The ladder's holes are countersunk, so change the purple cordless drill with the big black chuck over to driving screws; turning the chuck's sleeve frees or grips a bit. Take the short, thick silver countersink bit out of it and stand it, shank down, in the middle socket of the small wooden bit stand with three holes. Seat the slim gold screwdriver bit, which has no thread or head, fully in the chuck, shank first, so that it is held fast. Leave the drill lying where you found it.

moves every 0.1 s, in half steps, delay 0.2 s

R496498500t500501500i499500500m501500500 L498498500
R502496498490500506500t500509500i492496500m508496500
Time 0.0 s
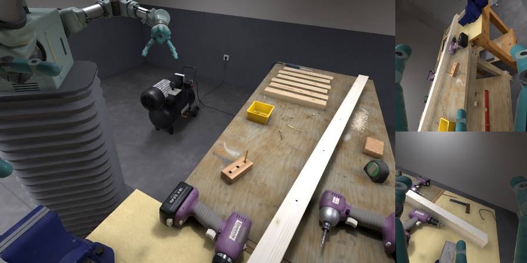C536 R446530301595514471468523408142t500418647i571541647m429541647e429477355 L463563493510532406408539504142t500582647i571459647m429459647e391533572

R512492494472498516500t500512500i490494500m510494500
R526488488452496527500t500511500i491494500m509494500
R538484486436492535500t500507499i491495499m509495499 L498498500
R550482485425490543500t500506500i491495500m509495500
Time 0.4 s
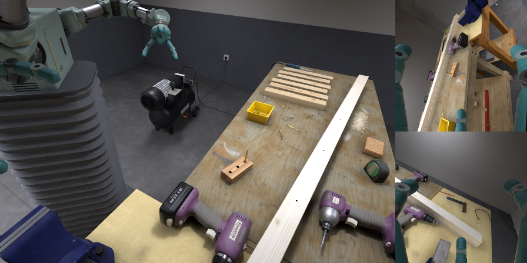C536 R449529300594517469468506405124t500430647i561535647m439535647e434480358 L463563493510532406408539504142t500582647i571459647m429459647e391533572

R558480485415488549500t500505500i491495500m509495500
R566482487409484553500t500506500i490494500m510494500
R572484491407482553500t500507500i490494500m510494500
R576486493407478553500t500508500i490494500m510494500e577600559
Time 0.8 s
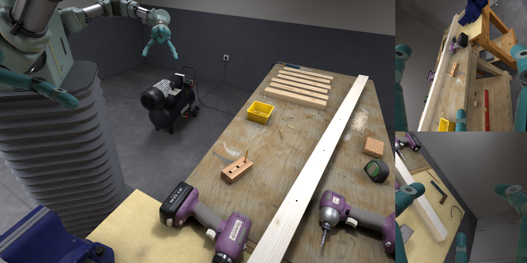C536 R458527297590527465479456413105t500436647i551530647m449530647e446487366 L463563493510532406408539504142t500582647i571459647m429459647e391533572

R580488497407476551500t500508500i496498500m504498500e569606555
R582492499407474551500t500508500i496498500m504498500e561612547
R584496503409474551500t500508500i497498500m503498500e555620543
R586500505409472553500t500498500i498499500m502499500
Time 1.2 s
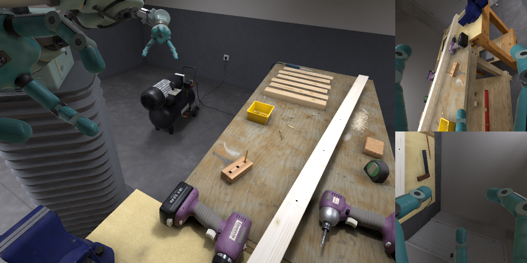C536 R475525296584535458519409462083t500448647i541524647m459524647e463510378 L463563493510532406408539504142t500582647i571459647m429459647e391533572

R586502505409470553500t500508499i486492497m514492497
R586504505409470553500t500505500i499499500m501500500
R586506507411468553500t500512499i490494498m510494498
R584506507411468553500t500501500i506503501m494503501
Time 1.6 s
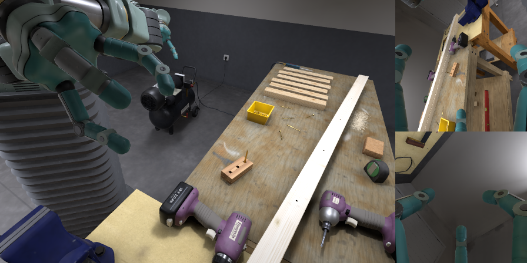C536 R492526297580537453552418523065t500455646i533519646m467519646e469531383 L463563493510532406408539504142t500582647i571459647m429459647e391533572

R582508507409468553500t500498500
R582508507409468551500i507504501
R582508507409470551500
R580506507411470553500
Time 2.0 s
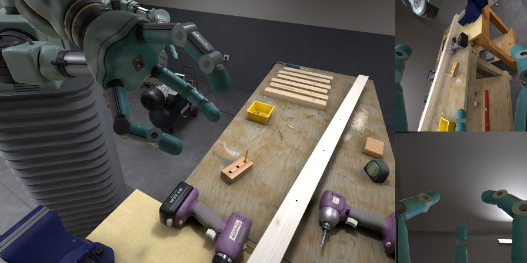C536 R508527298577535447563469571072t500456646i538522647m462522647e471550382 L463563493510532406408539504142t500582647i571459647m429459647e391533572

R578506509409470553500
R578506511409472553500
R578506513409472553500
R578506515409472553500
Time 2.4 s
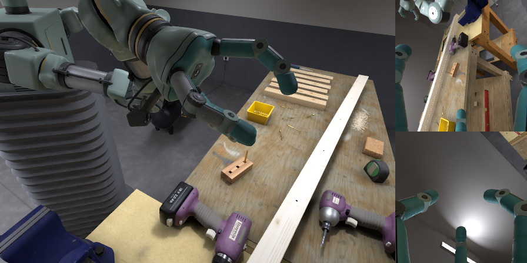C536 R524529300576530443546536581073t500455646i539522647m461522647e469565376 L463563493510532406408539504142t500582647i571459647m429459647e391533572

R576508517409474553500
R576512519407474551500
R576514523407476551500
R574518525407476551500
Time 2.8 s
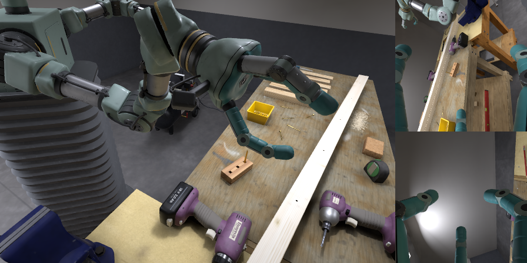C536 R540531303577522440512587547073t500455646i539522647m461522647e465574369 L463563493510532406408539504142t500582647i571459647m429459647e391533572

R574520529407478551500
R572522529405478551500
R570526531405478549500
R564528531405480547500
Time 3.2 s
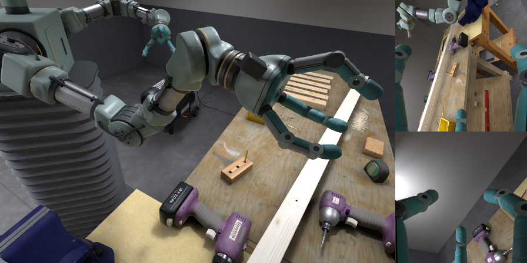C536 R553534307580514441480598495073t500455646i539522647m461522647e462577362 L463563493510532406408539504142t500582647i571459647m429459647e391533572

R560532531403482547500
R556532529401484545500
R552532525401484543500
R546530523400484541500
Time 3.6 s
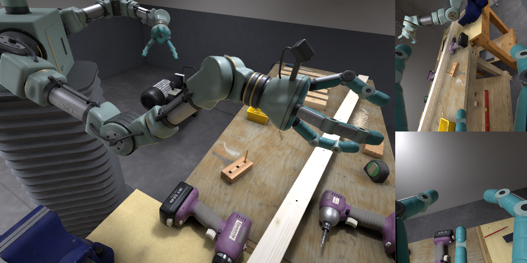C536 R567541314584502446455558432073t500455646i539522647m461522647e459578354 L463563493510532406408539504142t500582647i571459647m429459647e391533572

R540528520398484537500
R536528516396486535500
R530526514396486533500
R524522514396486531500
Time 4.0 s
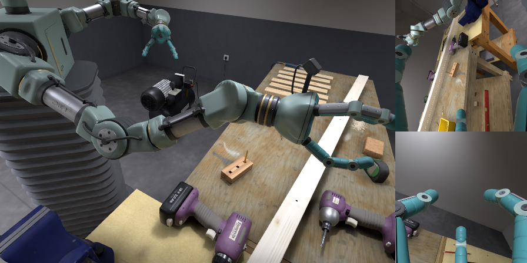C536 R576546318589493455455500411073t500455646i539522647m461522647e457577349 L463563493510532406408539504142t500582647i571459647m429459647e391533572

R518518512396484527500
R512518512394482525500
R508518512394482525500
R502522514394478523500
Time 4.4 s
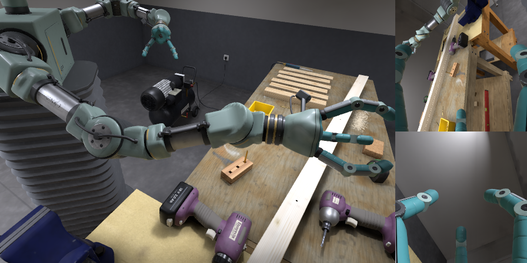C536 R581552321595485474471429436073t500455646i539522647m461522647e455572342 L463563493510532406408539504142t500582647i571459647m429459647e391533572

R496526514396476523500
R488534516396472525500
R482540516398468527500
R472546516400464527500
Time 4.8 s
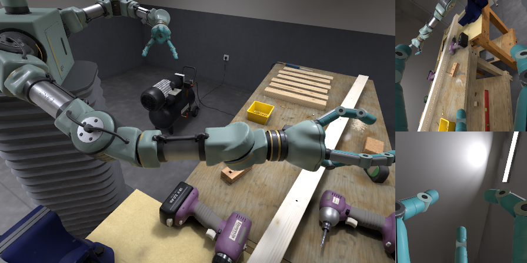C536 R582557323599488494488402487074t500455646i539522647m461522647e454568337 L463563493510532406408539504142t500582647i571459647m429459647e391533572

R464554516402460529500
R454562517402456531500
R444568517404452533500
R434570515408448533500
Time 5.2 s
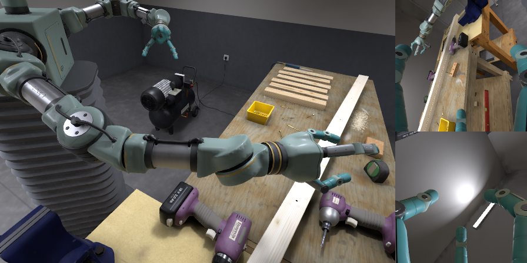C536 R577569327597515521500417556074t500455646i539522647m461522647e451561331 L463563493510532406408539504142t500582647i571459647m429459647e391533572

R424568515412444535500
R414564519416438535500
R406560521420432535500
R400554523424426535500
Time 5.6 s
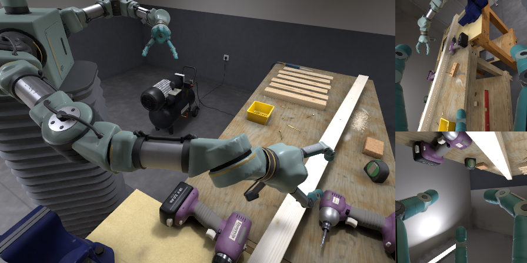C536 R564584330579551534487460591074t500455646i539522647m461522647e448557327 L463563493510532406408539504142t500582647i571459647m429459647e391533572

R396548523428422533500
R394544523432418533500
R394538521436414533500
R400532517442416535500
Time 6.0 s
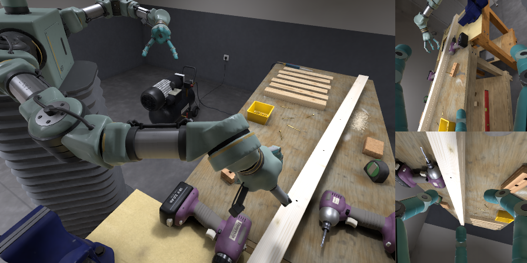C536 R547594333552578534452494588074t500455646i539522647m461522647e447554325 L463563493510532406408539504142t500582647i571459647m429459647e391533572

R406528513448418535500
R418522511456426533500
R430518507464434528500e516492516
R442512505472444524500
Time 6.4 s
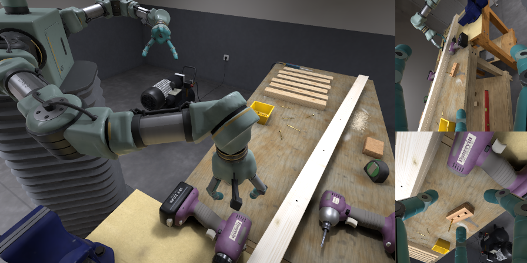C536 R526602334515597517411505545074t500455646i539522647m461522647e447553325 L463563493510532406408539504142t500582647i571459647m429459647e391533572

R454510503478454522500
R466506502484468516500
hold
hold
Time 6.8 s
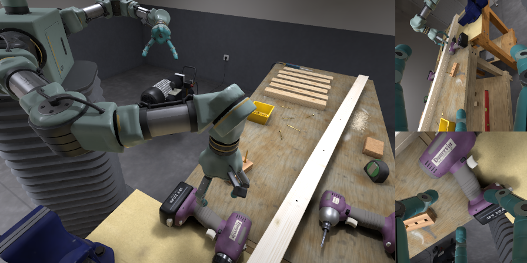C536 R517605334497600503401497515074t500455646i539522647m461522647e448552326 L463563493510532406408539504142t500582647i571459647m429459647e391533572

hold
R498498502500500500500
hold
hold
R496510502
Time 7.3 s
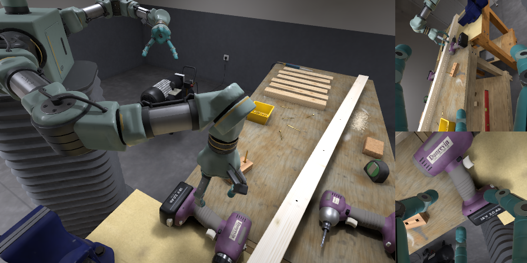C536 R516605334496600502401496513074t500455646i539522647m461522647e448552326 L463563493510532406408539504142t500582647i571459647m429459647e391533572

R496534502500502500500
R496556504500504500500
R496568504500506500500
R496570504
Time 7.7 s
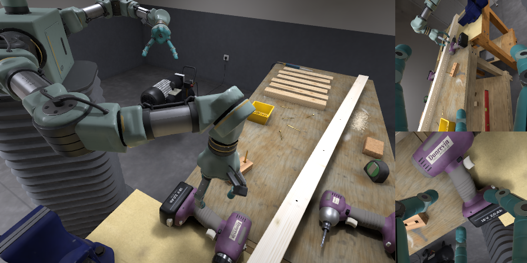C536 R516609334496600502401496514074t500455646i539522647m461522647e448554326 L463563493510532406408539504142t500582647i571459647m429459647e391533572

R494570502
R494562504
R494554504
R494544502
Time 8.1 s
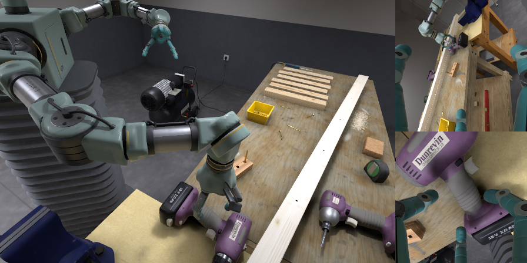C536 R516621335496600502401495516074t500455646i539522647m461522647e448559327 L463563493510532406408539504142t500582647i571459647m429459647e391533572

R496536502
R496524502
R496510502
hold
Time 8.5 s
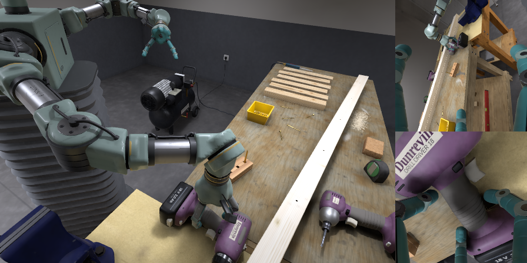C536 R516632335496600502401496516074t500455646i539522647m461522647e448564328 L463563493510532406408539504142t500582647i571459647m429459647e391533572

hold
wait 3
R496494502
R494492502
hold
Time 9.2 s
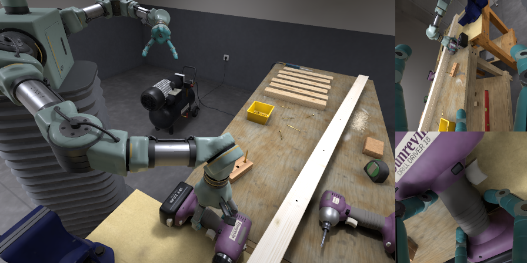C536 R516633335496600502401496516074t500455646i539522647m461522647e448565328 L463563493510532406408539504142t500582647i571459647m429459647e391533572

hold
hold
Rt500502500i498499500m502499500 Lt500497500i498501500m502501500
Rt500505500i496498500m504498500 Lt500489500i490506500m510506500
Ri496498500m504498500 Lt500488500i490506500m510506500
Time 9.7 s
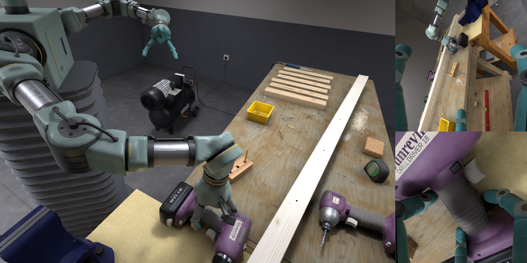C536 R515632335496600502401496516073t500456646i539522647m461522647e447564328 L463563493510532406408539504142t500581647i570459647m430459647e391533572

Rt500505500i496497500m504498500 Lt500490500i491505500m509505500
Rt500505500i496497500m504497500 Lt500493500i491505500m509505500
Rt500505500i495497500m504497500 Lt500495500i490506500m510506500
Rt500505500i495498500m505497500 Lt500495500i491505500m509505500
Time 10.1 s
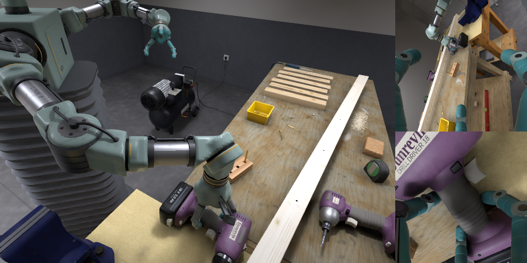C536 R515632335496600502401496516062t500462646i534519647m466520647e447564328 L463563493510532406408539504118t500567647i558467647m442467647e391533572

Rt500505500i500501500m501500500 Lt500494500i490505500m510505500
Rt500505500m500501500 Lt500493500i490506500m510506500
Rt500505498i490494497m510496497 Lt500492500i490506500m510506500
Rt500512495i478487492m521489492 Lt500492500i490506500m510506500
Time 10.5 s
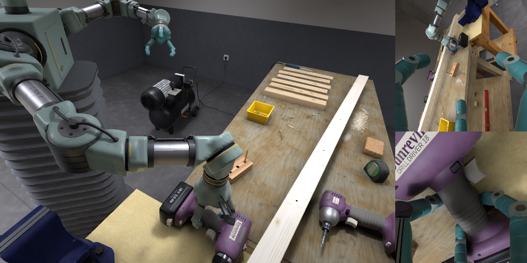C536 R515632335496600502401496516057t500466647i533519647m467518647e447564328 L463563493510532406408539504097t500561647i547472647m453472647e391533572

Rt500519492i469482486m529484487 Lt500492500i490506500m510506500
Rt500519493m525489489 Lt500492500i495503500m505503500
Ri469482485m521496492 Lt500491500i495503500m505503500
Ri472482487m517503495 Lt500488500
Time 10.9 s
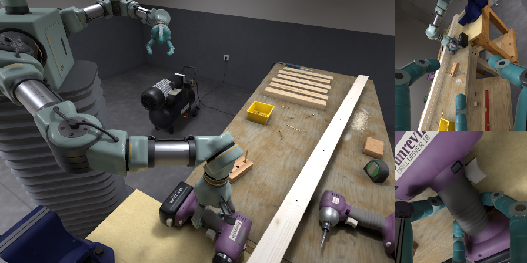C536 R516632335496600502401496516044t500471645i532519646m477506643e447564328 L463563493510532406408539504070t500549647i535480647m465480647e391533572

Ri472481487m516505496 Lt500497499i494504498m506504498
Ri472480487m517506496 Lt500498500i499501500m501501500
Lt500496499i497502499m503502499
R494496502i473479487m518507496 Lt500487498i489506497m511506497
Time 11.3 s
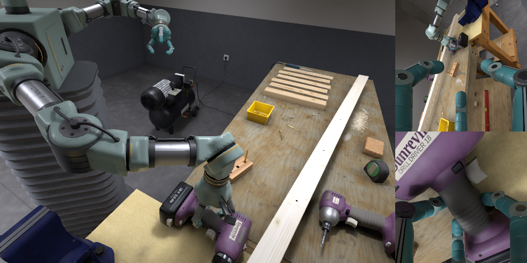C536 R516632335496600502401496516043t500472645i532519646m478506643e447564328 L463563493510532406408539504058t500541647i530483646m470483646e391533572

R494496510500512500500 Lt500499500i501499500m499499500
R494496518500528500500i473478486m518508495 Lt500501501i505497501m495497501
R492496526500540500500
R492496532500542498500i467485487m515494493
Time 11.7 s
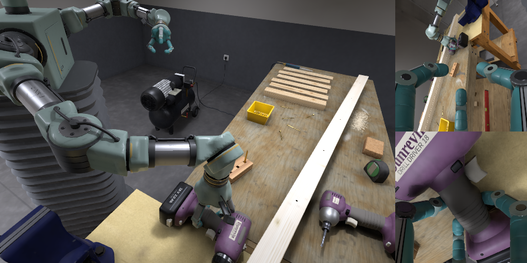C536 R515632336496600503403495523043t500473645i536517647m481508643e447564328 L463563493510532406408539504052t500536646i529483646m471483646e391533572

R492496534500544498500e506492502
R492496532500544498500
R490496528500546500500
R488496526500546500500
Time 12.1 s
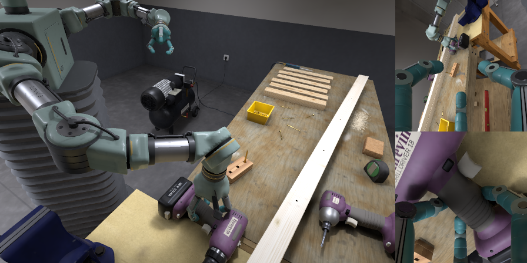C536 R515632341497600503413496548039t500474645i539516647m486505640e447563327 L463563493510532406408539504058t500537647i532482646m468482646e391533572

R486496522500546500500
R484496518500544498500
R482496514500544498500
R480496512500544498500 L496498500500500498500
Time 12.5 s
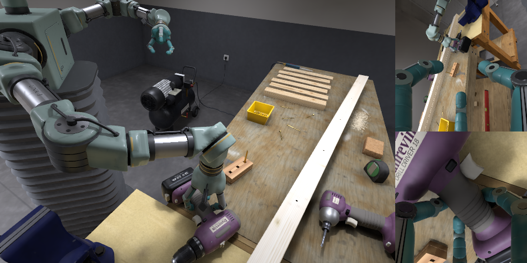C536 R513632345497600503427496568039t500474645i538517647m486504640e447562326 L463563493510532406408539504058t500537647i532482646m468482646e391533572

R480496512500546500500 L494512482500504486500
R478496508500546500500 L492532460498508472500
R476496506500546498500 L489550440497514458500
R474496502500544498500 L491558430497516450500
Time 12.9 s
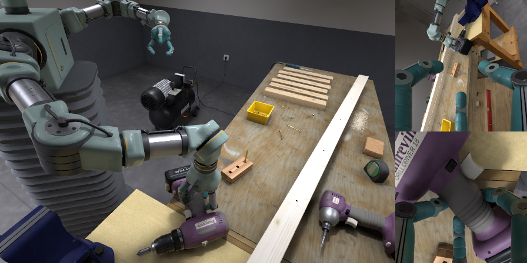C536 R510632347499600504452496588039t500474645i538517647m486504640e444561323 L462566489510531406412547506058t500537647i532482646m468482646e392535572

R472496498500544500500 L491560424497516446500
R470496496500544500500 L489562424495514446500
R468496494500546500500 L489562424495514446500
R468496492500546500500 L489562426497512446500
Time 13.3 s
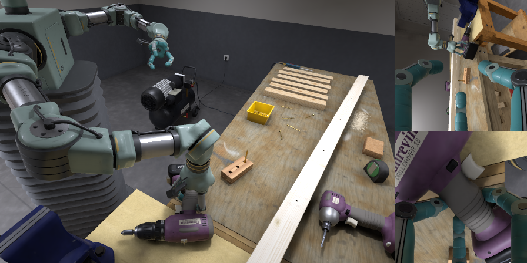C536 R506632347500600504474496597039t500474645i538517647m486504640e441560320 L462576477510527404430570512058t500537647i532482646m468482646e396543571

R468496492500546500500 L489560424497512446500
R468496490500544500500 L489560424497512446500
R468496488500544500500 L491562424497512446500
R468496488500544500500 L491562424497510446500
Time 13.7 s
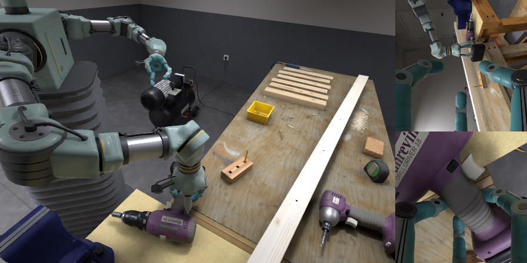C536 R500632345501600504502496600039t500475645i538518647m486504640e436559316 L460588463510521403459590516058t500537647i532482646m468481646e402558567

R470496488498544500500 L491562424495508444500
R470496488498544500500 L489560424495508444500
R472496490498544500500 L489562424497508444500
R472496492500546500500 L489560424497508444500
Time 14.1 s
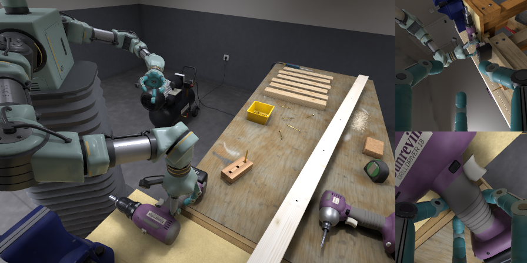C536 R494632343502600504533496594038t500475644i537519647m486504640e430557311 L459601446510515402499599515058t500537647i532482646m468481646e407579556

R474496494500544500500 L491562424497506446500
R474496496500544500500 L491562424497506446500
R476496498498544500500 L491562424497504444500
R478496500498544500500 L489560426497504444500
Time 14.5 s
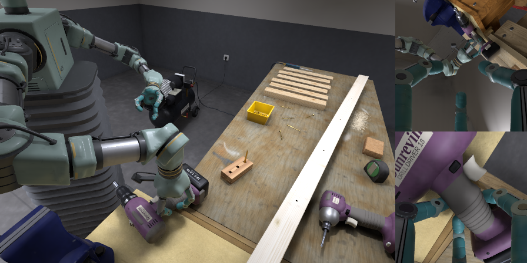C536 R490632341503600503555495584038t500475644i537519647m485503640e427556309 L458611433509510401530594513058t500537647i532482646m468482646e409591547

R478496502498546500500 L489560426497502444500
R480496504500546500500 L489558428497502446500
R482496504500544500500 L491554432497502450500
R482496504500544500500 L493548440497502456500
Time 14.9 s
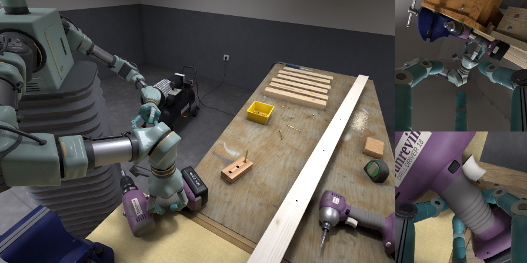C536 R487632341504600502576496565038t500475644i537519647m486504640e424555307 L457623419509505401562578510058t500537647i532482646m468481646e407607533

R482496506498544500500 L493540450498500464500
R484496508498544500500 L494532460498500470500
R488496506498534500500 L494518476500500480500
L496506490
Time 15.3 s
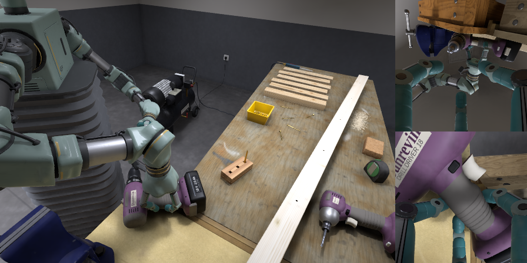C536 R483632342505600500592495539038t500475644i537519647m486503640e422554306 L456633406509500400582556507058t500537647i532482646m468481646e403619516

R496496502
R498496502500502502500
hold
hold
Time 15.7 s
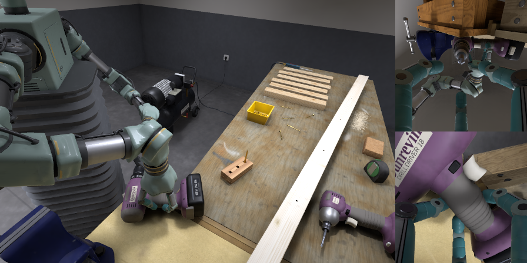C536 R483632342505600500595495532038t500475644i537519647m486503640e422554306 L455634405509500400585553508058t500537647i532482646m468481646e402619514

hold
hold
hold
L496494504
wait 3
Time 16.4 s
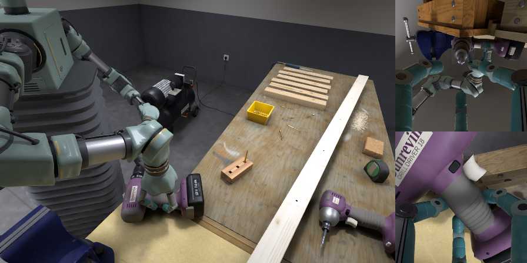C536 R483632342504600500595496532038t500475644i537519647m486503640e422554306 L455634405509500400584553508058t500537647i532482646m468481646e402619514

L500498476
L503498448
L505498426498498500500
L505498422
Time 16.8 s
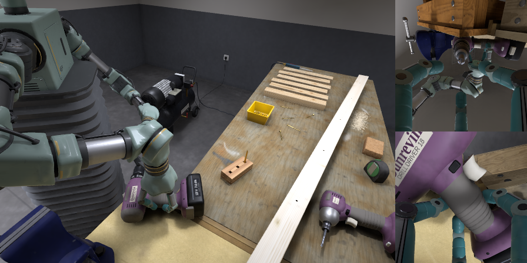C536 R483632342504600500595496532038t500475644i537519647m485503640e422554306 L455634403509500400585553508058t500537647i532482646m468481646e403619514

L505498422
L505498424502498500500
L505498432
L503496440
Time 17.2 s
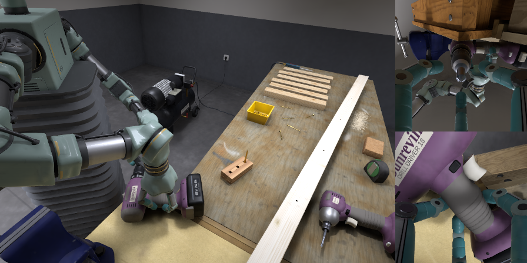C536 R483632342504600500595496532038t500475644i537519647m486503640e422554306 L457634386510500400584553508058t500537647i532482646m468482646e406620497

L503496452
L502496462
L500496478
hold
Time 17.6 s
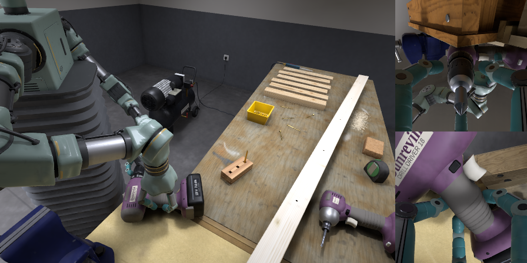C536 R483632342504600500595496532038t500475644i537519647m486503640e422554306 L458634376510500401584553509058t500537647i532482646m468481646e408619488

hold
hold
Lt500495500i497502500m503502500
Li496502500m504502500
Lt500494500i496502500m504502500
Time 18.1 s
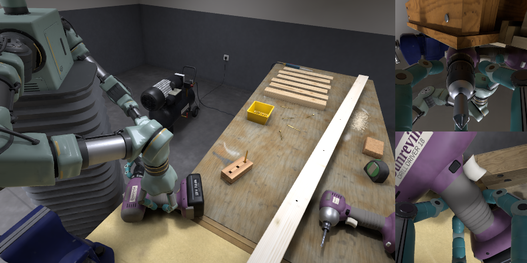C536 R483632342504600500595496532038t500475644i537519647m486503640e422554306 L458634375510500401584553509058t500537647i532482646m468482646e408619487

Lt500495500i496502500m504502500
Lt500495500i496502500m504502500
Lt500495500i496502500m504502500
Lt500495500i496502500m504502500
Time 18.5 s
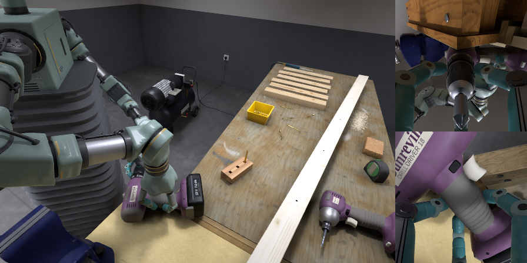C536 R483632342504600500595496532038t500475644i537519647m486503640e422554306 L458634375510500401584553509044t500528647i527484646m473484646e408619487

Lt500497500i496502500m504502500
Lt500500499i496502500m501501500
Lt500497499i499501500
Lt500485494i485509493m515509493
Lt500476489i474515485m527516485
L496496502498500506500t500476488i473516484m528516484
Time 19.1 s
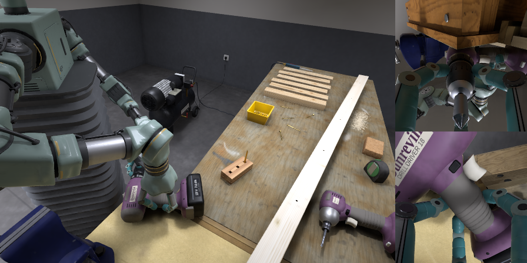C536 R483632342504600500595496532038t500475644i537519647m486503640e422554306 L459634375510500401584553509035t500524647i522487646m477487646e408619487

L496498502495500542500t500474486i471517481m530517481
L496498502491500582500t500471484i467519477m532518478
L496498502489500610500t500469482i463519474m534521475
L492500502487500620500i460516473m529524477
L490500502486500624500i457513473m525526478
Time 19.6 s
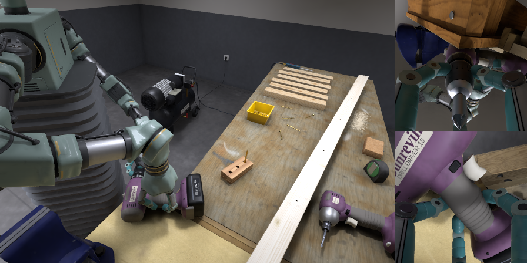C536 R483632342504600500595496532038t500475644i537519647m486503640e422554306 L459634375511500401563577507033t500524646i527492646m484484645e410617487

L490498502486500624500i457512473m525526478
L494496502485500622500i458515473m528525477
L496496504487500622500
L498494504487500620500i462518474m531523476
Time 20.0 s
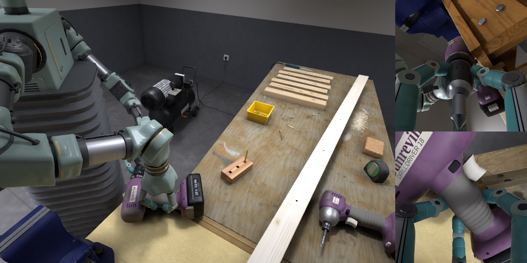C536 R483632342504600500595496532038t500475644i537519647m486503640e422554306 L459634375511500401500600500033t500523646i524489646m481486645e412615489

L498494502487500620500
L498494502485500618500
L498494502485500620500
L498496502485500620500
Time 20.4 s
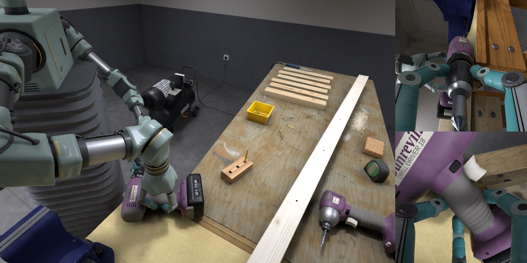C536 R483632342504600500595496532038t500475644i537519647m486503640e422554306 L458634375511501401423564492033t500523646i522487646m479488646e417610490

L498496502487500618500
L498496502487500618500t501470483m533522475
L498496502489500612500e514482494
L498496502491498576500
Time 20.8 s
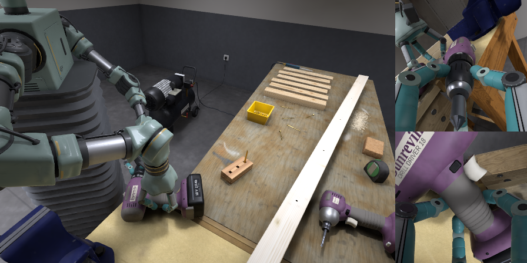C536 R483632342504600500595496532038t500475644i537519647m485503640e422554306 L458634375510500401401492490033t500523646i522487646m479487646e421606491

L498498502496498536500
hold
hold
hold
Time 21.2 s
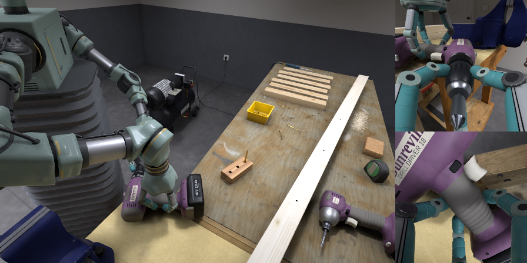C536 R483632342504600500595496532038t500475644i536519647m485503640e422554306 L458634375510500401414450491033t500523646i522487646m479487646e422605491

Rt500510495i469484488m506500497 Lt500484493i478510489m518513490
Rt500500499i481490495m495506503 Lt500499500i499500500m501500500
Rt500487502i495499499m482514506 Lt500501500i501499500m499499500
Rt500484502i500502500m479516506 L498498500t500502500i502499500m498499500
Rt500484502m480516504 Lt500503500i502499500m497499500
Rt500492501m491508501 Lt500508500i506496500m493497500
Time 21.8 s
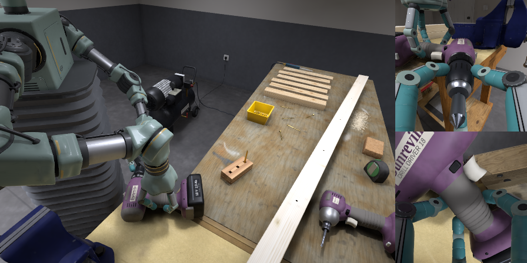C536 R483632342504600500595496532045t500471645i536519647m479507643e422554306 L458634375511500401414450491037t500525646i525486647m478486646e422605491

Rt500498500m498503500 Lt500509500
Rt500501500 Lt500506500i503498500
Ri498500500 Li501499500
Ri497500499
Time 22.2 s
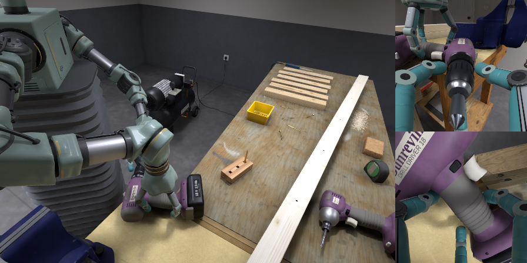C536 R483632342504600500595496532070t500457647i538521647m463522647e422554306 L459634375511500401414450490052t500534646i530483647m471483646e422605490

R498482504 L494496518
R500458506 L493496544
R496430510498496500500 L491496576
R490412518494490500500 L487496598
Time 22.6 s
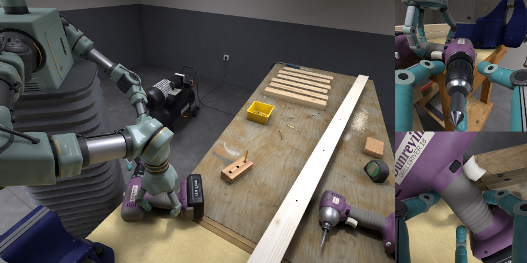C536 R483630342504600500595496532069t500458647i536522646m463521646e422553306 L458634378511500401414450490053t500535646i530483647m470483646e421605494

R478414532488480500500i500500501 L485502608
R469430548480466502500 L485512608498502502500
R463454560474456504500e544492523 L489524604
R463474566470450506500i501499500 L491536600500502504500
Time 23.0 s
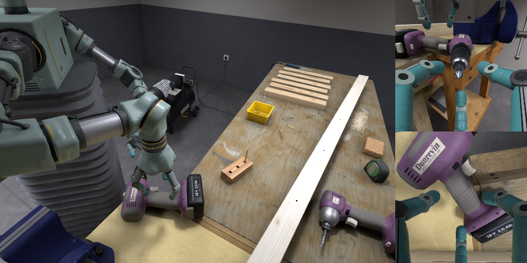C536 R481616346504600495592498540068t500458647i536522646m463521646e422551306 L456635394511500401414450490053t500535646i530483647m470483646e420605507

R465488568470450508500 L493544596500502504500
R465498570470450512500 L493546590500502504500
R465504570470452514500 L493542582498502504500
R465506570472452514500 L493536570
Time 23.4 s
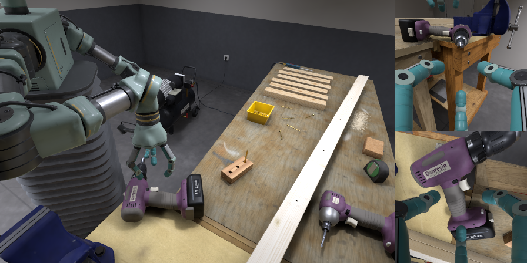C536 R474612358505598478574511566068t500458647i536521647m463521646e431550311 L455642413510501401415448491053t500535646i530483647m470483646e416604520

R465508570472454516500 L493530560500502502500
R465508570472454518500 L495524548500502502500
R465508570470456522500 L496516536
R465506570470456524500 L496508518
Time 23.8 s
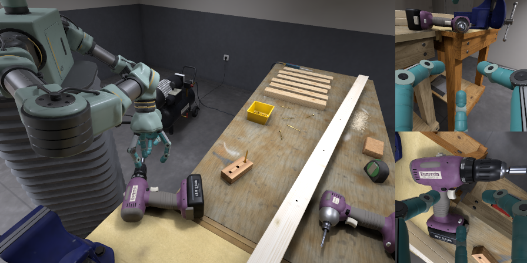C536 R468613370505592462549531581069t500458647i537521647m463521646e446550323 L454649426509500400416446492053t500535646i530483647m470483646e413605526

R465506570470456524500e574476625 Le500504496
R465508570470458526500e566478631
R467516564474462526500e554484631 Le504498496
R471530554476468524500e539508618
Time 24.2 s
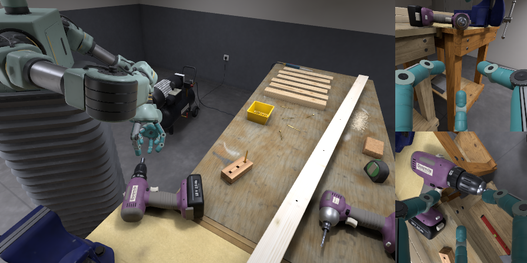C536 R461615384505583444514555582069t500458647i537521647m463521646e464545351 L454651429509500400416446493053t500535646i530483647m470483646e412606527

R478538538484478516500
R486548520
R494538506
R498520498
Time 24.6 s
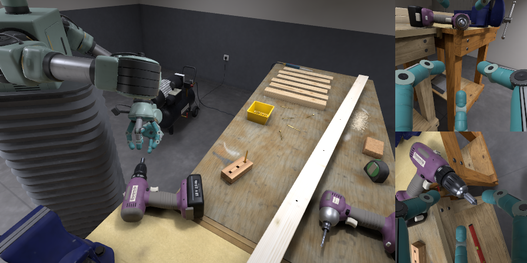C536 R458621392505576435495565576069t500458647i537521647m463521646e469546366 L454651429509500400416446493053t500535646i530483647m470483646e412605527

hold
R498498500500500500500
hold
hold
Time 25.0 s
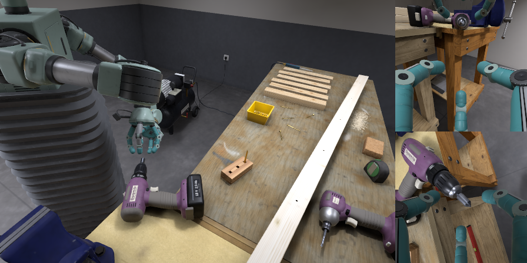C536 R458625392505576436495565576069t500458647i537521647m463521646e469551368 L454651429509500400416446493053t500535646i530483647m470483646e412605527

Rt500511501i492496501m507496501
Rt500510502
Rt500519496i492496501m507496501
Rt500524491i491495500m508495500
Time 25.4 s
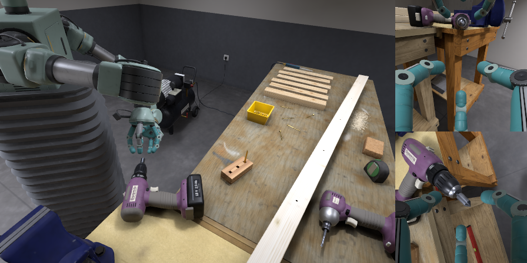C536 R457625392505576435494565576056t500466648i532518648m468519647e469551368 L454651429509500400416446493053t500535646i530483647m470483646e412605527

Rt500523490i491495499m509495500
Rt500520488i492496499m509495499
Rt500517489
Rt500515490
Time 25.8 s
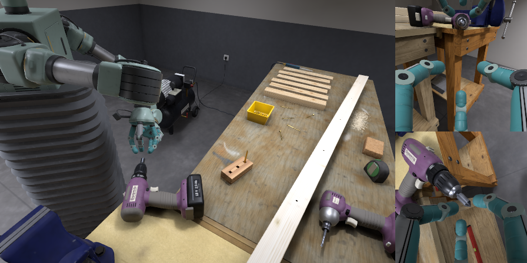C536 R457625392505576435494565576027t500490639i523513647m476514647e469551368 L454651429509500400416446493053t500535646i530483647m470483646e412605527

Rt500513492
Rt500512492
Rt500511492
Rt500511485
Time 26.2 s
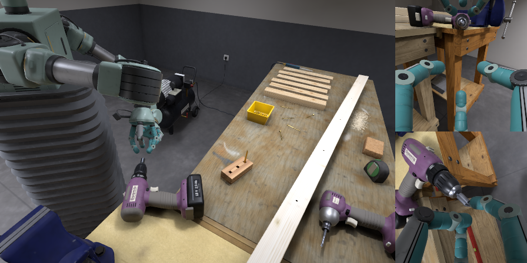C536 R457625392505576435494565576023t500512625i520512647m480512647e469551368 L454651429509500400416446493053t500535646i530483647m470483646e412605527

Rt500512486
R498500500t500508490
R498508492t500504493
R500518484t500501496
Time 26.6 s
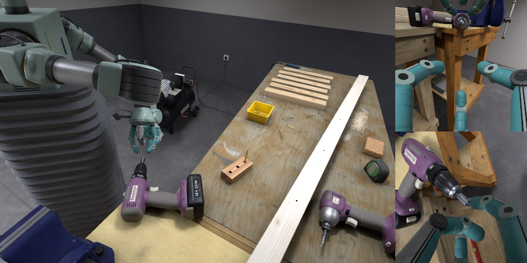C536 R458625392505576435494565576032t500526609i520512647m480512647e469551368 L454651429509500400416446493053t500535646i530483647m470483646e412605527

R500524478502498500500t500500497
R502524476t500500497
R500520480t500500497
R500514484t500500496
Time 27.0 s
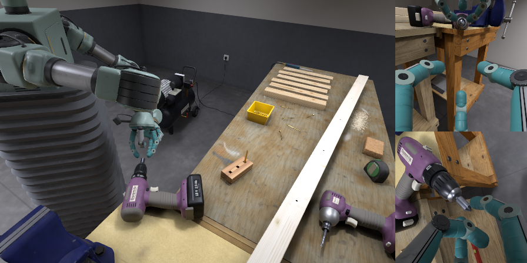C536 R458629388505577436494564576033t500527604i520512647m480512647e468555364 L454651429509500400416446493053t500535646i530483647m470483646e412605527

R500508492t500500496
hold
hold
hold
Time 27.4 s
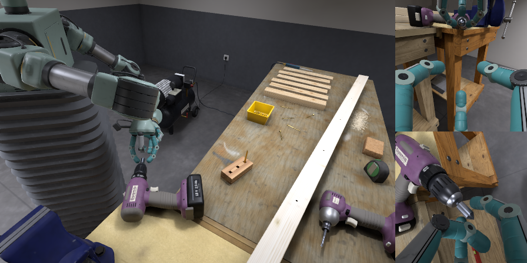C536 R458632386505577436494564576033t500527600i520512647m480512647e467557361 L454651429509500400416446493053t500535646i530483647m470483646e412605527

Rt500501501
Rt500501502i494496500m506496500
Rt500501502i491494498m509495498
Rt500500502i491494497m509495497
Ri490494495m510494496
Rt500500501i489494494m510494496
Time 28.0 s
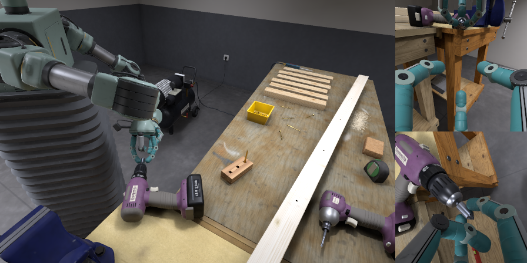C536 R458632386505577436494564577025t500528601i515508647m486508646e467557361 L454651429509500400416446493053t500535646i530483647m470483646e412605527

hold
Ri489495495
hold
Rm509497496
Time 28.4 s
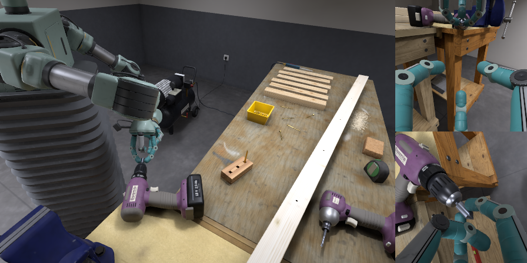C536 R458632386505577436494564577022t500528603i514507646m488506646e467557361 L454651429509500400416446493053t500535646i530483647m470483646e412605527

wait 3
R498498500
hold
R496498502
R496498504
R496498508
R496498512
R496496514
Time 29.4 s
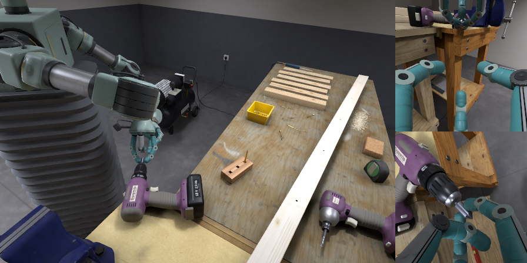C536 R458632387505577436494564576022t500528602i514505646m488505646e467557362 L454651429509500400416446493053t500535646i530483647m470483646e412605527

R496496516
hold
hold
hold
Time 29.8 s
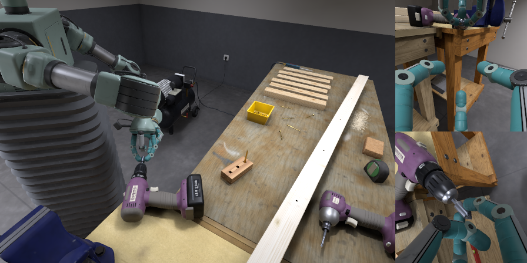C536 R458632389505577436494564576021t500528603i513505646m488504646e468557365 L454651429509500400416446493053t500535646i530483647m470483646e412605527

R498498506
R496498510
R496498516e502510512
R496496518
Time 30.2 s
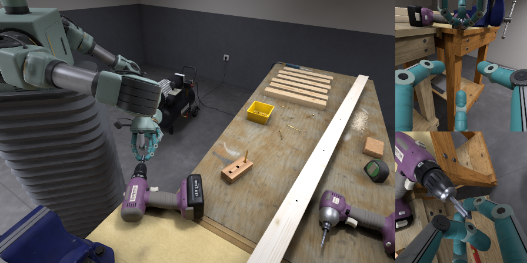C536 R458632390505577436494564577021t500528602i513505646m488504646e468557365 L454651429509500400416446493053t500535646i530483647m470483646e412605527

R500494532502504496500
R511488542502508488500
R532476534506518470500
R556464515507528452500
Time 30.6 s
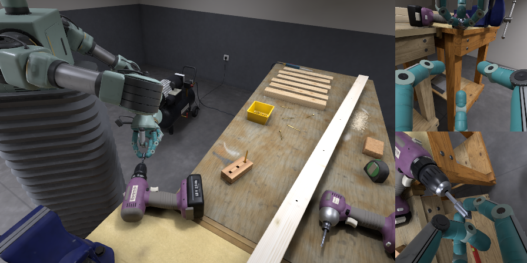C536 R459632396506577437497564577021t500528603i513504646m488504646e469557371 L454651429509500400416446492053t500535646i530483647m470483646e412605527

R572456499509536442500e502452496
R574456493509538440500e500458494
R576460491513538440500
R576466493517536440500
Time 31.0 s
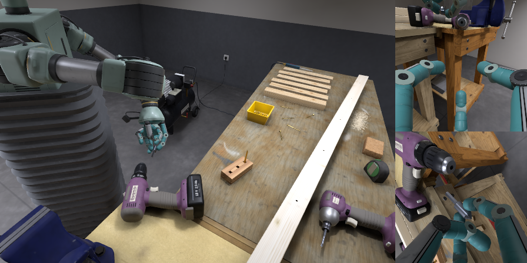C536 R469626397517576438528557577021t500528602i513504646m488504646e470550372 L454651429509500400416446493053t500535646i530483647m470483646e412605527

R576476491523536440500
R576482491525536442500
R574484491527534442500e494508468
R574484493529534444500e494514470
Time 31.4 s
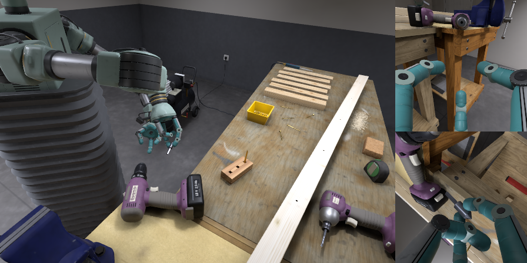C536 R487620396533574442567524570021t500528602i513504646m488504646e469544368 L454651429509500400416446493053t500535646i530483647m470483646e412605527

R574484491533534446500e492518462
R576484491537532448500
R576486491541532449500
R576484491543530449500
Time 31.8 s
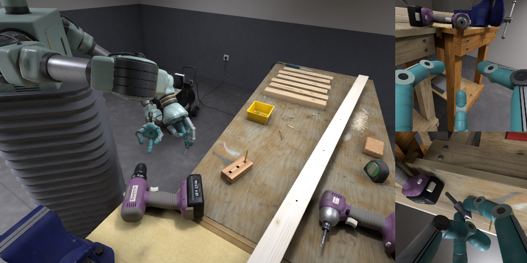C536 R500618394545572447582489556021t500528603i513504646m488504646e468545363 L454651429509500400416446493053t500535646i530483647m470483646e412605527

R574484491545530451500
R574484491547530453500
R574486491552530459500
R576486491554528461500
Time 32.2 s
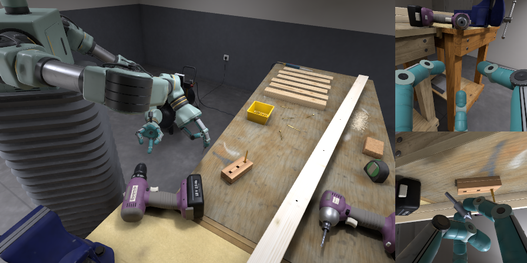C536 R517616393559569458581446525021t500528602i513504646m488504646e465550354 L454651429509500400416446492053t500535646i530483647m470483646e412605527

R576486491554528463500
R574490489552526465500
R560506485540518474500
R544522479526510484500
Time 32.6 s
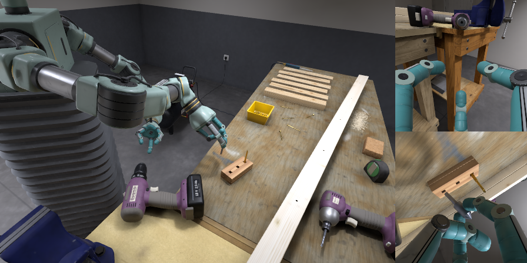C536 R532614391568566469567426488021t500528603i513504645m487504646e462555348 L454651429509500400416446492053t500535646i530483647m470483646e412605527

R528530480512504492500
R516526484
R506514492
hold
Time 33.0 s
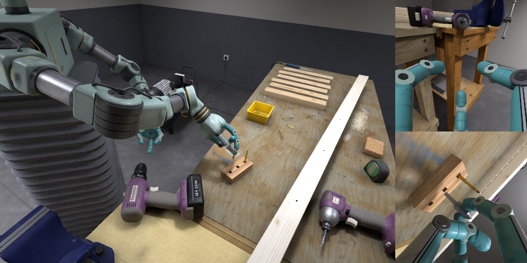C536 R539618387571565472560424476021t500528602i513504645m487504646e461559347 L454651429509500400416446492053t500535646i530483647m470483646e412605527

hold
R496496500
hold
R498498500
R502502496500500498500
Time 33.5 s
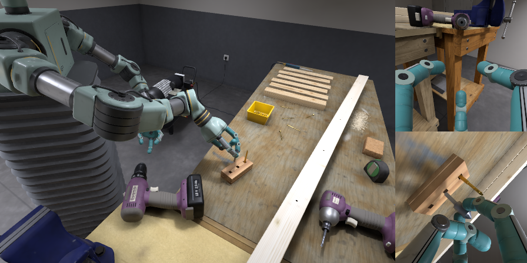C536 R540620387571565473560424477021t500528602i513504645m487504646e461560346 L454651429509500400416446493053t500535646i530483647m470483646e412605527

R508508492500500496500
R508512490
R506510490
R504508492500500498500e504502508
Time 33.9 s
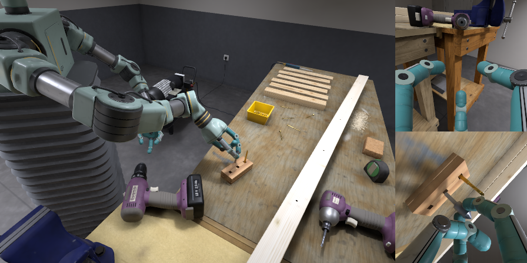C536 R541621385572564473559423476021t500528602i513504645m487504646e460561346 L454651429509500400416446492053t500535646i530483647m470483646e412605527

R504504494
R502502496
R500500498
R498502498
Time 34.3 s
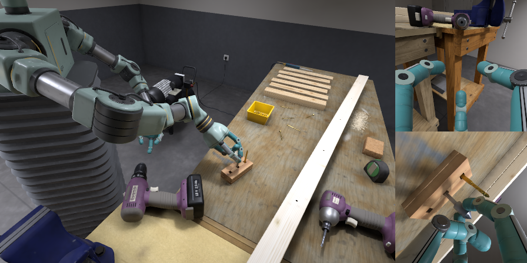C536 R542623384573563473558422476021t500528602i513504645m487504646e460561346 L454651429509500400416446493053t500535646i530483647m470483646e412605527

hold
R496500502
R494500504
hold
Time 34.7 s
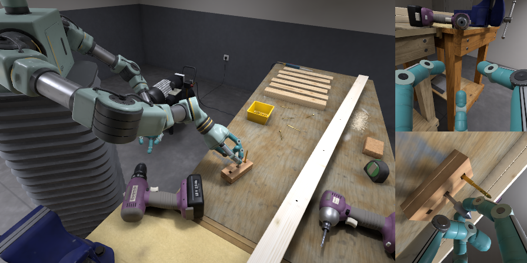C536 R543624383573563473558422476021t500528603i513504645m487504646e460561346 L454651429509500400416446493053t500535646i530483647m470483646e412605527

hold
hold
R498502502
R498508502
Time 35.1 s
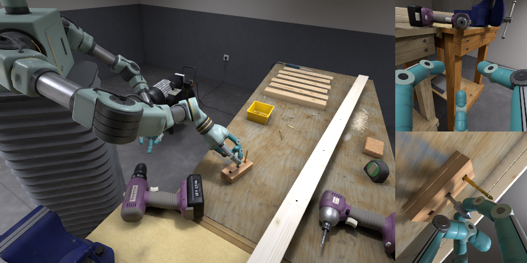C536 R542625384573563473558422476021t500528602i513504645m487504646e460562346 L454651429509500400416446493053t500535646i530483647m470483646e412605527

R498512502
R498510502
hold
hold
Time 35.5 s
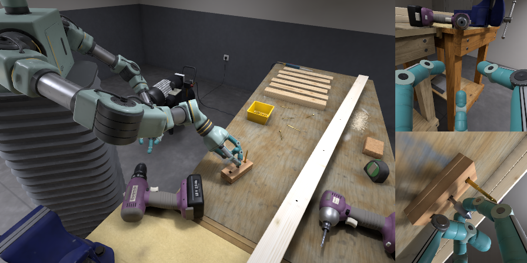C536 R543627384573563473558422476021t500528602i513504645m487504646e460563347 L454651429509500400416446492053t500535646i530483647m470483646e412605527

hold
hold
Rt500499497i506503499m494503499
hold
Ri506503499m494503499
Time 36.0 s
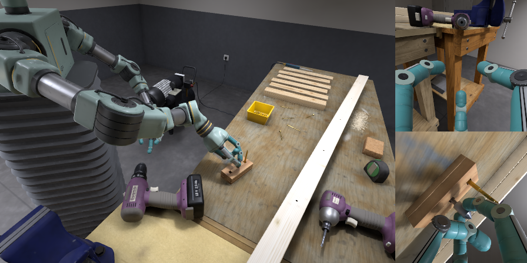C536 R543627384573563473558422476022t500528602i514504645m487505646e460563347 L454651429509500400416446493053t500535646i530483647m470483646e412605527

Ri504504501m496503501
Rt500500501i500503502m500502502
Ri498502502
Rt500501502m502501501
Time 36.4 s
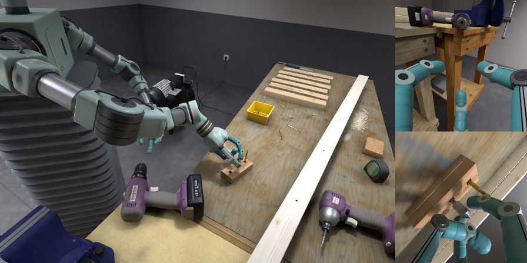C536 R543627384573563473558422476030t500527600i519508645m481509646e460563347 L454651429509500400416446492053t500535646i530483647m470483646e412605527

Rt500501502
hold
Rm501500500
Ri499501500
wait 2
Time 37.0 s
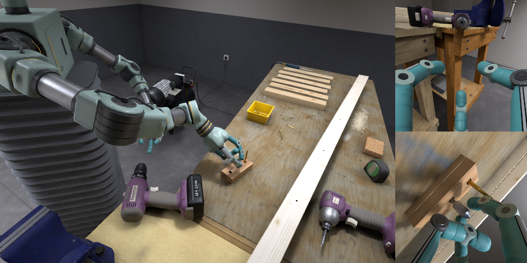C536 R543627384573563473558422476029t500529602i517509646m483509647e460563347 L454651429509500400416446493053t500535646i530483647m470483646e412605527

R482484508
R468470516
R472460526
R488462532498500502500
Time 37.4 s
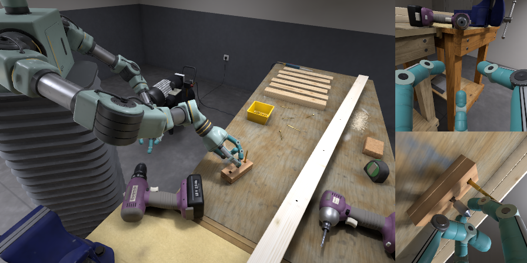C536 R541626384573563473558422476029t500529602i516510646m483509647e460563347 L454651429509500400416446493053t500535646i530483647m470483646e412605527

R510470536
R524480536498500504500
R528492526
R524500514
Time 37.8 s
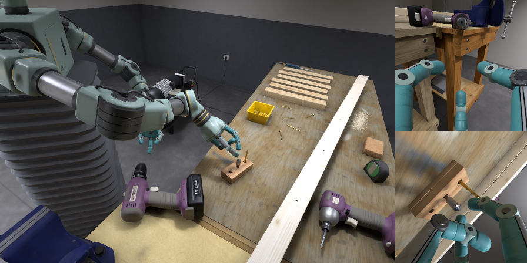C536 R541620391572564473560423477028t500529602i516510646m483509647e462561350 L454651429509500400416446492053t500535646i530483647m470483646e412605527

R514502504
L496496500
hold
hold
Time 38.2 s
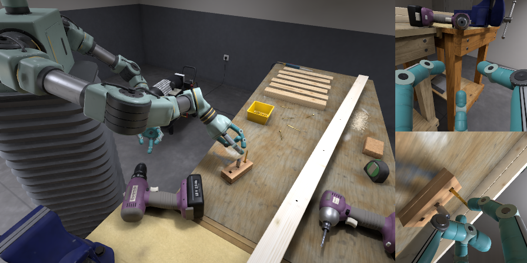C536 R545621393571564472560423477029t500529602i516510646m483509647e464561353 L454651429509500400416446493053t500535646i530483647m470483646e412605527

hold
R508508496e504500512
R520516492
R524518490
R518516492
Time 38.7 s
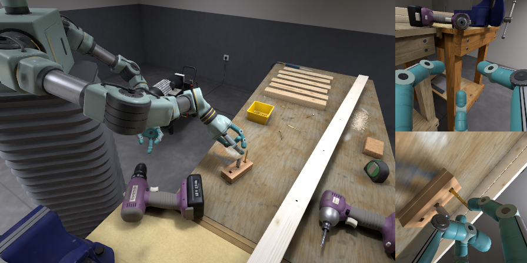C536 R545621392571564472560423477028t500529602i516510646m483509647e464561354 L454651429509500400416446492053t500535646i530483647m470483646e412605527

R508510496
R502502498
hold
hold
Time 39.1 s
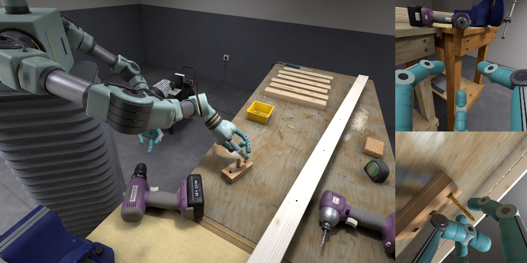C536 R549625390571564472560423477029t500529602i516510646m483509647e464563356 L454651429509500400416446493053t500535646i530483647m470483646e412605527

hold
Ri494496500m506497500
hold
Ri494496500m506497500
Ri493496499m507496498
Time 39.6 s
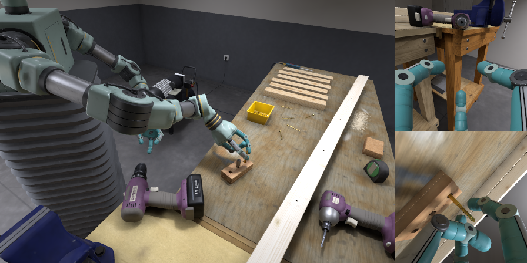C536 R550625390572564472560423477025t500529602i514508647m486508647e464563356 L454651429509500400416446493053t500535646i530483647m470483646e412605527

Rm506496498
Ri495497498m505497498
R496496502i492496497m508496498
Rt500500499i491496496m508497498
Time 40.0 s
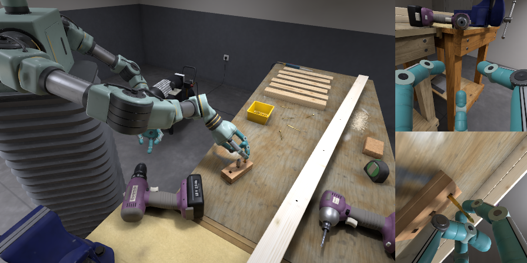C536 R550625390572564472560423477017t500529602i509505647m491505646e464563356 L454651429509500400416446492053t500535646i530483647m470483646e412605527

Ri490497496m509498497
Rt500500501i488497495m512497495
Rt500499500i487498494m514497493
Rt500499498i486498493m515498493
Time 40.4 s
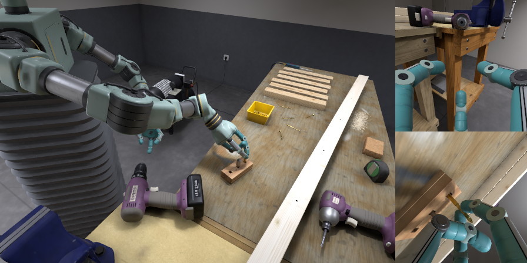C536 R549625390572564472560423477015t500529602i508503647m492503647e464563356 L454651429509500400416446493053t500535646i530483647m470483646e412605527

hold
R498496502
R496486502
R496476500
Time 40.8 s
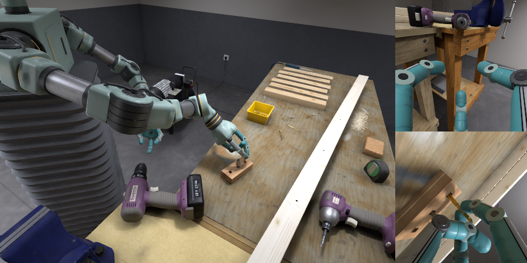C536 R549625390572564472560423477013t500528600i507503647m492504647e464563356 L454651429509500400416446493053t500535646i530483647m470483646e412605527

R498466500
R498462500
R496462502
R496464502
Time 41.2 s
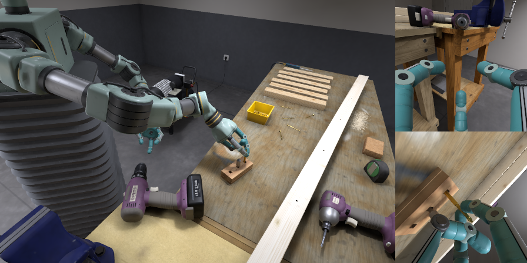C536 R549622390571564472560423477013t500528600i507503647m492504647e464561355 L454651429509500400416446493053t500535646i530483647m470483646e412605527

R496476502
hold
R496494500
hold
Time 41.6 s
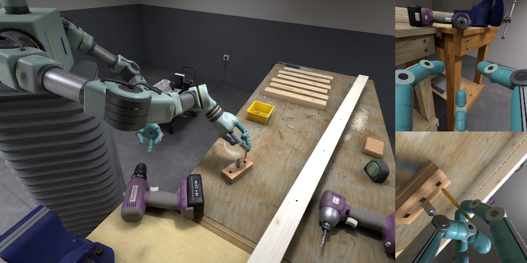C536 R549616391572564473560423477013t500527600i507503647m492504647e464559354 L454651429509500400416446493053t500535646i530483647m470483646e412605527

hold
R482482506496498502500
R464470510490496504500
R442476515474488512500e506474506
R424494517456482521500e510480520
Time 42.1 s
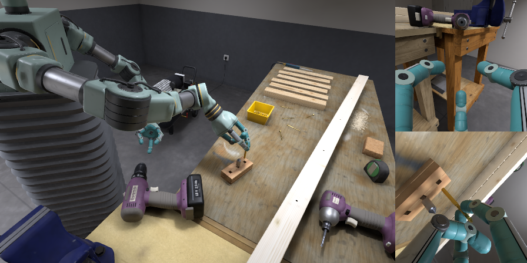C536 R547614391571564472561424480013t500528600i507503647m492504647e464557353 L454651429509500400416446493053t500535646i530483647m470483646e412605527

R416506517444478529500e512488530
R414512517440478531500e514490538
R416514517442476533500
R414516517442476535500
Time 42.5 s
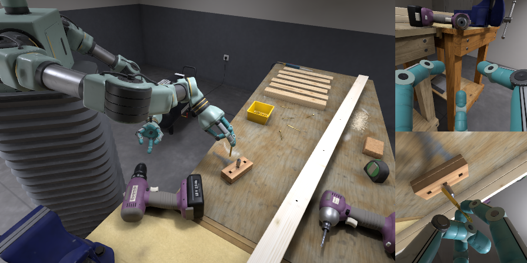C536 R534614393566565462571430507013t500527600i507503647m492504647e465554354 L454651429509500400416446492053t500535646i530483647m470483646e412605527

R414514515446478539500
R414514515448478541500
R414514515449478545500
R414514515451478545500
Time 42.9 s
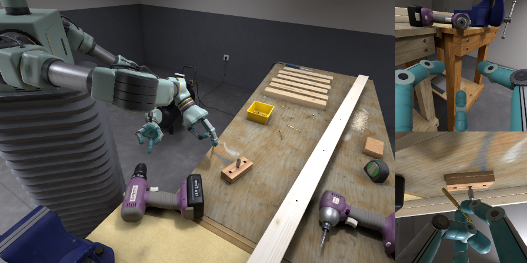C536 R517618395558563448581460543013t500528600i507503647m492504647e468552364 L454651429509500400416446493053t500535646i530483647m470483646e412605527

R414514517453480549500
R414516515455480551500
R414514515457480553500
R414514515461480554500
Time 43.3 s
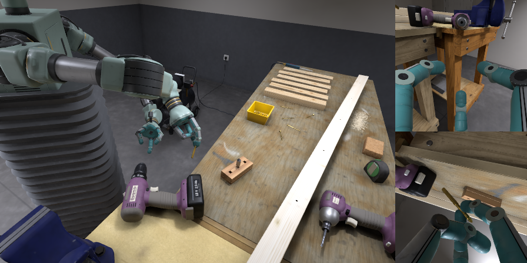C536 R503621397549561438580496559013t500528600i507503647m492504647e470549372 L454651429509500400416446493053t500535646i530483647m470483646e412605527

R414514515465482556500
R414516515467482558500e501516556
R416516513469482558500e499524552
R416514513471480560500e499526544 Le502498494
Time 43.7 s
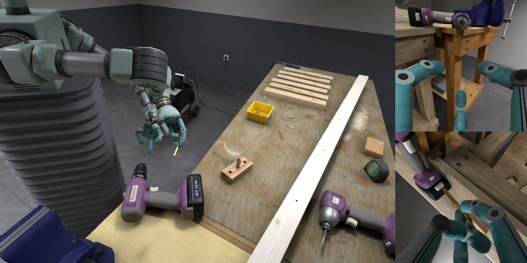C536 R487624400537559428566538565013t500528600i507503647m492504647e471547384 L454651429509500400416446493053t500535646i530483647m470483646e412605527

R416516513475482562500
R416518511479482564500
R418514511483484564500e496520532
R422514509483484560500
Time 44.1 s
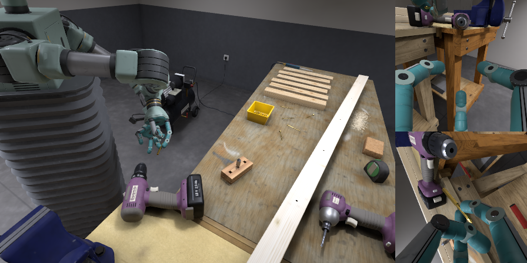C536 R469628402521557421531573561013t500528600i507503647m492504647e471552395 L454651429509500400416446493053t500535646i530483647m470483646e412605527

R434518499487488550500
R452522487488490538500
R472522476494496522500
R490518472
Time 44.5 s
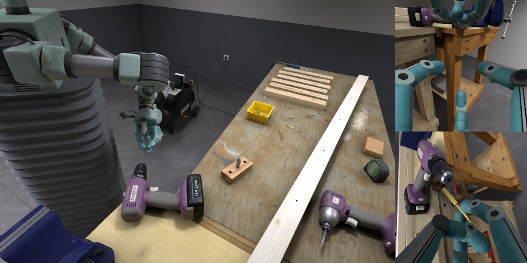C536 R456631402509555417499584555013t500527600i507503647m492504647e470557399 L454651429509500400416446493053t500535646i530483647m470483646e412605527

R498510480500500502500
R500502490
hold
hold
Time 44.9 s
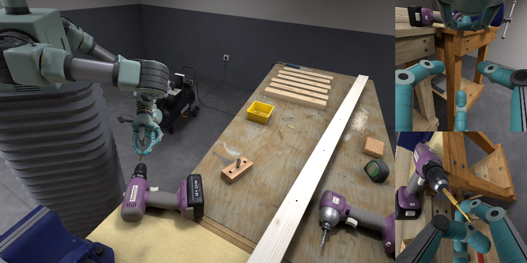C536 R455634399508554416494584554013t500528600i507503647m492504647e470559396 L454651429509500400416446492053t500535646i530483647m470483646e412605527

R500500498498500500500
R502502494496500500500
R502506490
R502506490498500500500
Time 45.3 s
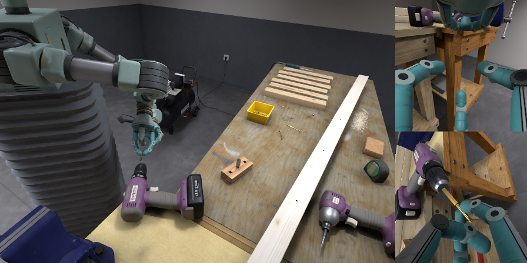C536 R455634398508553416494585553013t500528600i507503647m492504647e470559396 L454651429509500400416446493053t500535646i530483647m470483646e412605527

R502504492
R502502494
R502500496
hold
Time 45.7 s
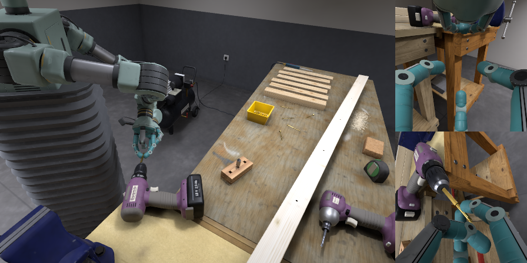C536 R456635397508552415494585552013t500528600i507503647m492504647e470561395 L454651429509500400416446493053t500535646i530483647m470483646e412605527

hold
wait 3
R498498498
hold
hold
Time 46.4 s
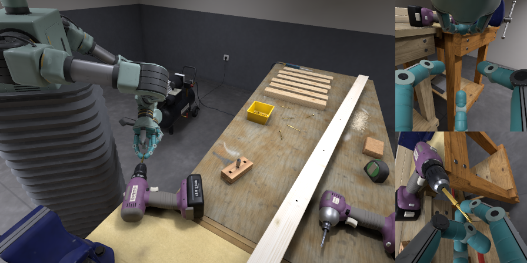C536 R457636396508552415494585552013t500527600i507503647m492504647e470561395 L454651429509500400416446493053t500535646i530483647m470483646e412605527

hold
R500500498
R500500494500498500500
R502502492
R502502492
R502502494
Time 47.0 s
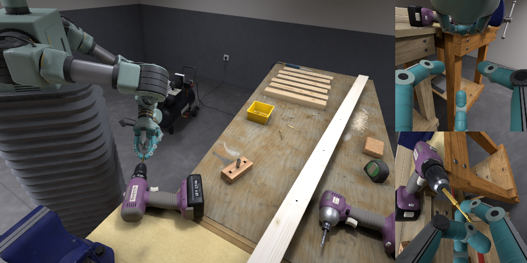C536 R457636396508552415494585552013t500528600i507503647m492504647e470561394 L454651429509500400416446493053t500535646i530483647m470483646e412605527

R500500496502500500500
R500496496506500500500
R498490496512500500500e502498464
R498486496518500500500e501498450
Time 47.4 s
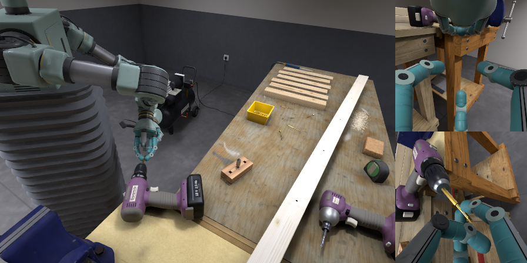C536 R458637395508553415494585552013t500527600i507503647m492504647e470562393 L454651429509500400416446493053t500535646i530483647m470483646e412605527

R498484494520500502500
R498486492520500502500
R498486492520500502500
R498490494
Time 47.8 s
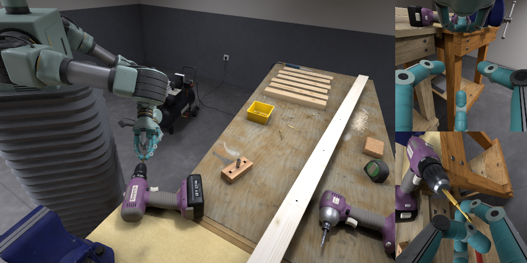C536 R458635394508561421493579560013t500528600i507503647m492504647e470561385 L454651429509500400416446493053t500535646i530483647m470483646e412605527

R498494498506500500500
hold
hold
R498494498508498500500
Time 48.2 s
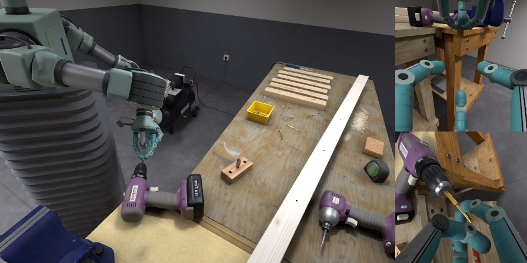C536 R458634394507568427493573567013t500528600i507503647m492504647e470560378 L454651429509500400416446493053t500535646i530483647m470483646e412605527

R498490494516498500500
R498492492514498500500
R498496490
R498498488
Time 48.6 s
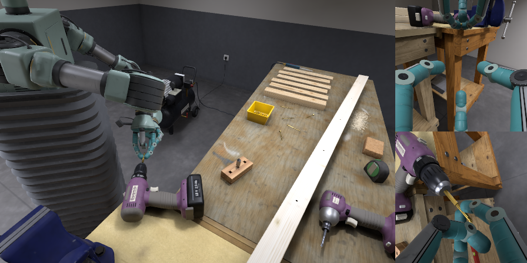C536 R458633393508573432492568572013t500527600i507503647m492504647e469560372 L454651429509500400416446493053t500535646i530483647m470483646e412605527

R498496486
R500496486500500500500
R500498486
R498498490
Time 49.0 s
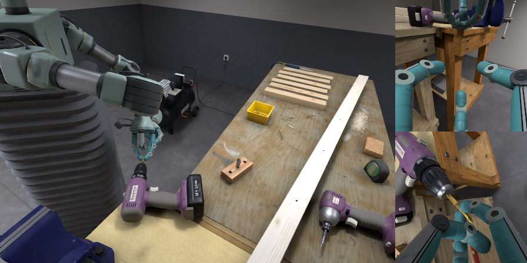C536 R458633391508573432492568573013t500528600i507503647m492504647e469560370 L454651429509500400416446493053t500535646i530483647m470483646e412605527

R498498494
R498498496
R498498496
hold
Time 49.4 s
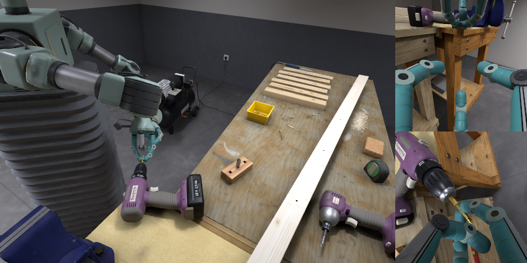C536 R458633390508573433492568573013t500527600i507503647m493504647e468560368 L454651429509500400416446493053t500535646i530483647m470483646e412605527

hold
Rt500500499i506503500m494503500
hold
Ri506503500m494503500
Rt500500501i506504500m494503500
Ri505504499m495504499
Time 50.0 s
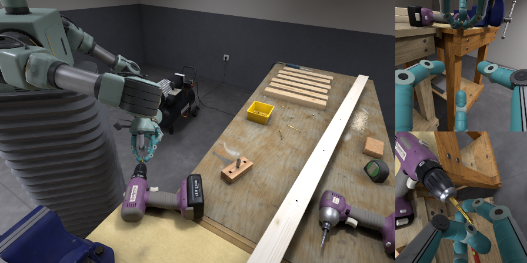C536 R458633389508573432492568573020t500528599i512506646m488506647e468560367 L454651429509500400416446493053t500535646i530483647m470483646e412605527

Rt500500502i506505500m494504500
Rt500501502i506504501m494504500
Rt500501502
hold
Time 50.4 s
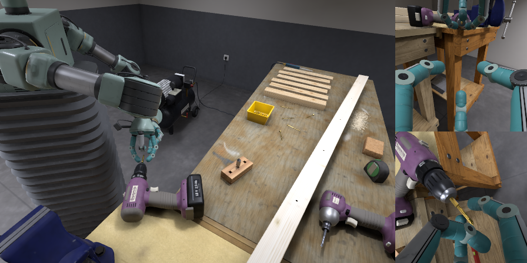C536 R458633389508573432492568573031t500528601i519511646m481510646e468560367 L454651429509500400416446493053t500535646i530483647m470483646e412605527

hold
hold
hold
R496480518 Lt500502500i502499500m498499500
R494462534
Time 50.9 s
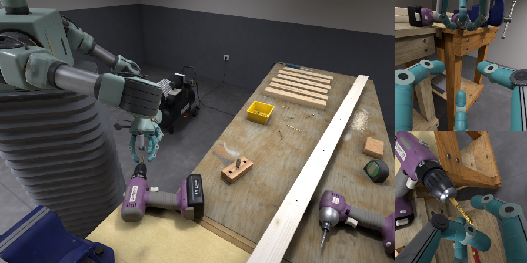C536 R458633389508573432492568573035t500529602i521512647m479512646e468560368 L454651429509500400416446493053t500535646i530483647m470483646e412605527

R496434530502500500500
R498418506504504498500
R510422472514516490500
R521442442524528480500
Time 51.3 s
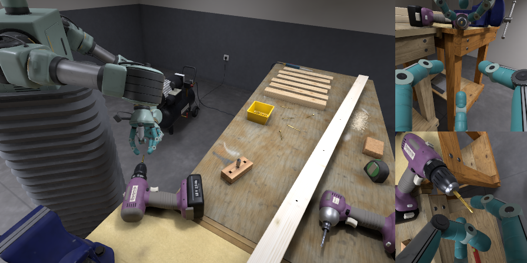C536 R458623393508574433492567574035t500529602i521512647m479512646e470550371 L454651429509500400416446493057t500537646i532482647m469482646e412605527

R531464426530538474500
R533476422532542474500
R535482424534542476500
R533484426534544476500 L498494498
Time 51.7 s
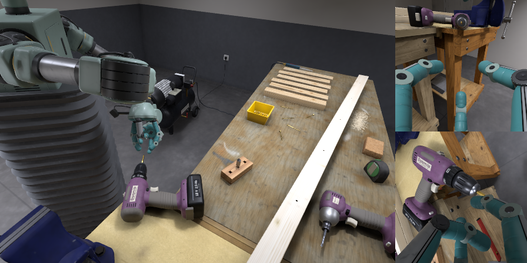C536 R463615382506584446518553583035t500529602i521512647m479512646e462543348 L454651429509500400416446493057t500537646i532482647m469482646e412605527

R533484428532546478500 L500482480
R533484428532546480500e411524393 L503470456500502500500
R533484426532548484500e411522407 L505460440
R533484424534548486500e411516419 L505458436
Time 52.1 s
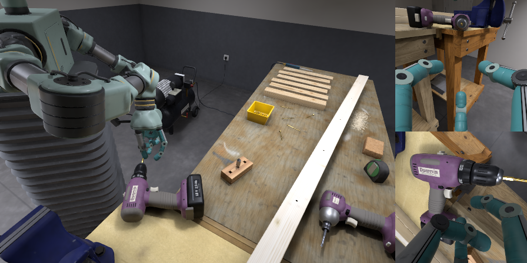C536 R470613368505593463549529582035t500529602i521512647m479512646e446546324 L454649425508500400416446493057t500537646i532482647m469482646e414605526

R535482424532548488500 L505456434
R533484426532548490500 L505458436
R531484430530548492500 L505458438
R529486436530546494500 L505460442500500500500
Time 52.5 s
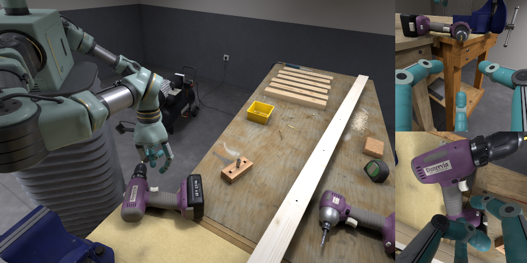C536 R477611354504598483574509566035t500529602i521512647m479512646e430548310 L456641412508500400416446493057t500537646i532482647m469482646e418603521

R525486446526538498500 L503464448
R519488456520530498500 L501470458
R510492474512518498500 L500480474
hold
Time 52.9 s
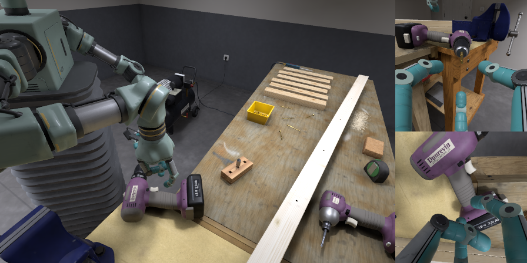C536 R482609343504600499589497545035t500529602i521512647m479512646e421548305 L457635402508501400416446493057t500537646i532482647m469482646e421601515

R498496500500502500500
hold
hold
Rt500496511i507504500m492505500
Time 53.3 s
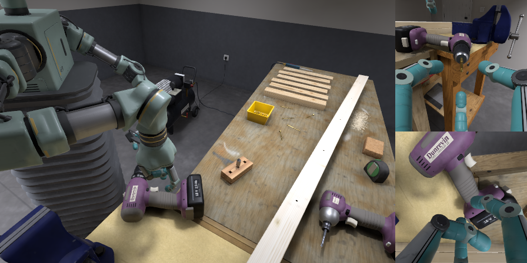C536 R483609342504600501591496542035t500529602i521512647m479512646e420548304 L457634401508500400416445493057t500537646i532482647m469482646e422601514

Rt500489521i508505500
Rt500488521i508505500m491505501
Rt500487516i509505500m491506500
Rt500489509i509505500m491506500
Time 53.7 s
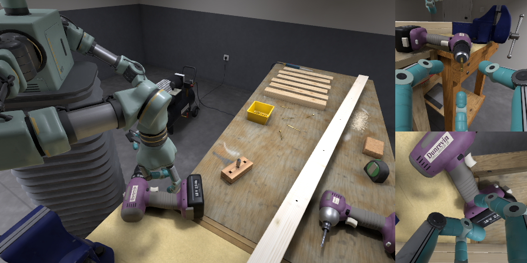C536 R483609342504600501591496542040t500520621i528516647m472516647e420548305 L457634401508501400416445493057t500537646i532482647m469482646e422601514

Rt500489507i509505500m491505500
Rt500491504i507504500m493504500
Rt500492503m496502500
Rt500492503
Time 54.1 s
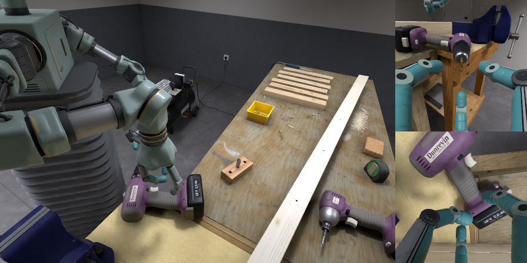C536 R483609342504600501591496542046t500507631i537521647m462522647e420548305 L457634401508500400416445493057t500537646i532482647m469482646e422601514

Rt500492502
Rt500492502
Rt500492502
Rt500492501
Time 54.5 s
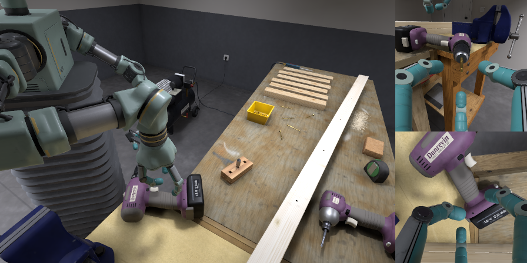C536 R483609342504600501591496542048t500496635i540523647m460523647e420548305 L457634401508501400416445493057t500537646i532482647m469482646e422601514

Rt500489503
Rt500478510
Rt500478509
R496496504t500478507
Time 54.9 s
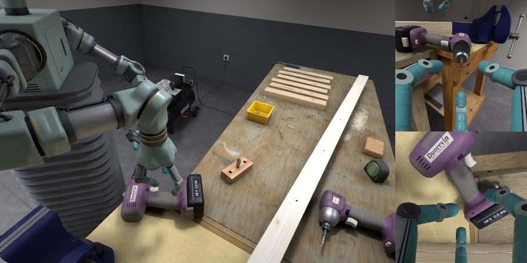C536 R483609342504600501591496542058t500481641i540523647m460523647e420548305 L457634401508501400416445493057t500537646i532482647m469482646e422601514

Rt500482502
Rt500487501
hold
hold
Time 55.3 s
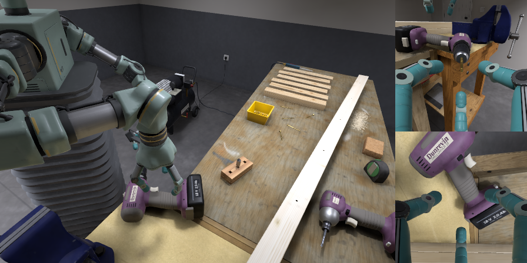C536 R483609342504600501591496542074t500458647i540523647m460523647e420548305 L457634401508500400416445493057t500537646i532482647m469482646e422601514

hold
R498520504
R498546506
R498566506500502500500
R498570504
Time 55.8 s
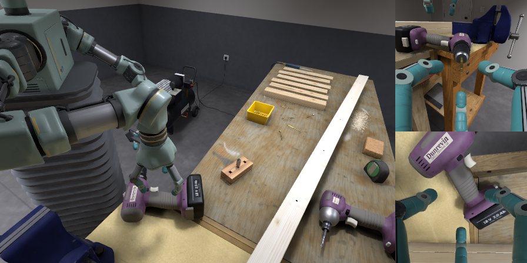C536 R483611343504600501591496542077t500453647i540523647m460523647e421549305 L457634401508500400416445493057t500537646i532482647m469482646e422601514

R498568504
R498564502
R500554502
R498542502
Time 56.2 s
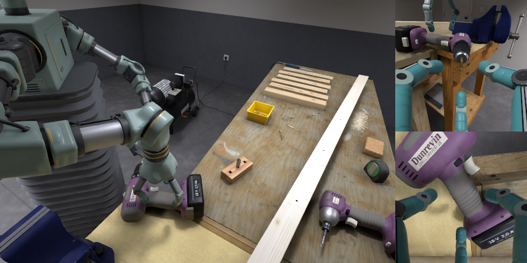C536 R483625343504600500591496541077t500453647i540523647m460523647e423551306 L457634401508501400416445493057t500537646i532482647m469482646e422601514

R498522502
hold
R498498500
hold
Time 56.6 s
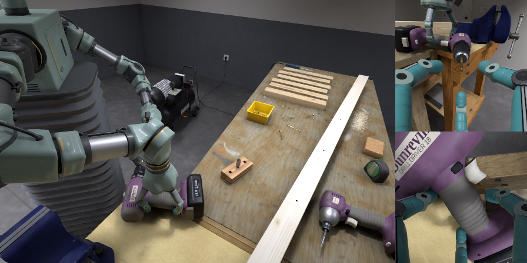C536 R483632343504600501591496541077t500453647i540523647m460523647e424553307 L457634401508501400416445493057t500537646i532482647m469482646e422601514

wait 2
Rt500505500i496498500m504498500
Ri495497500
Rt500506500m505498500
Rt500506500i495497500m505497500
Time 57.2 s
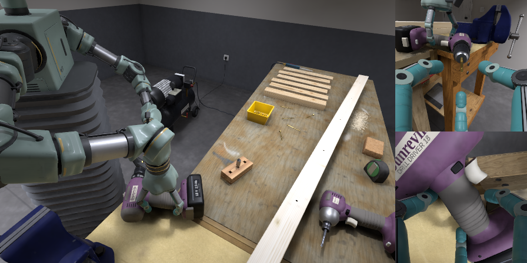C536 R483632343504600501591496541073t500456647i538522647m461522647e423553307 L457634401508501400416445493057t500537646i532482647m469482646e422601514

Rt500506500i495497500m505497500
Rt500506499i495497499m505497499
Rt500507499i499500499m505497499
Rt500506500m501500500
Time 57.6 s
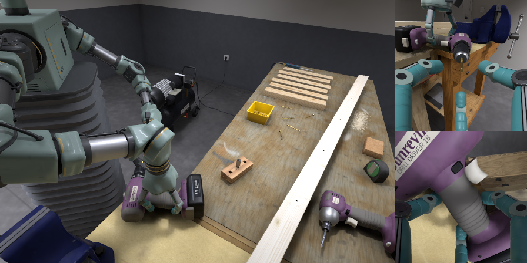C536 R483632343504600501591496541059t500464647i533519647m467519647e423553307 L457634401508500400416445493057t500537646i532482647m469482646e422601514

Rt500502500
Rt500506498i488493497m511495497
Rt500514494i477486492m521488492
Rt500521491i470482487m528485487
Rt500519492m524490490
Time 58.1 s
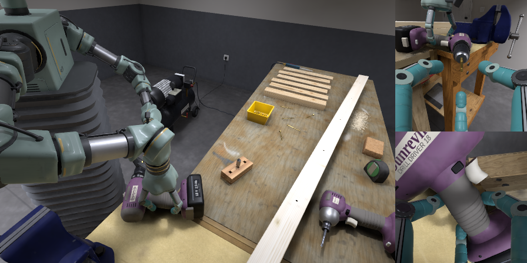C536 R483632343504600501591496541052t500469646i533519646m470516646e423553307 L457634401508501400416445493057t500537646i532482647m469482646e422601514

Ri470482486m520497493
Ri472482488m518501494
Rm518502494
Ri473481487m519502494
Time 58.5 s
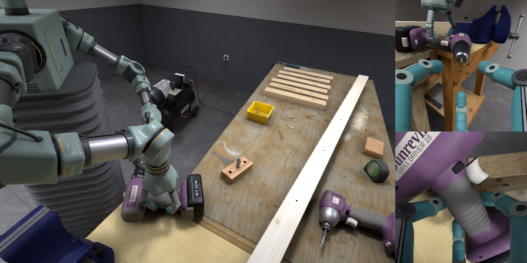C536 R483633343504600501591496541044t500473645i532519646m476508644e423553306 L457634401508501400416445493057t500537646i532482647m469482646e422601514

hold
Ri473480488m520503494 L498496498
L500496474
Ri473479487m520504493 L501496446500502500500
L501496424
Rt500515494m520505494 L501496418
L501496424
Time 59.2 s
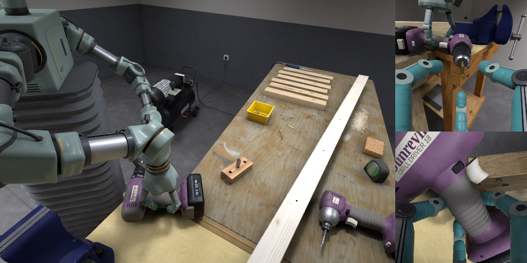C536 R483633343504600501591496541044t500473645i533519646m477509644e423553306 L458634394507500400416445494057t500537646i532482647m469482646e423601510

Ri473478487m519506494 L501496434
L501496448
L499496458
Rt501513494m519507494 L500496476
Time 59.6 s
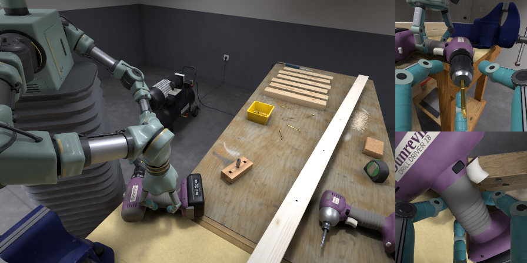C536 R483633343504600501591496541044t500474645i534519646m477510644e423553306 L459634380507500400416445494057t500537646i532482647m469482646e425602496

hold
hold
Rt501513495i472477486m518508495
hold
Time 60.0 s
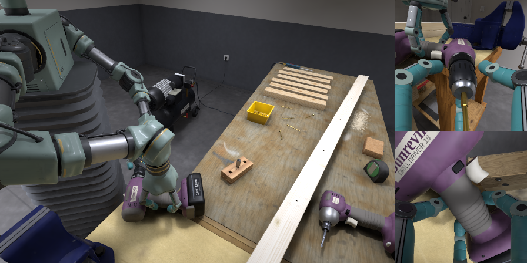C536 R483633343504600501591496540044t500474645i534519646m477511644e423553306 L459634376507501400416445494057t500537646i532482647m469482646e425602490

Lt500496500i496502500m503502500
Lm504502500
Lt500496500i496502500
Rt501512495i472477486m516507495 Lt500496500i496502500m504502500
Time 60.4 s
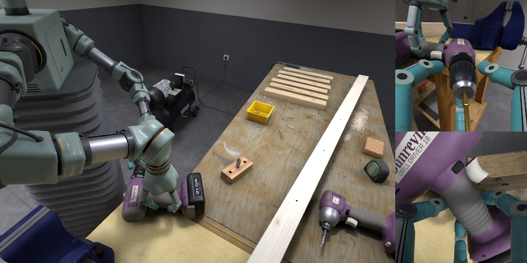C536 R483633343504600501591496540044t500474645i535519646m478511644e423553306 L459634376507501400416445494054t500535646i530482647m470483646e425602491

Lt500496500i496502500m503502500
Lt500496500i496503500m503502500
Lt500501500i496503500m503502500
Lt500501500i496503500m503502500
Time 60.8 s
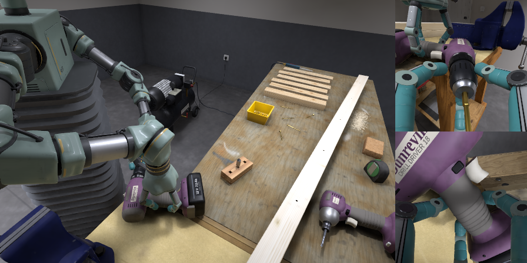C536 R483633343504600501591496540044t500474645i535519646m478512644e423553306 L459634376507501400416445494043t500530647i525485647m474485646e425602491

Li496502500m499500500
Li496502500
Li496502500
Li495502500
Rt501512495i472476486m515507496 Lt500493498i492504496m508504497
Lt500481493i478513487m523513489
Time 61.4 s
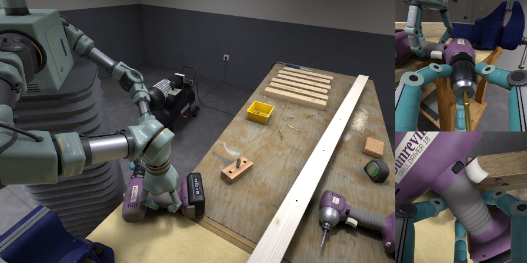C536 R483633343504600501591496540044t500474645i535519646m478512644e423553306 L459634376507501400416445494039t500531647i519489647m474485646e425602491

Lt500471486i467519474m534520478
Lt500470484i465520471m536521475
L496498502500500492500t500471485i466520473
R496496502 L496498502502500460500
L496498502505500424500m537520475
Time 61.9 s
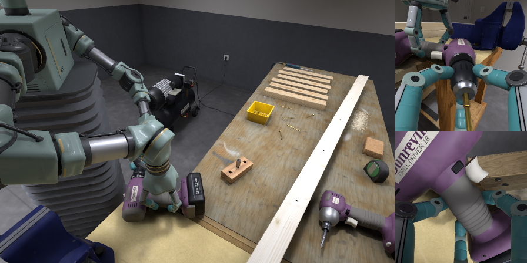C536 R483632343504600501591496540044t500474645i535519646m478512644e423553306 L459634375507500400416446494033t500527645i517490645m476487645e425602490

L496498502507500398500
L496498502507500392500
L498498502507500390500
L498498502507500390500
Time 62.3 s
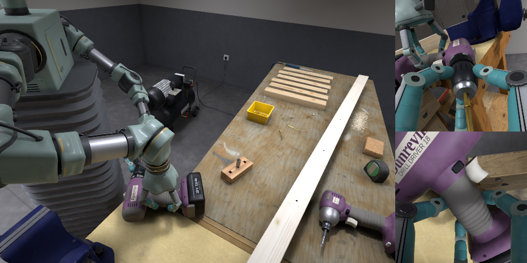C536 R483632343504600501591496540044t500474645i535519646m478512644e423553306 L459634376507500400401490493033t500527645i517490645m476487645e423604491

Rt501512495i472475485m514508496 L500500502507500388500
L502500502507500390500i466519474m536519476
L502500504507500390500
L502498502507500390500
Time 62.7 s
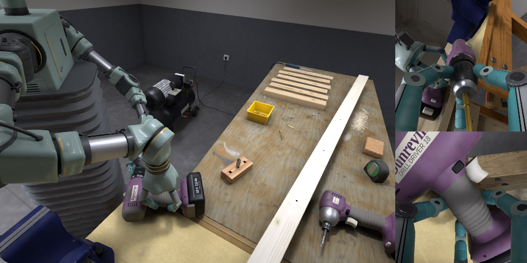C536 R483632343504600500591496540044t500475645i535519646m478512644e424553307 L458634375507500400418557494033t500528645i518491645m477487645e419609491

L504498502509500388500e480516484
L504498502509500388500i464518472m534520477
L504498502507500390500
L502498502507500390500
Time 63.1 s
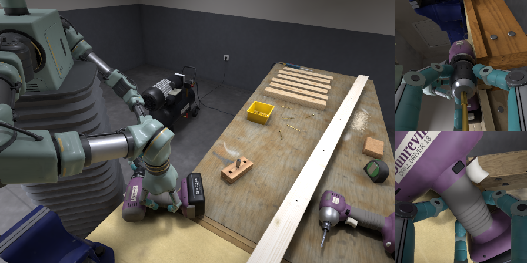C536 R483632343504600500592496540044t500475645i535520646m477512644e424553307 L458634376507500400483599499033t500527645i519491646m478486645e415613489

L502496502507500390500
L502496502507500390500
L502494502507500390500
L502494502505500396500
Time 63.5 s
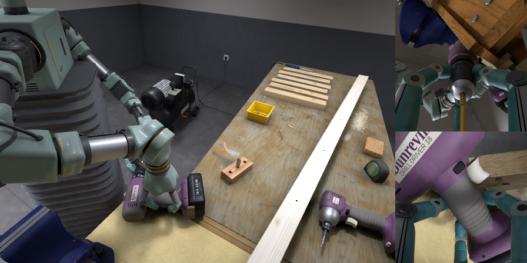C536 R483633343504600501592496540044t500475645i534520646m477512644e424553307 L458634376507500400543590503033t500526645i519490646m478485645e412615488

L500494502503500428500t500474487i461515471m531525477
Li465519472m536521476
Li470521474m540518475
Li472522475m542516475
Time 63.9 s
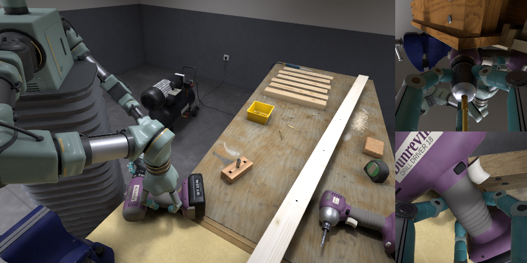C536 R484633343504600501592496540044t500475645i534520646m477512644e424553307 L459635376507500400584554506033t500526644i513487645m472489645e409618487

hold
Lt500480491i477517483m534512483
Lt500493498i492506496m513505497
Lt500501500i501500500m500501500
Lt500502500i502499500m499500500
Lt500503500i502499500m498499500
Lt500503500i501499499m496498500
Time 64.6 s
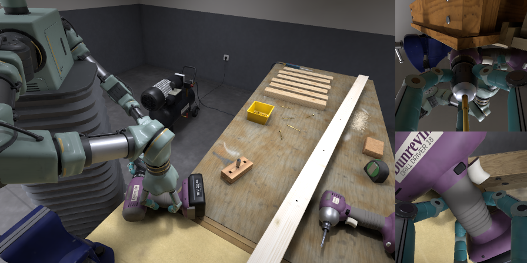C536 R484633343504600501592496540044t500475645i534520646m477512644e424553307 L459635376507500400585553506038t500528645i515486646m471488646e409618487

Lm498499500
Lt500501499m500501500
L498496502t500498499i498500498m501501500
hold
L498496504t500498500i497500499m501500500
L500496518i497500499
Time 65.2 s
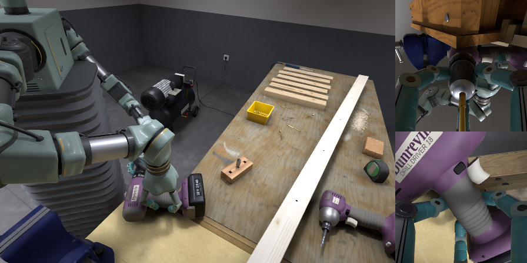C536 R483633343504600501592496540044t500475645i534520646m477512644e424553307 L459634376507500400585552506043t500530644i519484645m469488646e410617487

L502496532
L501498544i496501499
L499496546i496503499
L497496544
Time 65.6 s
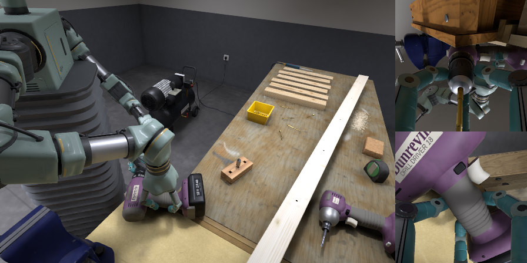C536 R483633343504600501592496540044t500475645i534520646m477512644e424553307 L460634380507500400585552506043t500529644i519482646m469488646e409618490

L494494536i497503499
L494496524i500501500
Lt500502501i511497501m501498500
Lt500504502i512497502m501497501
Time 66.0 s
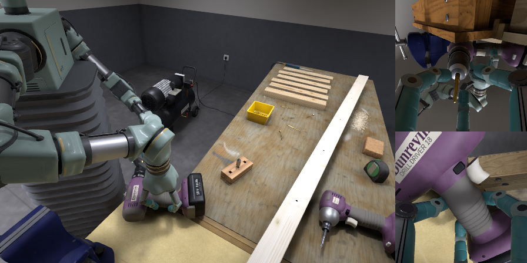C536 R483633343504600501591496540044t500475645i534520646m477512644e424553307 L460634386507500400585552506039t500529644i515485645m469488646e409618496

Li511498502m501497501
Lt500503501m500498501
Li503500500m500498500
hold
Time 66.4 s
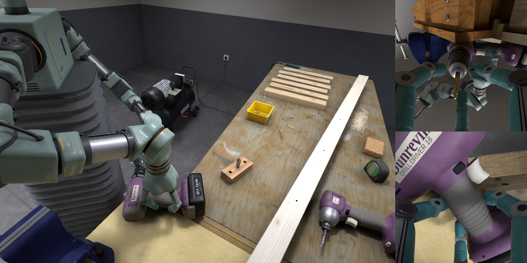C536 R483633343504600501591496540044t500475645i534520646m477512644e424553307 L459634387507500400585552506050t500533646i528483647m470484647e409618497

L494496500
hold
hold
hold
L494496500t500496500i497502500m504502500
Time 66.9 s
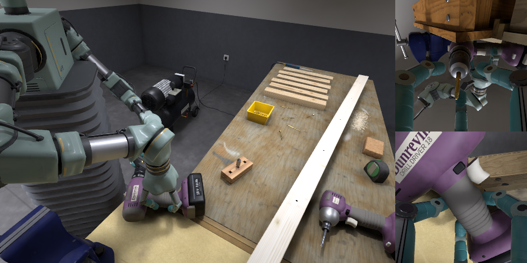C536 R483633343504600501591496540044t500475645i534520646m477512644e424553307 L459634387507500400585552506051t500533646i529483646m470483647e408618497

L492496500i496503500
L492496500t500496500m504502500
Lt500496500i496502500m504503500
Li496502499m505503499
Lt500487496i484509493m517510493
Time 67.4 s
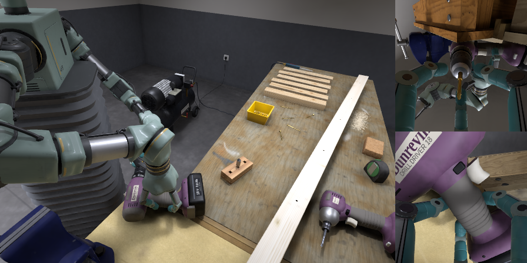C536 R483633343504600501591496540044t500475645i534520646m477512644e424553307 L458634387507500400585552506041t500528646i525486646m475486647e408618497

Lt500496499i495503498m505503498
Lt500493501i493504502m506503502
Lt500488501i492505501m508505501
Lt500486500i491505501m509505500
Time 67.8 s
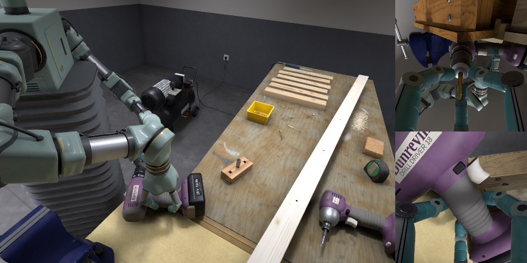C536 R483633343504600501591496540044t500475645i534520646m477512644e424553307 L458634387507500400585552506022t500521645i516491644m484491645e408618497

Lt500486497i489507497m511506497
Lt500492498i489506497
L496496500t500488495i487508494m511506495
Lt500484492m514507493
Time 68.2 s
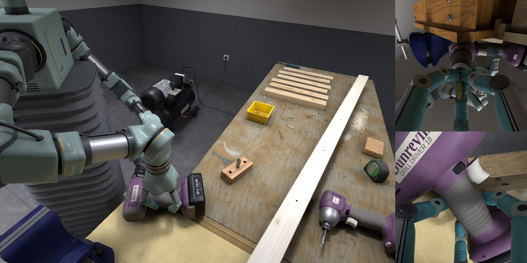C536 R483633343504600501591496540044t500475645i534520646m477512644e424553307 L458634387507500400585552506003t500508646i509495647m492495646e408618497

Lt500481489m515508492
Lt500479487m516509490
Lt500479486m517510488
Lt500481486i485508492
hold
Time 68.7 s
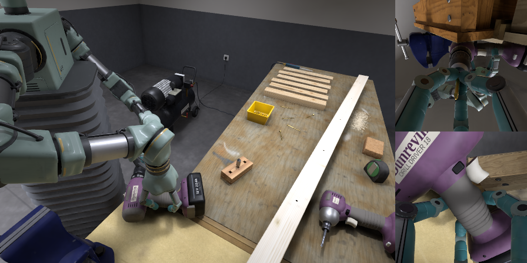C536 R483633343504600501591496540044t500475645i535519646m478512644e423553307 L458634386507500400585552506000t500503645i511494648m494496646e408618497

Lt500501499m504503497
Rt501511495i471476485m515507496 Lt500501499m504504497
Lm505504496
L500496506t500497498m508505494
L500496508t500494497m512506492
Lt500491495m515507489
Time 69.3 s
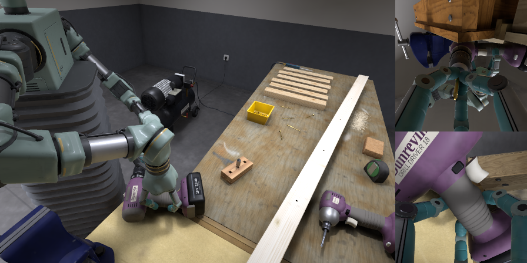C536 R483633343504600501591496540044t500475645i535519646m478512644e424553307 L458634386507500400585552506000t500506645i511496648m493497645e408618497

L498498510t500489495m518507488
Lt500488494m518506487
L498498508t500487495m518505488
hold
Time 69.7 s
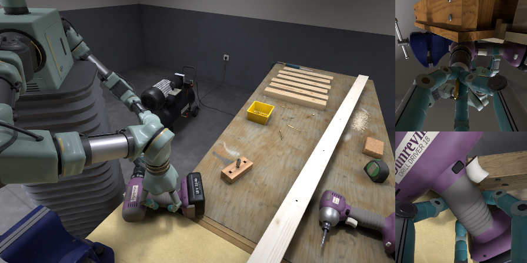C536 R483633343504600501591496540044t500475645i535519646m478512644e424553307 L458634387507500400585552506000t500505645i512496648m495498644e408618497

Lt500498497m505501498
Lt500498494m506503497
Lt500498495i488505494m506502497
Lt500499500i496501499m502499499
Lt500501502i501499500m499497499
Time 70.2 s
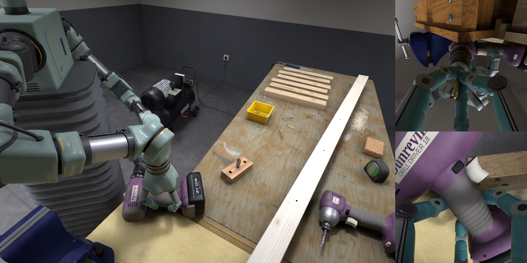C536 R483633343504600501591496540044t500475645i535519646m478512644e424553307 L458634387507500400585552506000t500505643i512496648m494498645e408619498

Lt500503502i502498500m498496500
Lt500504501i503498499m496496500
Lt500505500i503498499m496496500
Lt500514501i507494499m488493502
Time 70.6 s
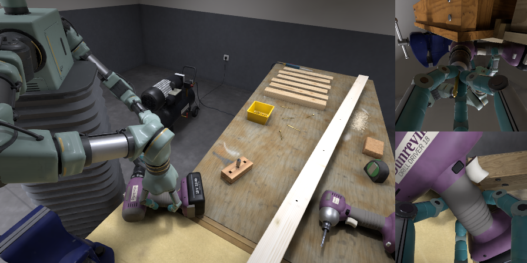C536 R483633343504600501591496540044t500475645i535519646m478512644e424553307 L458634387507500400585552506005t500507645i514495649m493495644e408618498

Lt500515501m488493502
Lt500511501i504496499m492496502
Lt500504500i501498499
Rt501511495m515506496 L496496506
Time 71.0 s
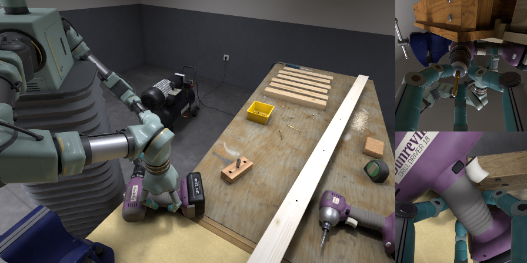C536 R483633343504600501591496540044t500475645i535519646m478512644e424553307 L458634387507500400585552506028t500522646i520490648m482488646e408618498

Rt501511495 L494496528
Rt501511495 L495496554
Rt501511496i471477485 L493496572t500499500m500501500
Rt501511496 L493494578
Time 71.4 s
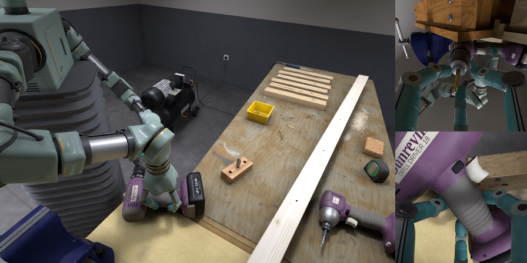C536 R483633343504600501591496540044t500475645i535519646m478512644e424553307 L458634392507500400585552506031t500524646i520488647m480487647e407619502

Rt501511496 L491484576
R498496502498496500500t501511495 L493470570
R502496500498482500500 L493456556
R508496500500468500500 L495452544
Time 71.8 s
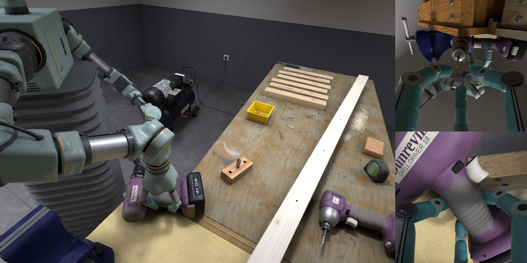C536 R483633343504600501591496541044t500475645i535519646m478512644e424553307 L457632406507500400585552506030t500523646i520488647m480488647e405617515

R512496500500458500500t501510496i471477485m515508496 L494454534
R514496502500456500500t501510496 L496462526
R514496502498456500500t501510496 L496476516
R514496502500454500500t501510496 L496488508
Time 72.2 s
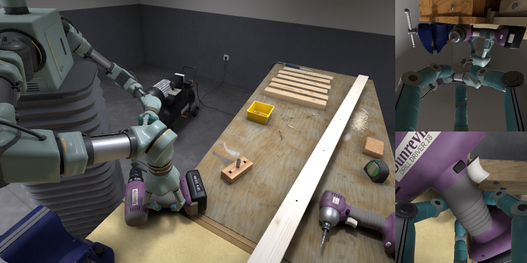C536 R485633343504600502582496557044t500476644i535520646m478511644e424553307 L456625412507500400585552506030t500523646i520488647m480488647e405614522

R514496502500454498500t501510496
R514496502500454498500t501510496
R514496504498456500500t501510496
R516496504498456500500t501510496
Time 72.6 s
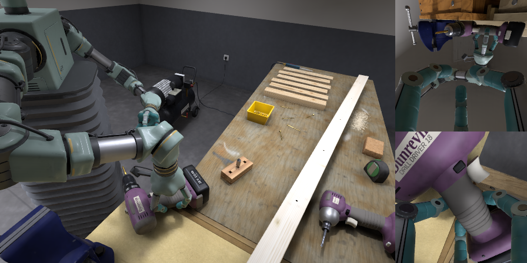C536 R489633343504600503560495580044t500476644i535520646m478511644e427554309 L456623414507500400585552506030t500523646i520488647m480488647e405613524

R518496506500456500500t501510496
R518496506500456500500t501510496
R520496508500454500500t501510496
R520496510498454498500t501510496i471476485
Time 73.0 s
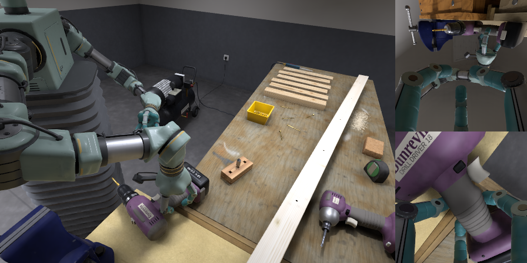C536 R492633344502600504537496593044t500476644i535520646m478511644e430555311 L456623414507500400585552506030t500523646i520488647m480488647e405613524

R522494510500454498500t501510496
R524496512500456498500t501510496
R526496512500456500500t501510496
R528496514498456500500t501510496e530504526
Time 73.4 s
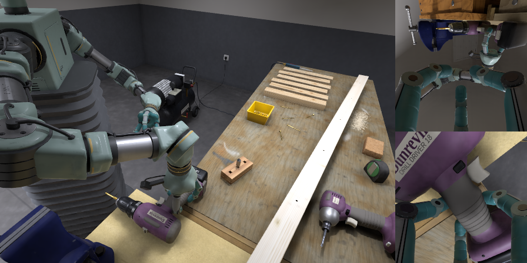C536 R496633345502600504512495599044t500475644i535520646m478511644e433556313 L456623414507500400585552506030t500523646i520488647m480488647e405613524

R528496514498456500500e536502530 L498496502
R530496514500456498500
R530496514500456498500
R532496512500456498500
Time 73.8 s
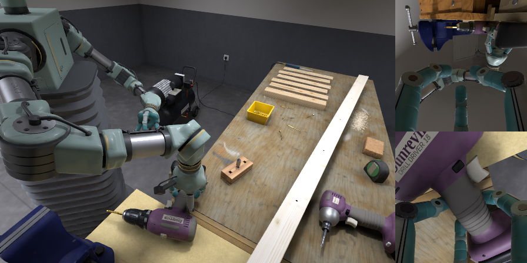C536 R503633347500600504481496598044t500475645i535519646m478511644e439557318 L456623414507500400585552506030t500523646i520488647m480488647e405613524

R530496510500456500500
R530496506500456500500
R528496504500456498500
R526496500498456498500
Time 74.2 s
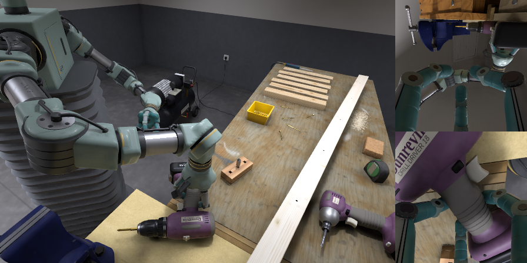C536 R509633349499600505455495589044t500476644i536519646m478512644e444559323 L456623414507500400585552506030t500523646i520488647m480488647e405613524

R522496496498456498500
R518496492500456498500
R514496488500456498500
R512496484500456498500t501509496i470477485m515507496
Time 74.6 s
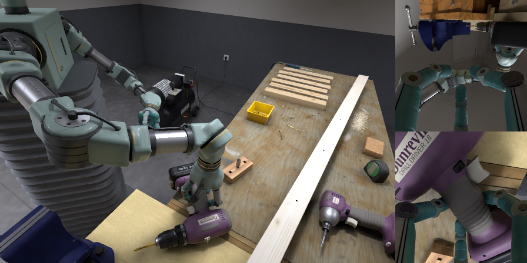C536 R514633349498600504432495574044t500476644i535520646m478512644e448560327 L456623414507500400585552506030t500523646i520488647m480488647e405613524

R508496482498454498500t501509496
R504496478500454500500t501509496
R500496476500454500500t501509496i471476485m516507495
R498496474500456498500t501509496
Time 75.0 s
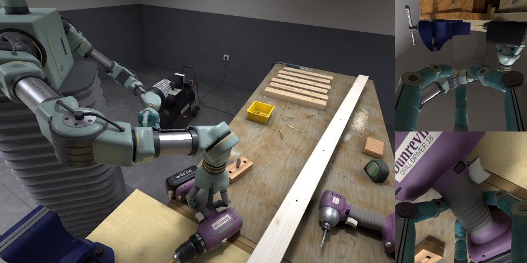C536 R516633345497600504415495552044t500476644i535520646m478512644e449561329 L456623414507500400585552506030t500523646i520488647m480488647e405613524

R498494474500456498500t501509496
R496496470500456498500t501509496i470477485
R494496470500456498500t501509496
R494496472500460498500t501509496
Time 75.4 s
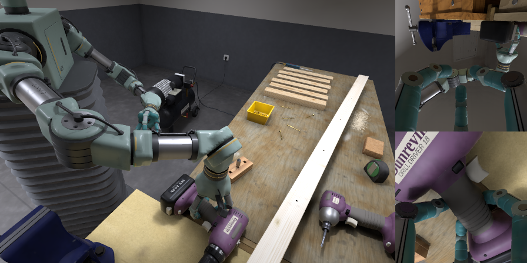C536 R516633340496600503404495526044t500476644i536520646m479513644e449562329 L456623414507500400585552506030t500523646i520488647m480488647e405613524

R494496480500472498500t501509496
Rt501509496
Rt501509496m515506495
Rt501509496
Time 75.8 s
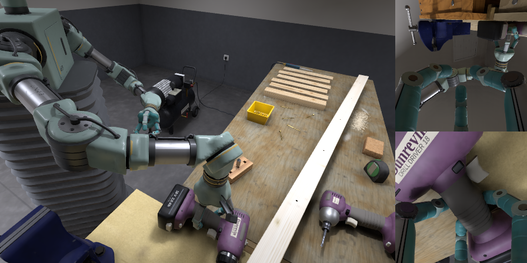C536 R515633336496600502400496508044t500476644i536520646m478513644e448562328 L456623414507500400585552506030t500523646i520488647m480488647e405613524

Rt501509496
Rt501507497i476483490m509500497
Rt500502499i491494498m504501499
Rt500499500i501500500m499501500
R498496502500500500500t500498500i502501500m498502500
Rt500497500i502501500m497503500
Rt500496500i503501500m497503500
Rt500484501i507504500m489508501
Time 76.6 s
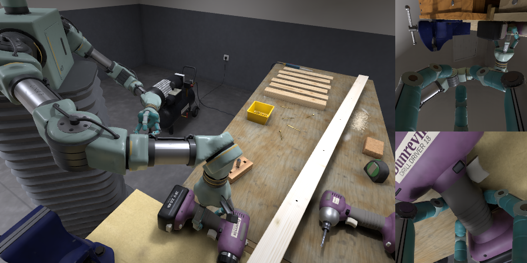C536 R515633336496600502400496507047t500475644i538521646m477512644e448562328 L456623414507500400585552506030t500523646i520488647m480488647e405613524

Rt500484502i505504500m489507502
Rt500489502i501501501m491505502
Ri497499500m495502501
R496492502i495497500
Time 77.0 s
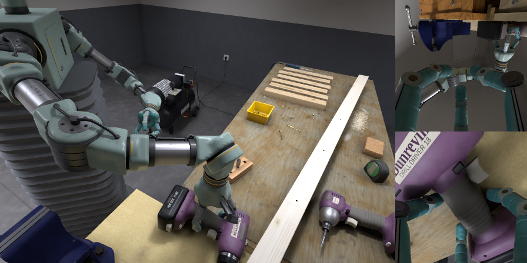C536 R515633335496600502400496507068t500461646i543524646m468519645e448562328 L456623414507500400585552506030t500523646i520488647m480488647e405613524

R494472500i495497500
R494450498
R494426500498498498500e500464492
R494414502494496496500
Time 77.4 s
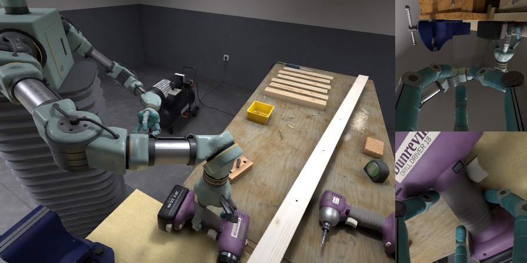C536 R515630335496600502400496507070t500457647i539522647m463521646e447561326 L456623414507500400585552506030t500523646i520488647m480488647e405613524

R494412506482490488500
R492422508470484480500
R490436512464480476500
R490446512460478474500
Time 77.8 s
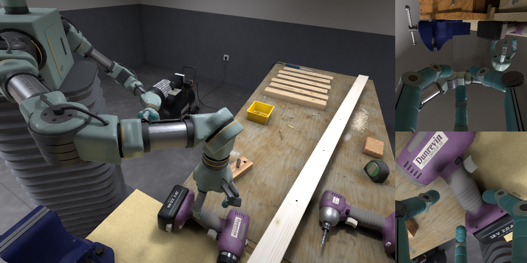C536 R515615335501600495400501503070t500457647i537521647m463521646e444553322 L456623414507500400585552506030t500523646i520488647m480488647e405613524

R490452512460478474500
R490454512460478474500
R488454512460478474500
R488454512460478474500
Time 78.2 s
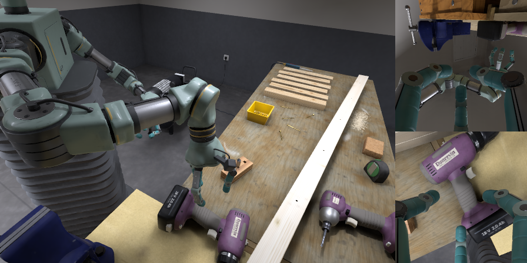C536 R514605337520594471402517487070t500457647i537521647m463521646e440551318 L456623414507500400585552506030t500523646i520488647m480488647e405613524

R488456512462478476500
R490460510466480478500
R492472506478488486500
R496486504490494494500
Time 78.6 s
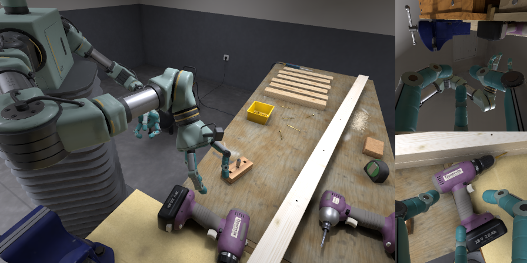C536 R513597338540579453409526467070t500457647i537521647m463521646e438550317 L456623414507500400585552506030t500523646i520488647m480488647e405613524

hold
hold
hold
R496496502
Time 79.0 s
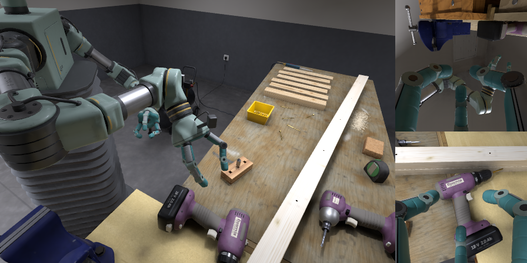C536 R513595338545574450412528462070t500457647i537521647m463521646e438550316 L456623414507500400585552506030t500523646i520488647m480488647e405613524

hold
hold
hold
hold
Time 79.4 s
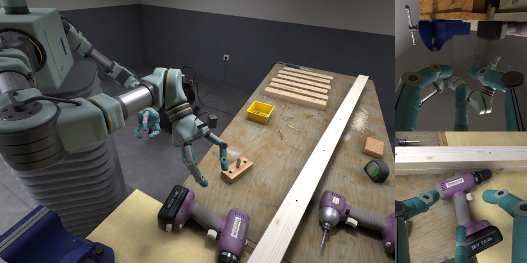C536 R513595338545574450412528462070t500457647i537521647m463521646e438550316 L456623414507500400585552506030t500523646i520488647m480488647e405613524

hold
hold
hold
hold
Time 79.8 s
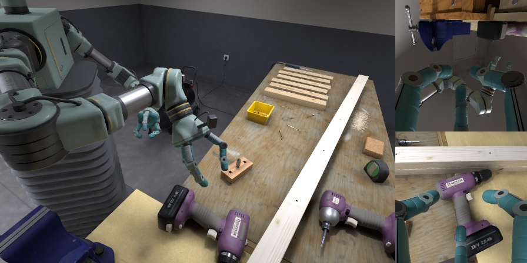C536 R513595338545574450412528462070t500457647i537521647m463521646e438550316 L456623414507500400585552506030t500523646i520488647m480488647e405613524

done
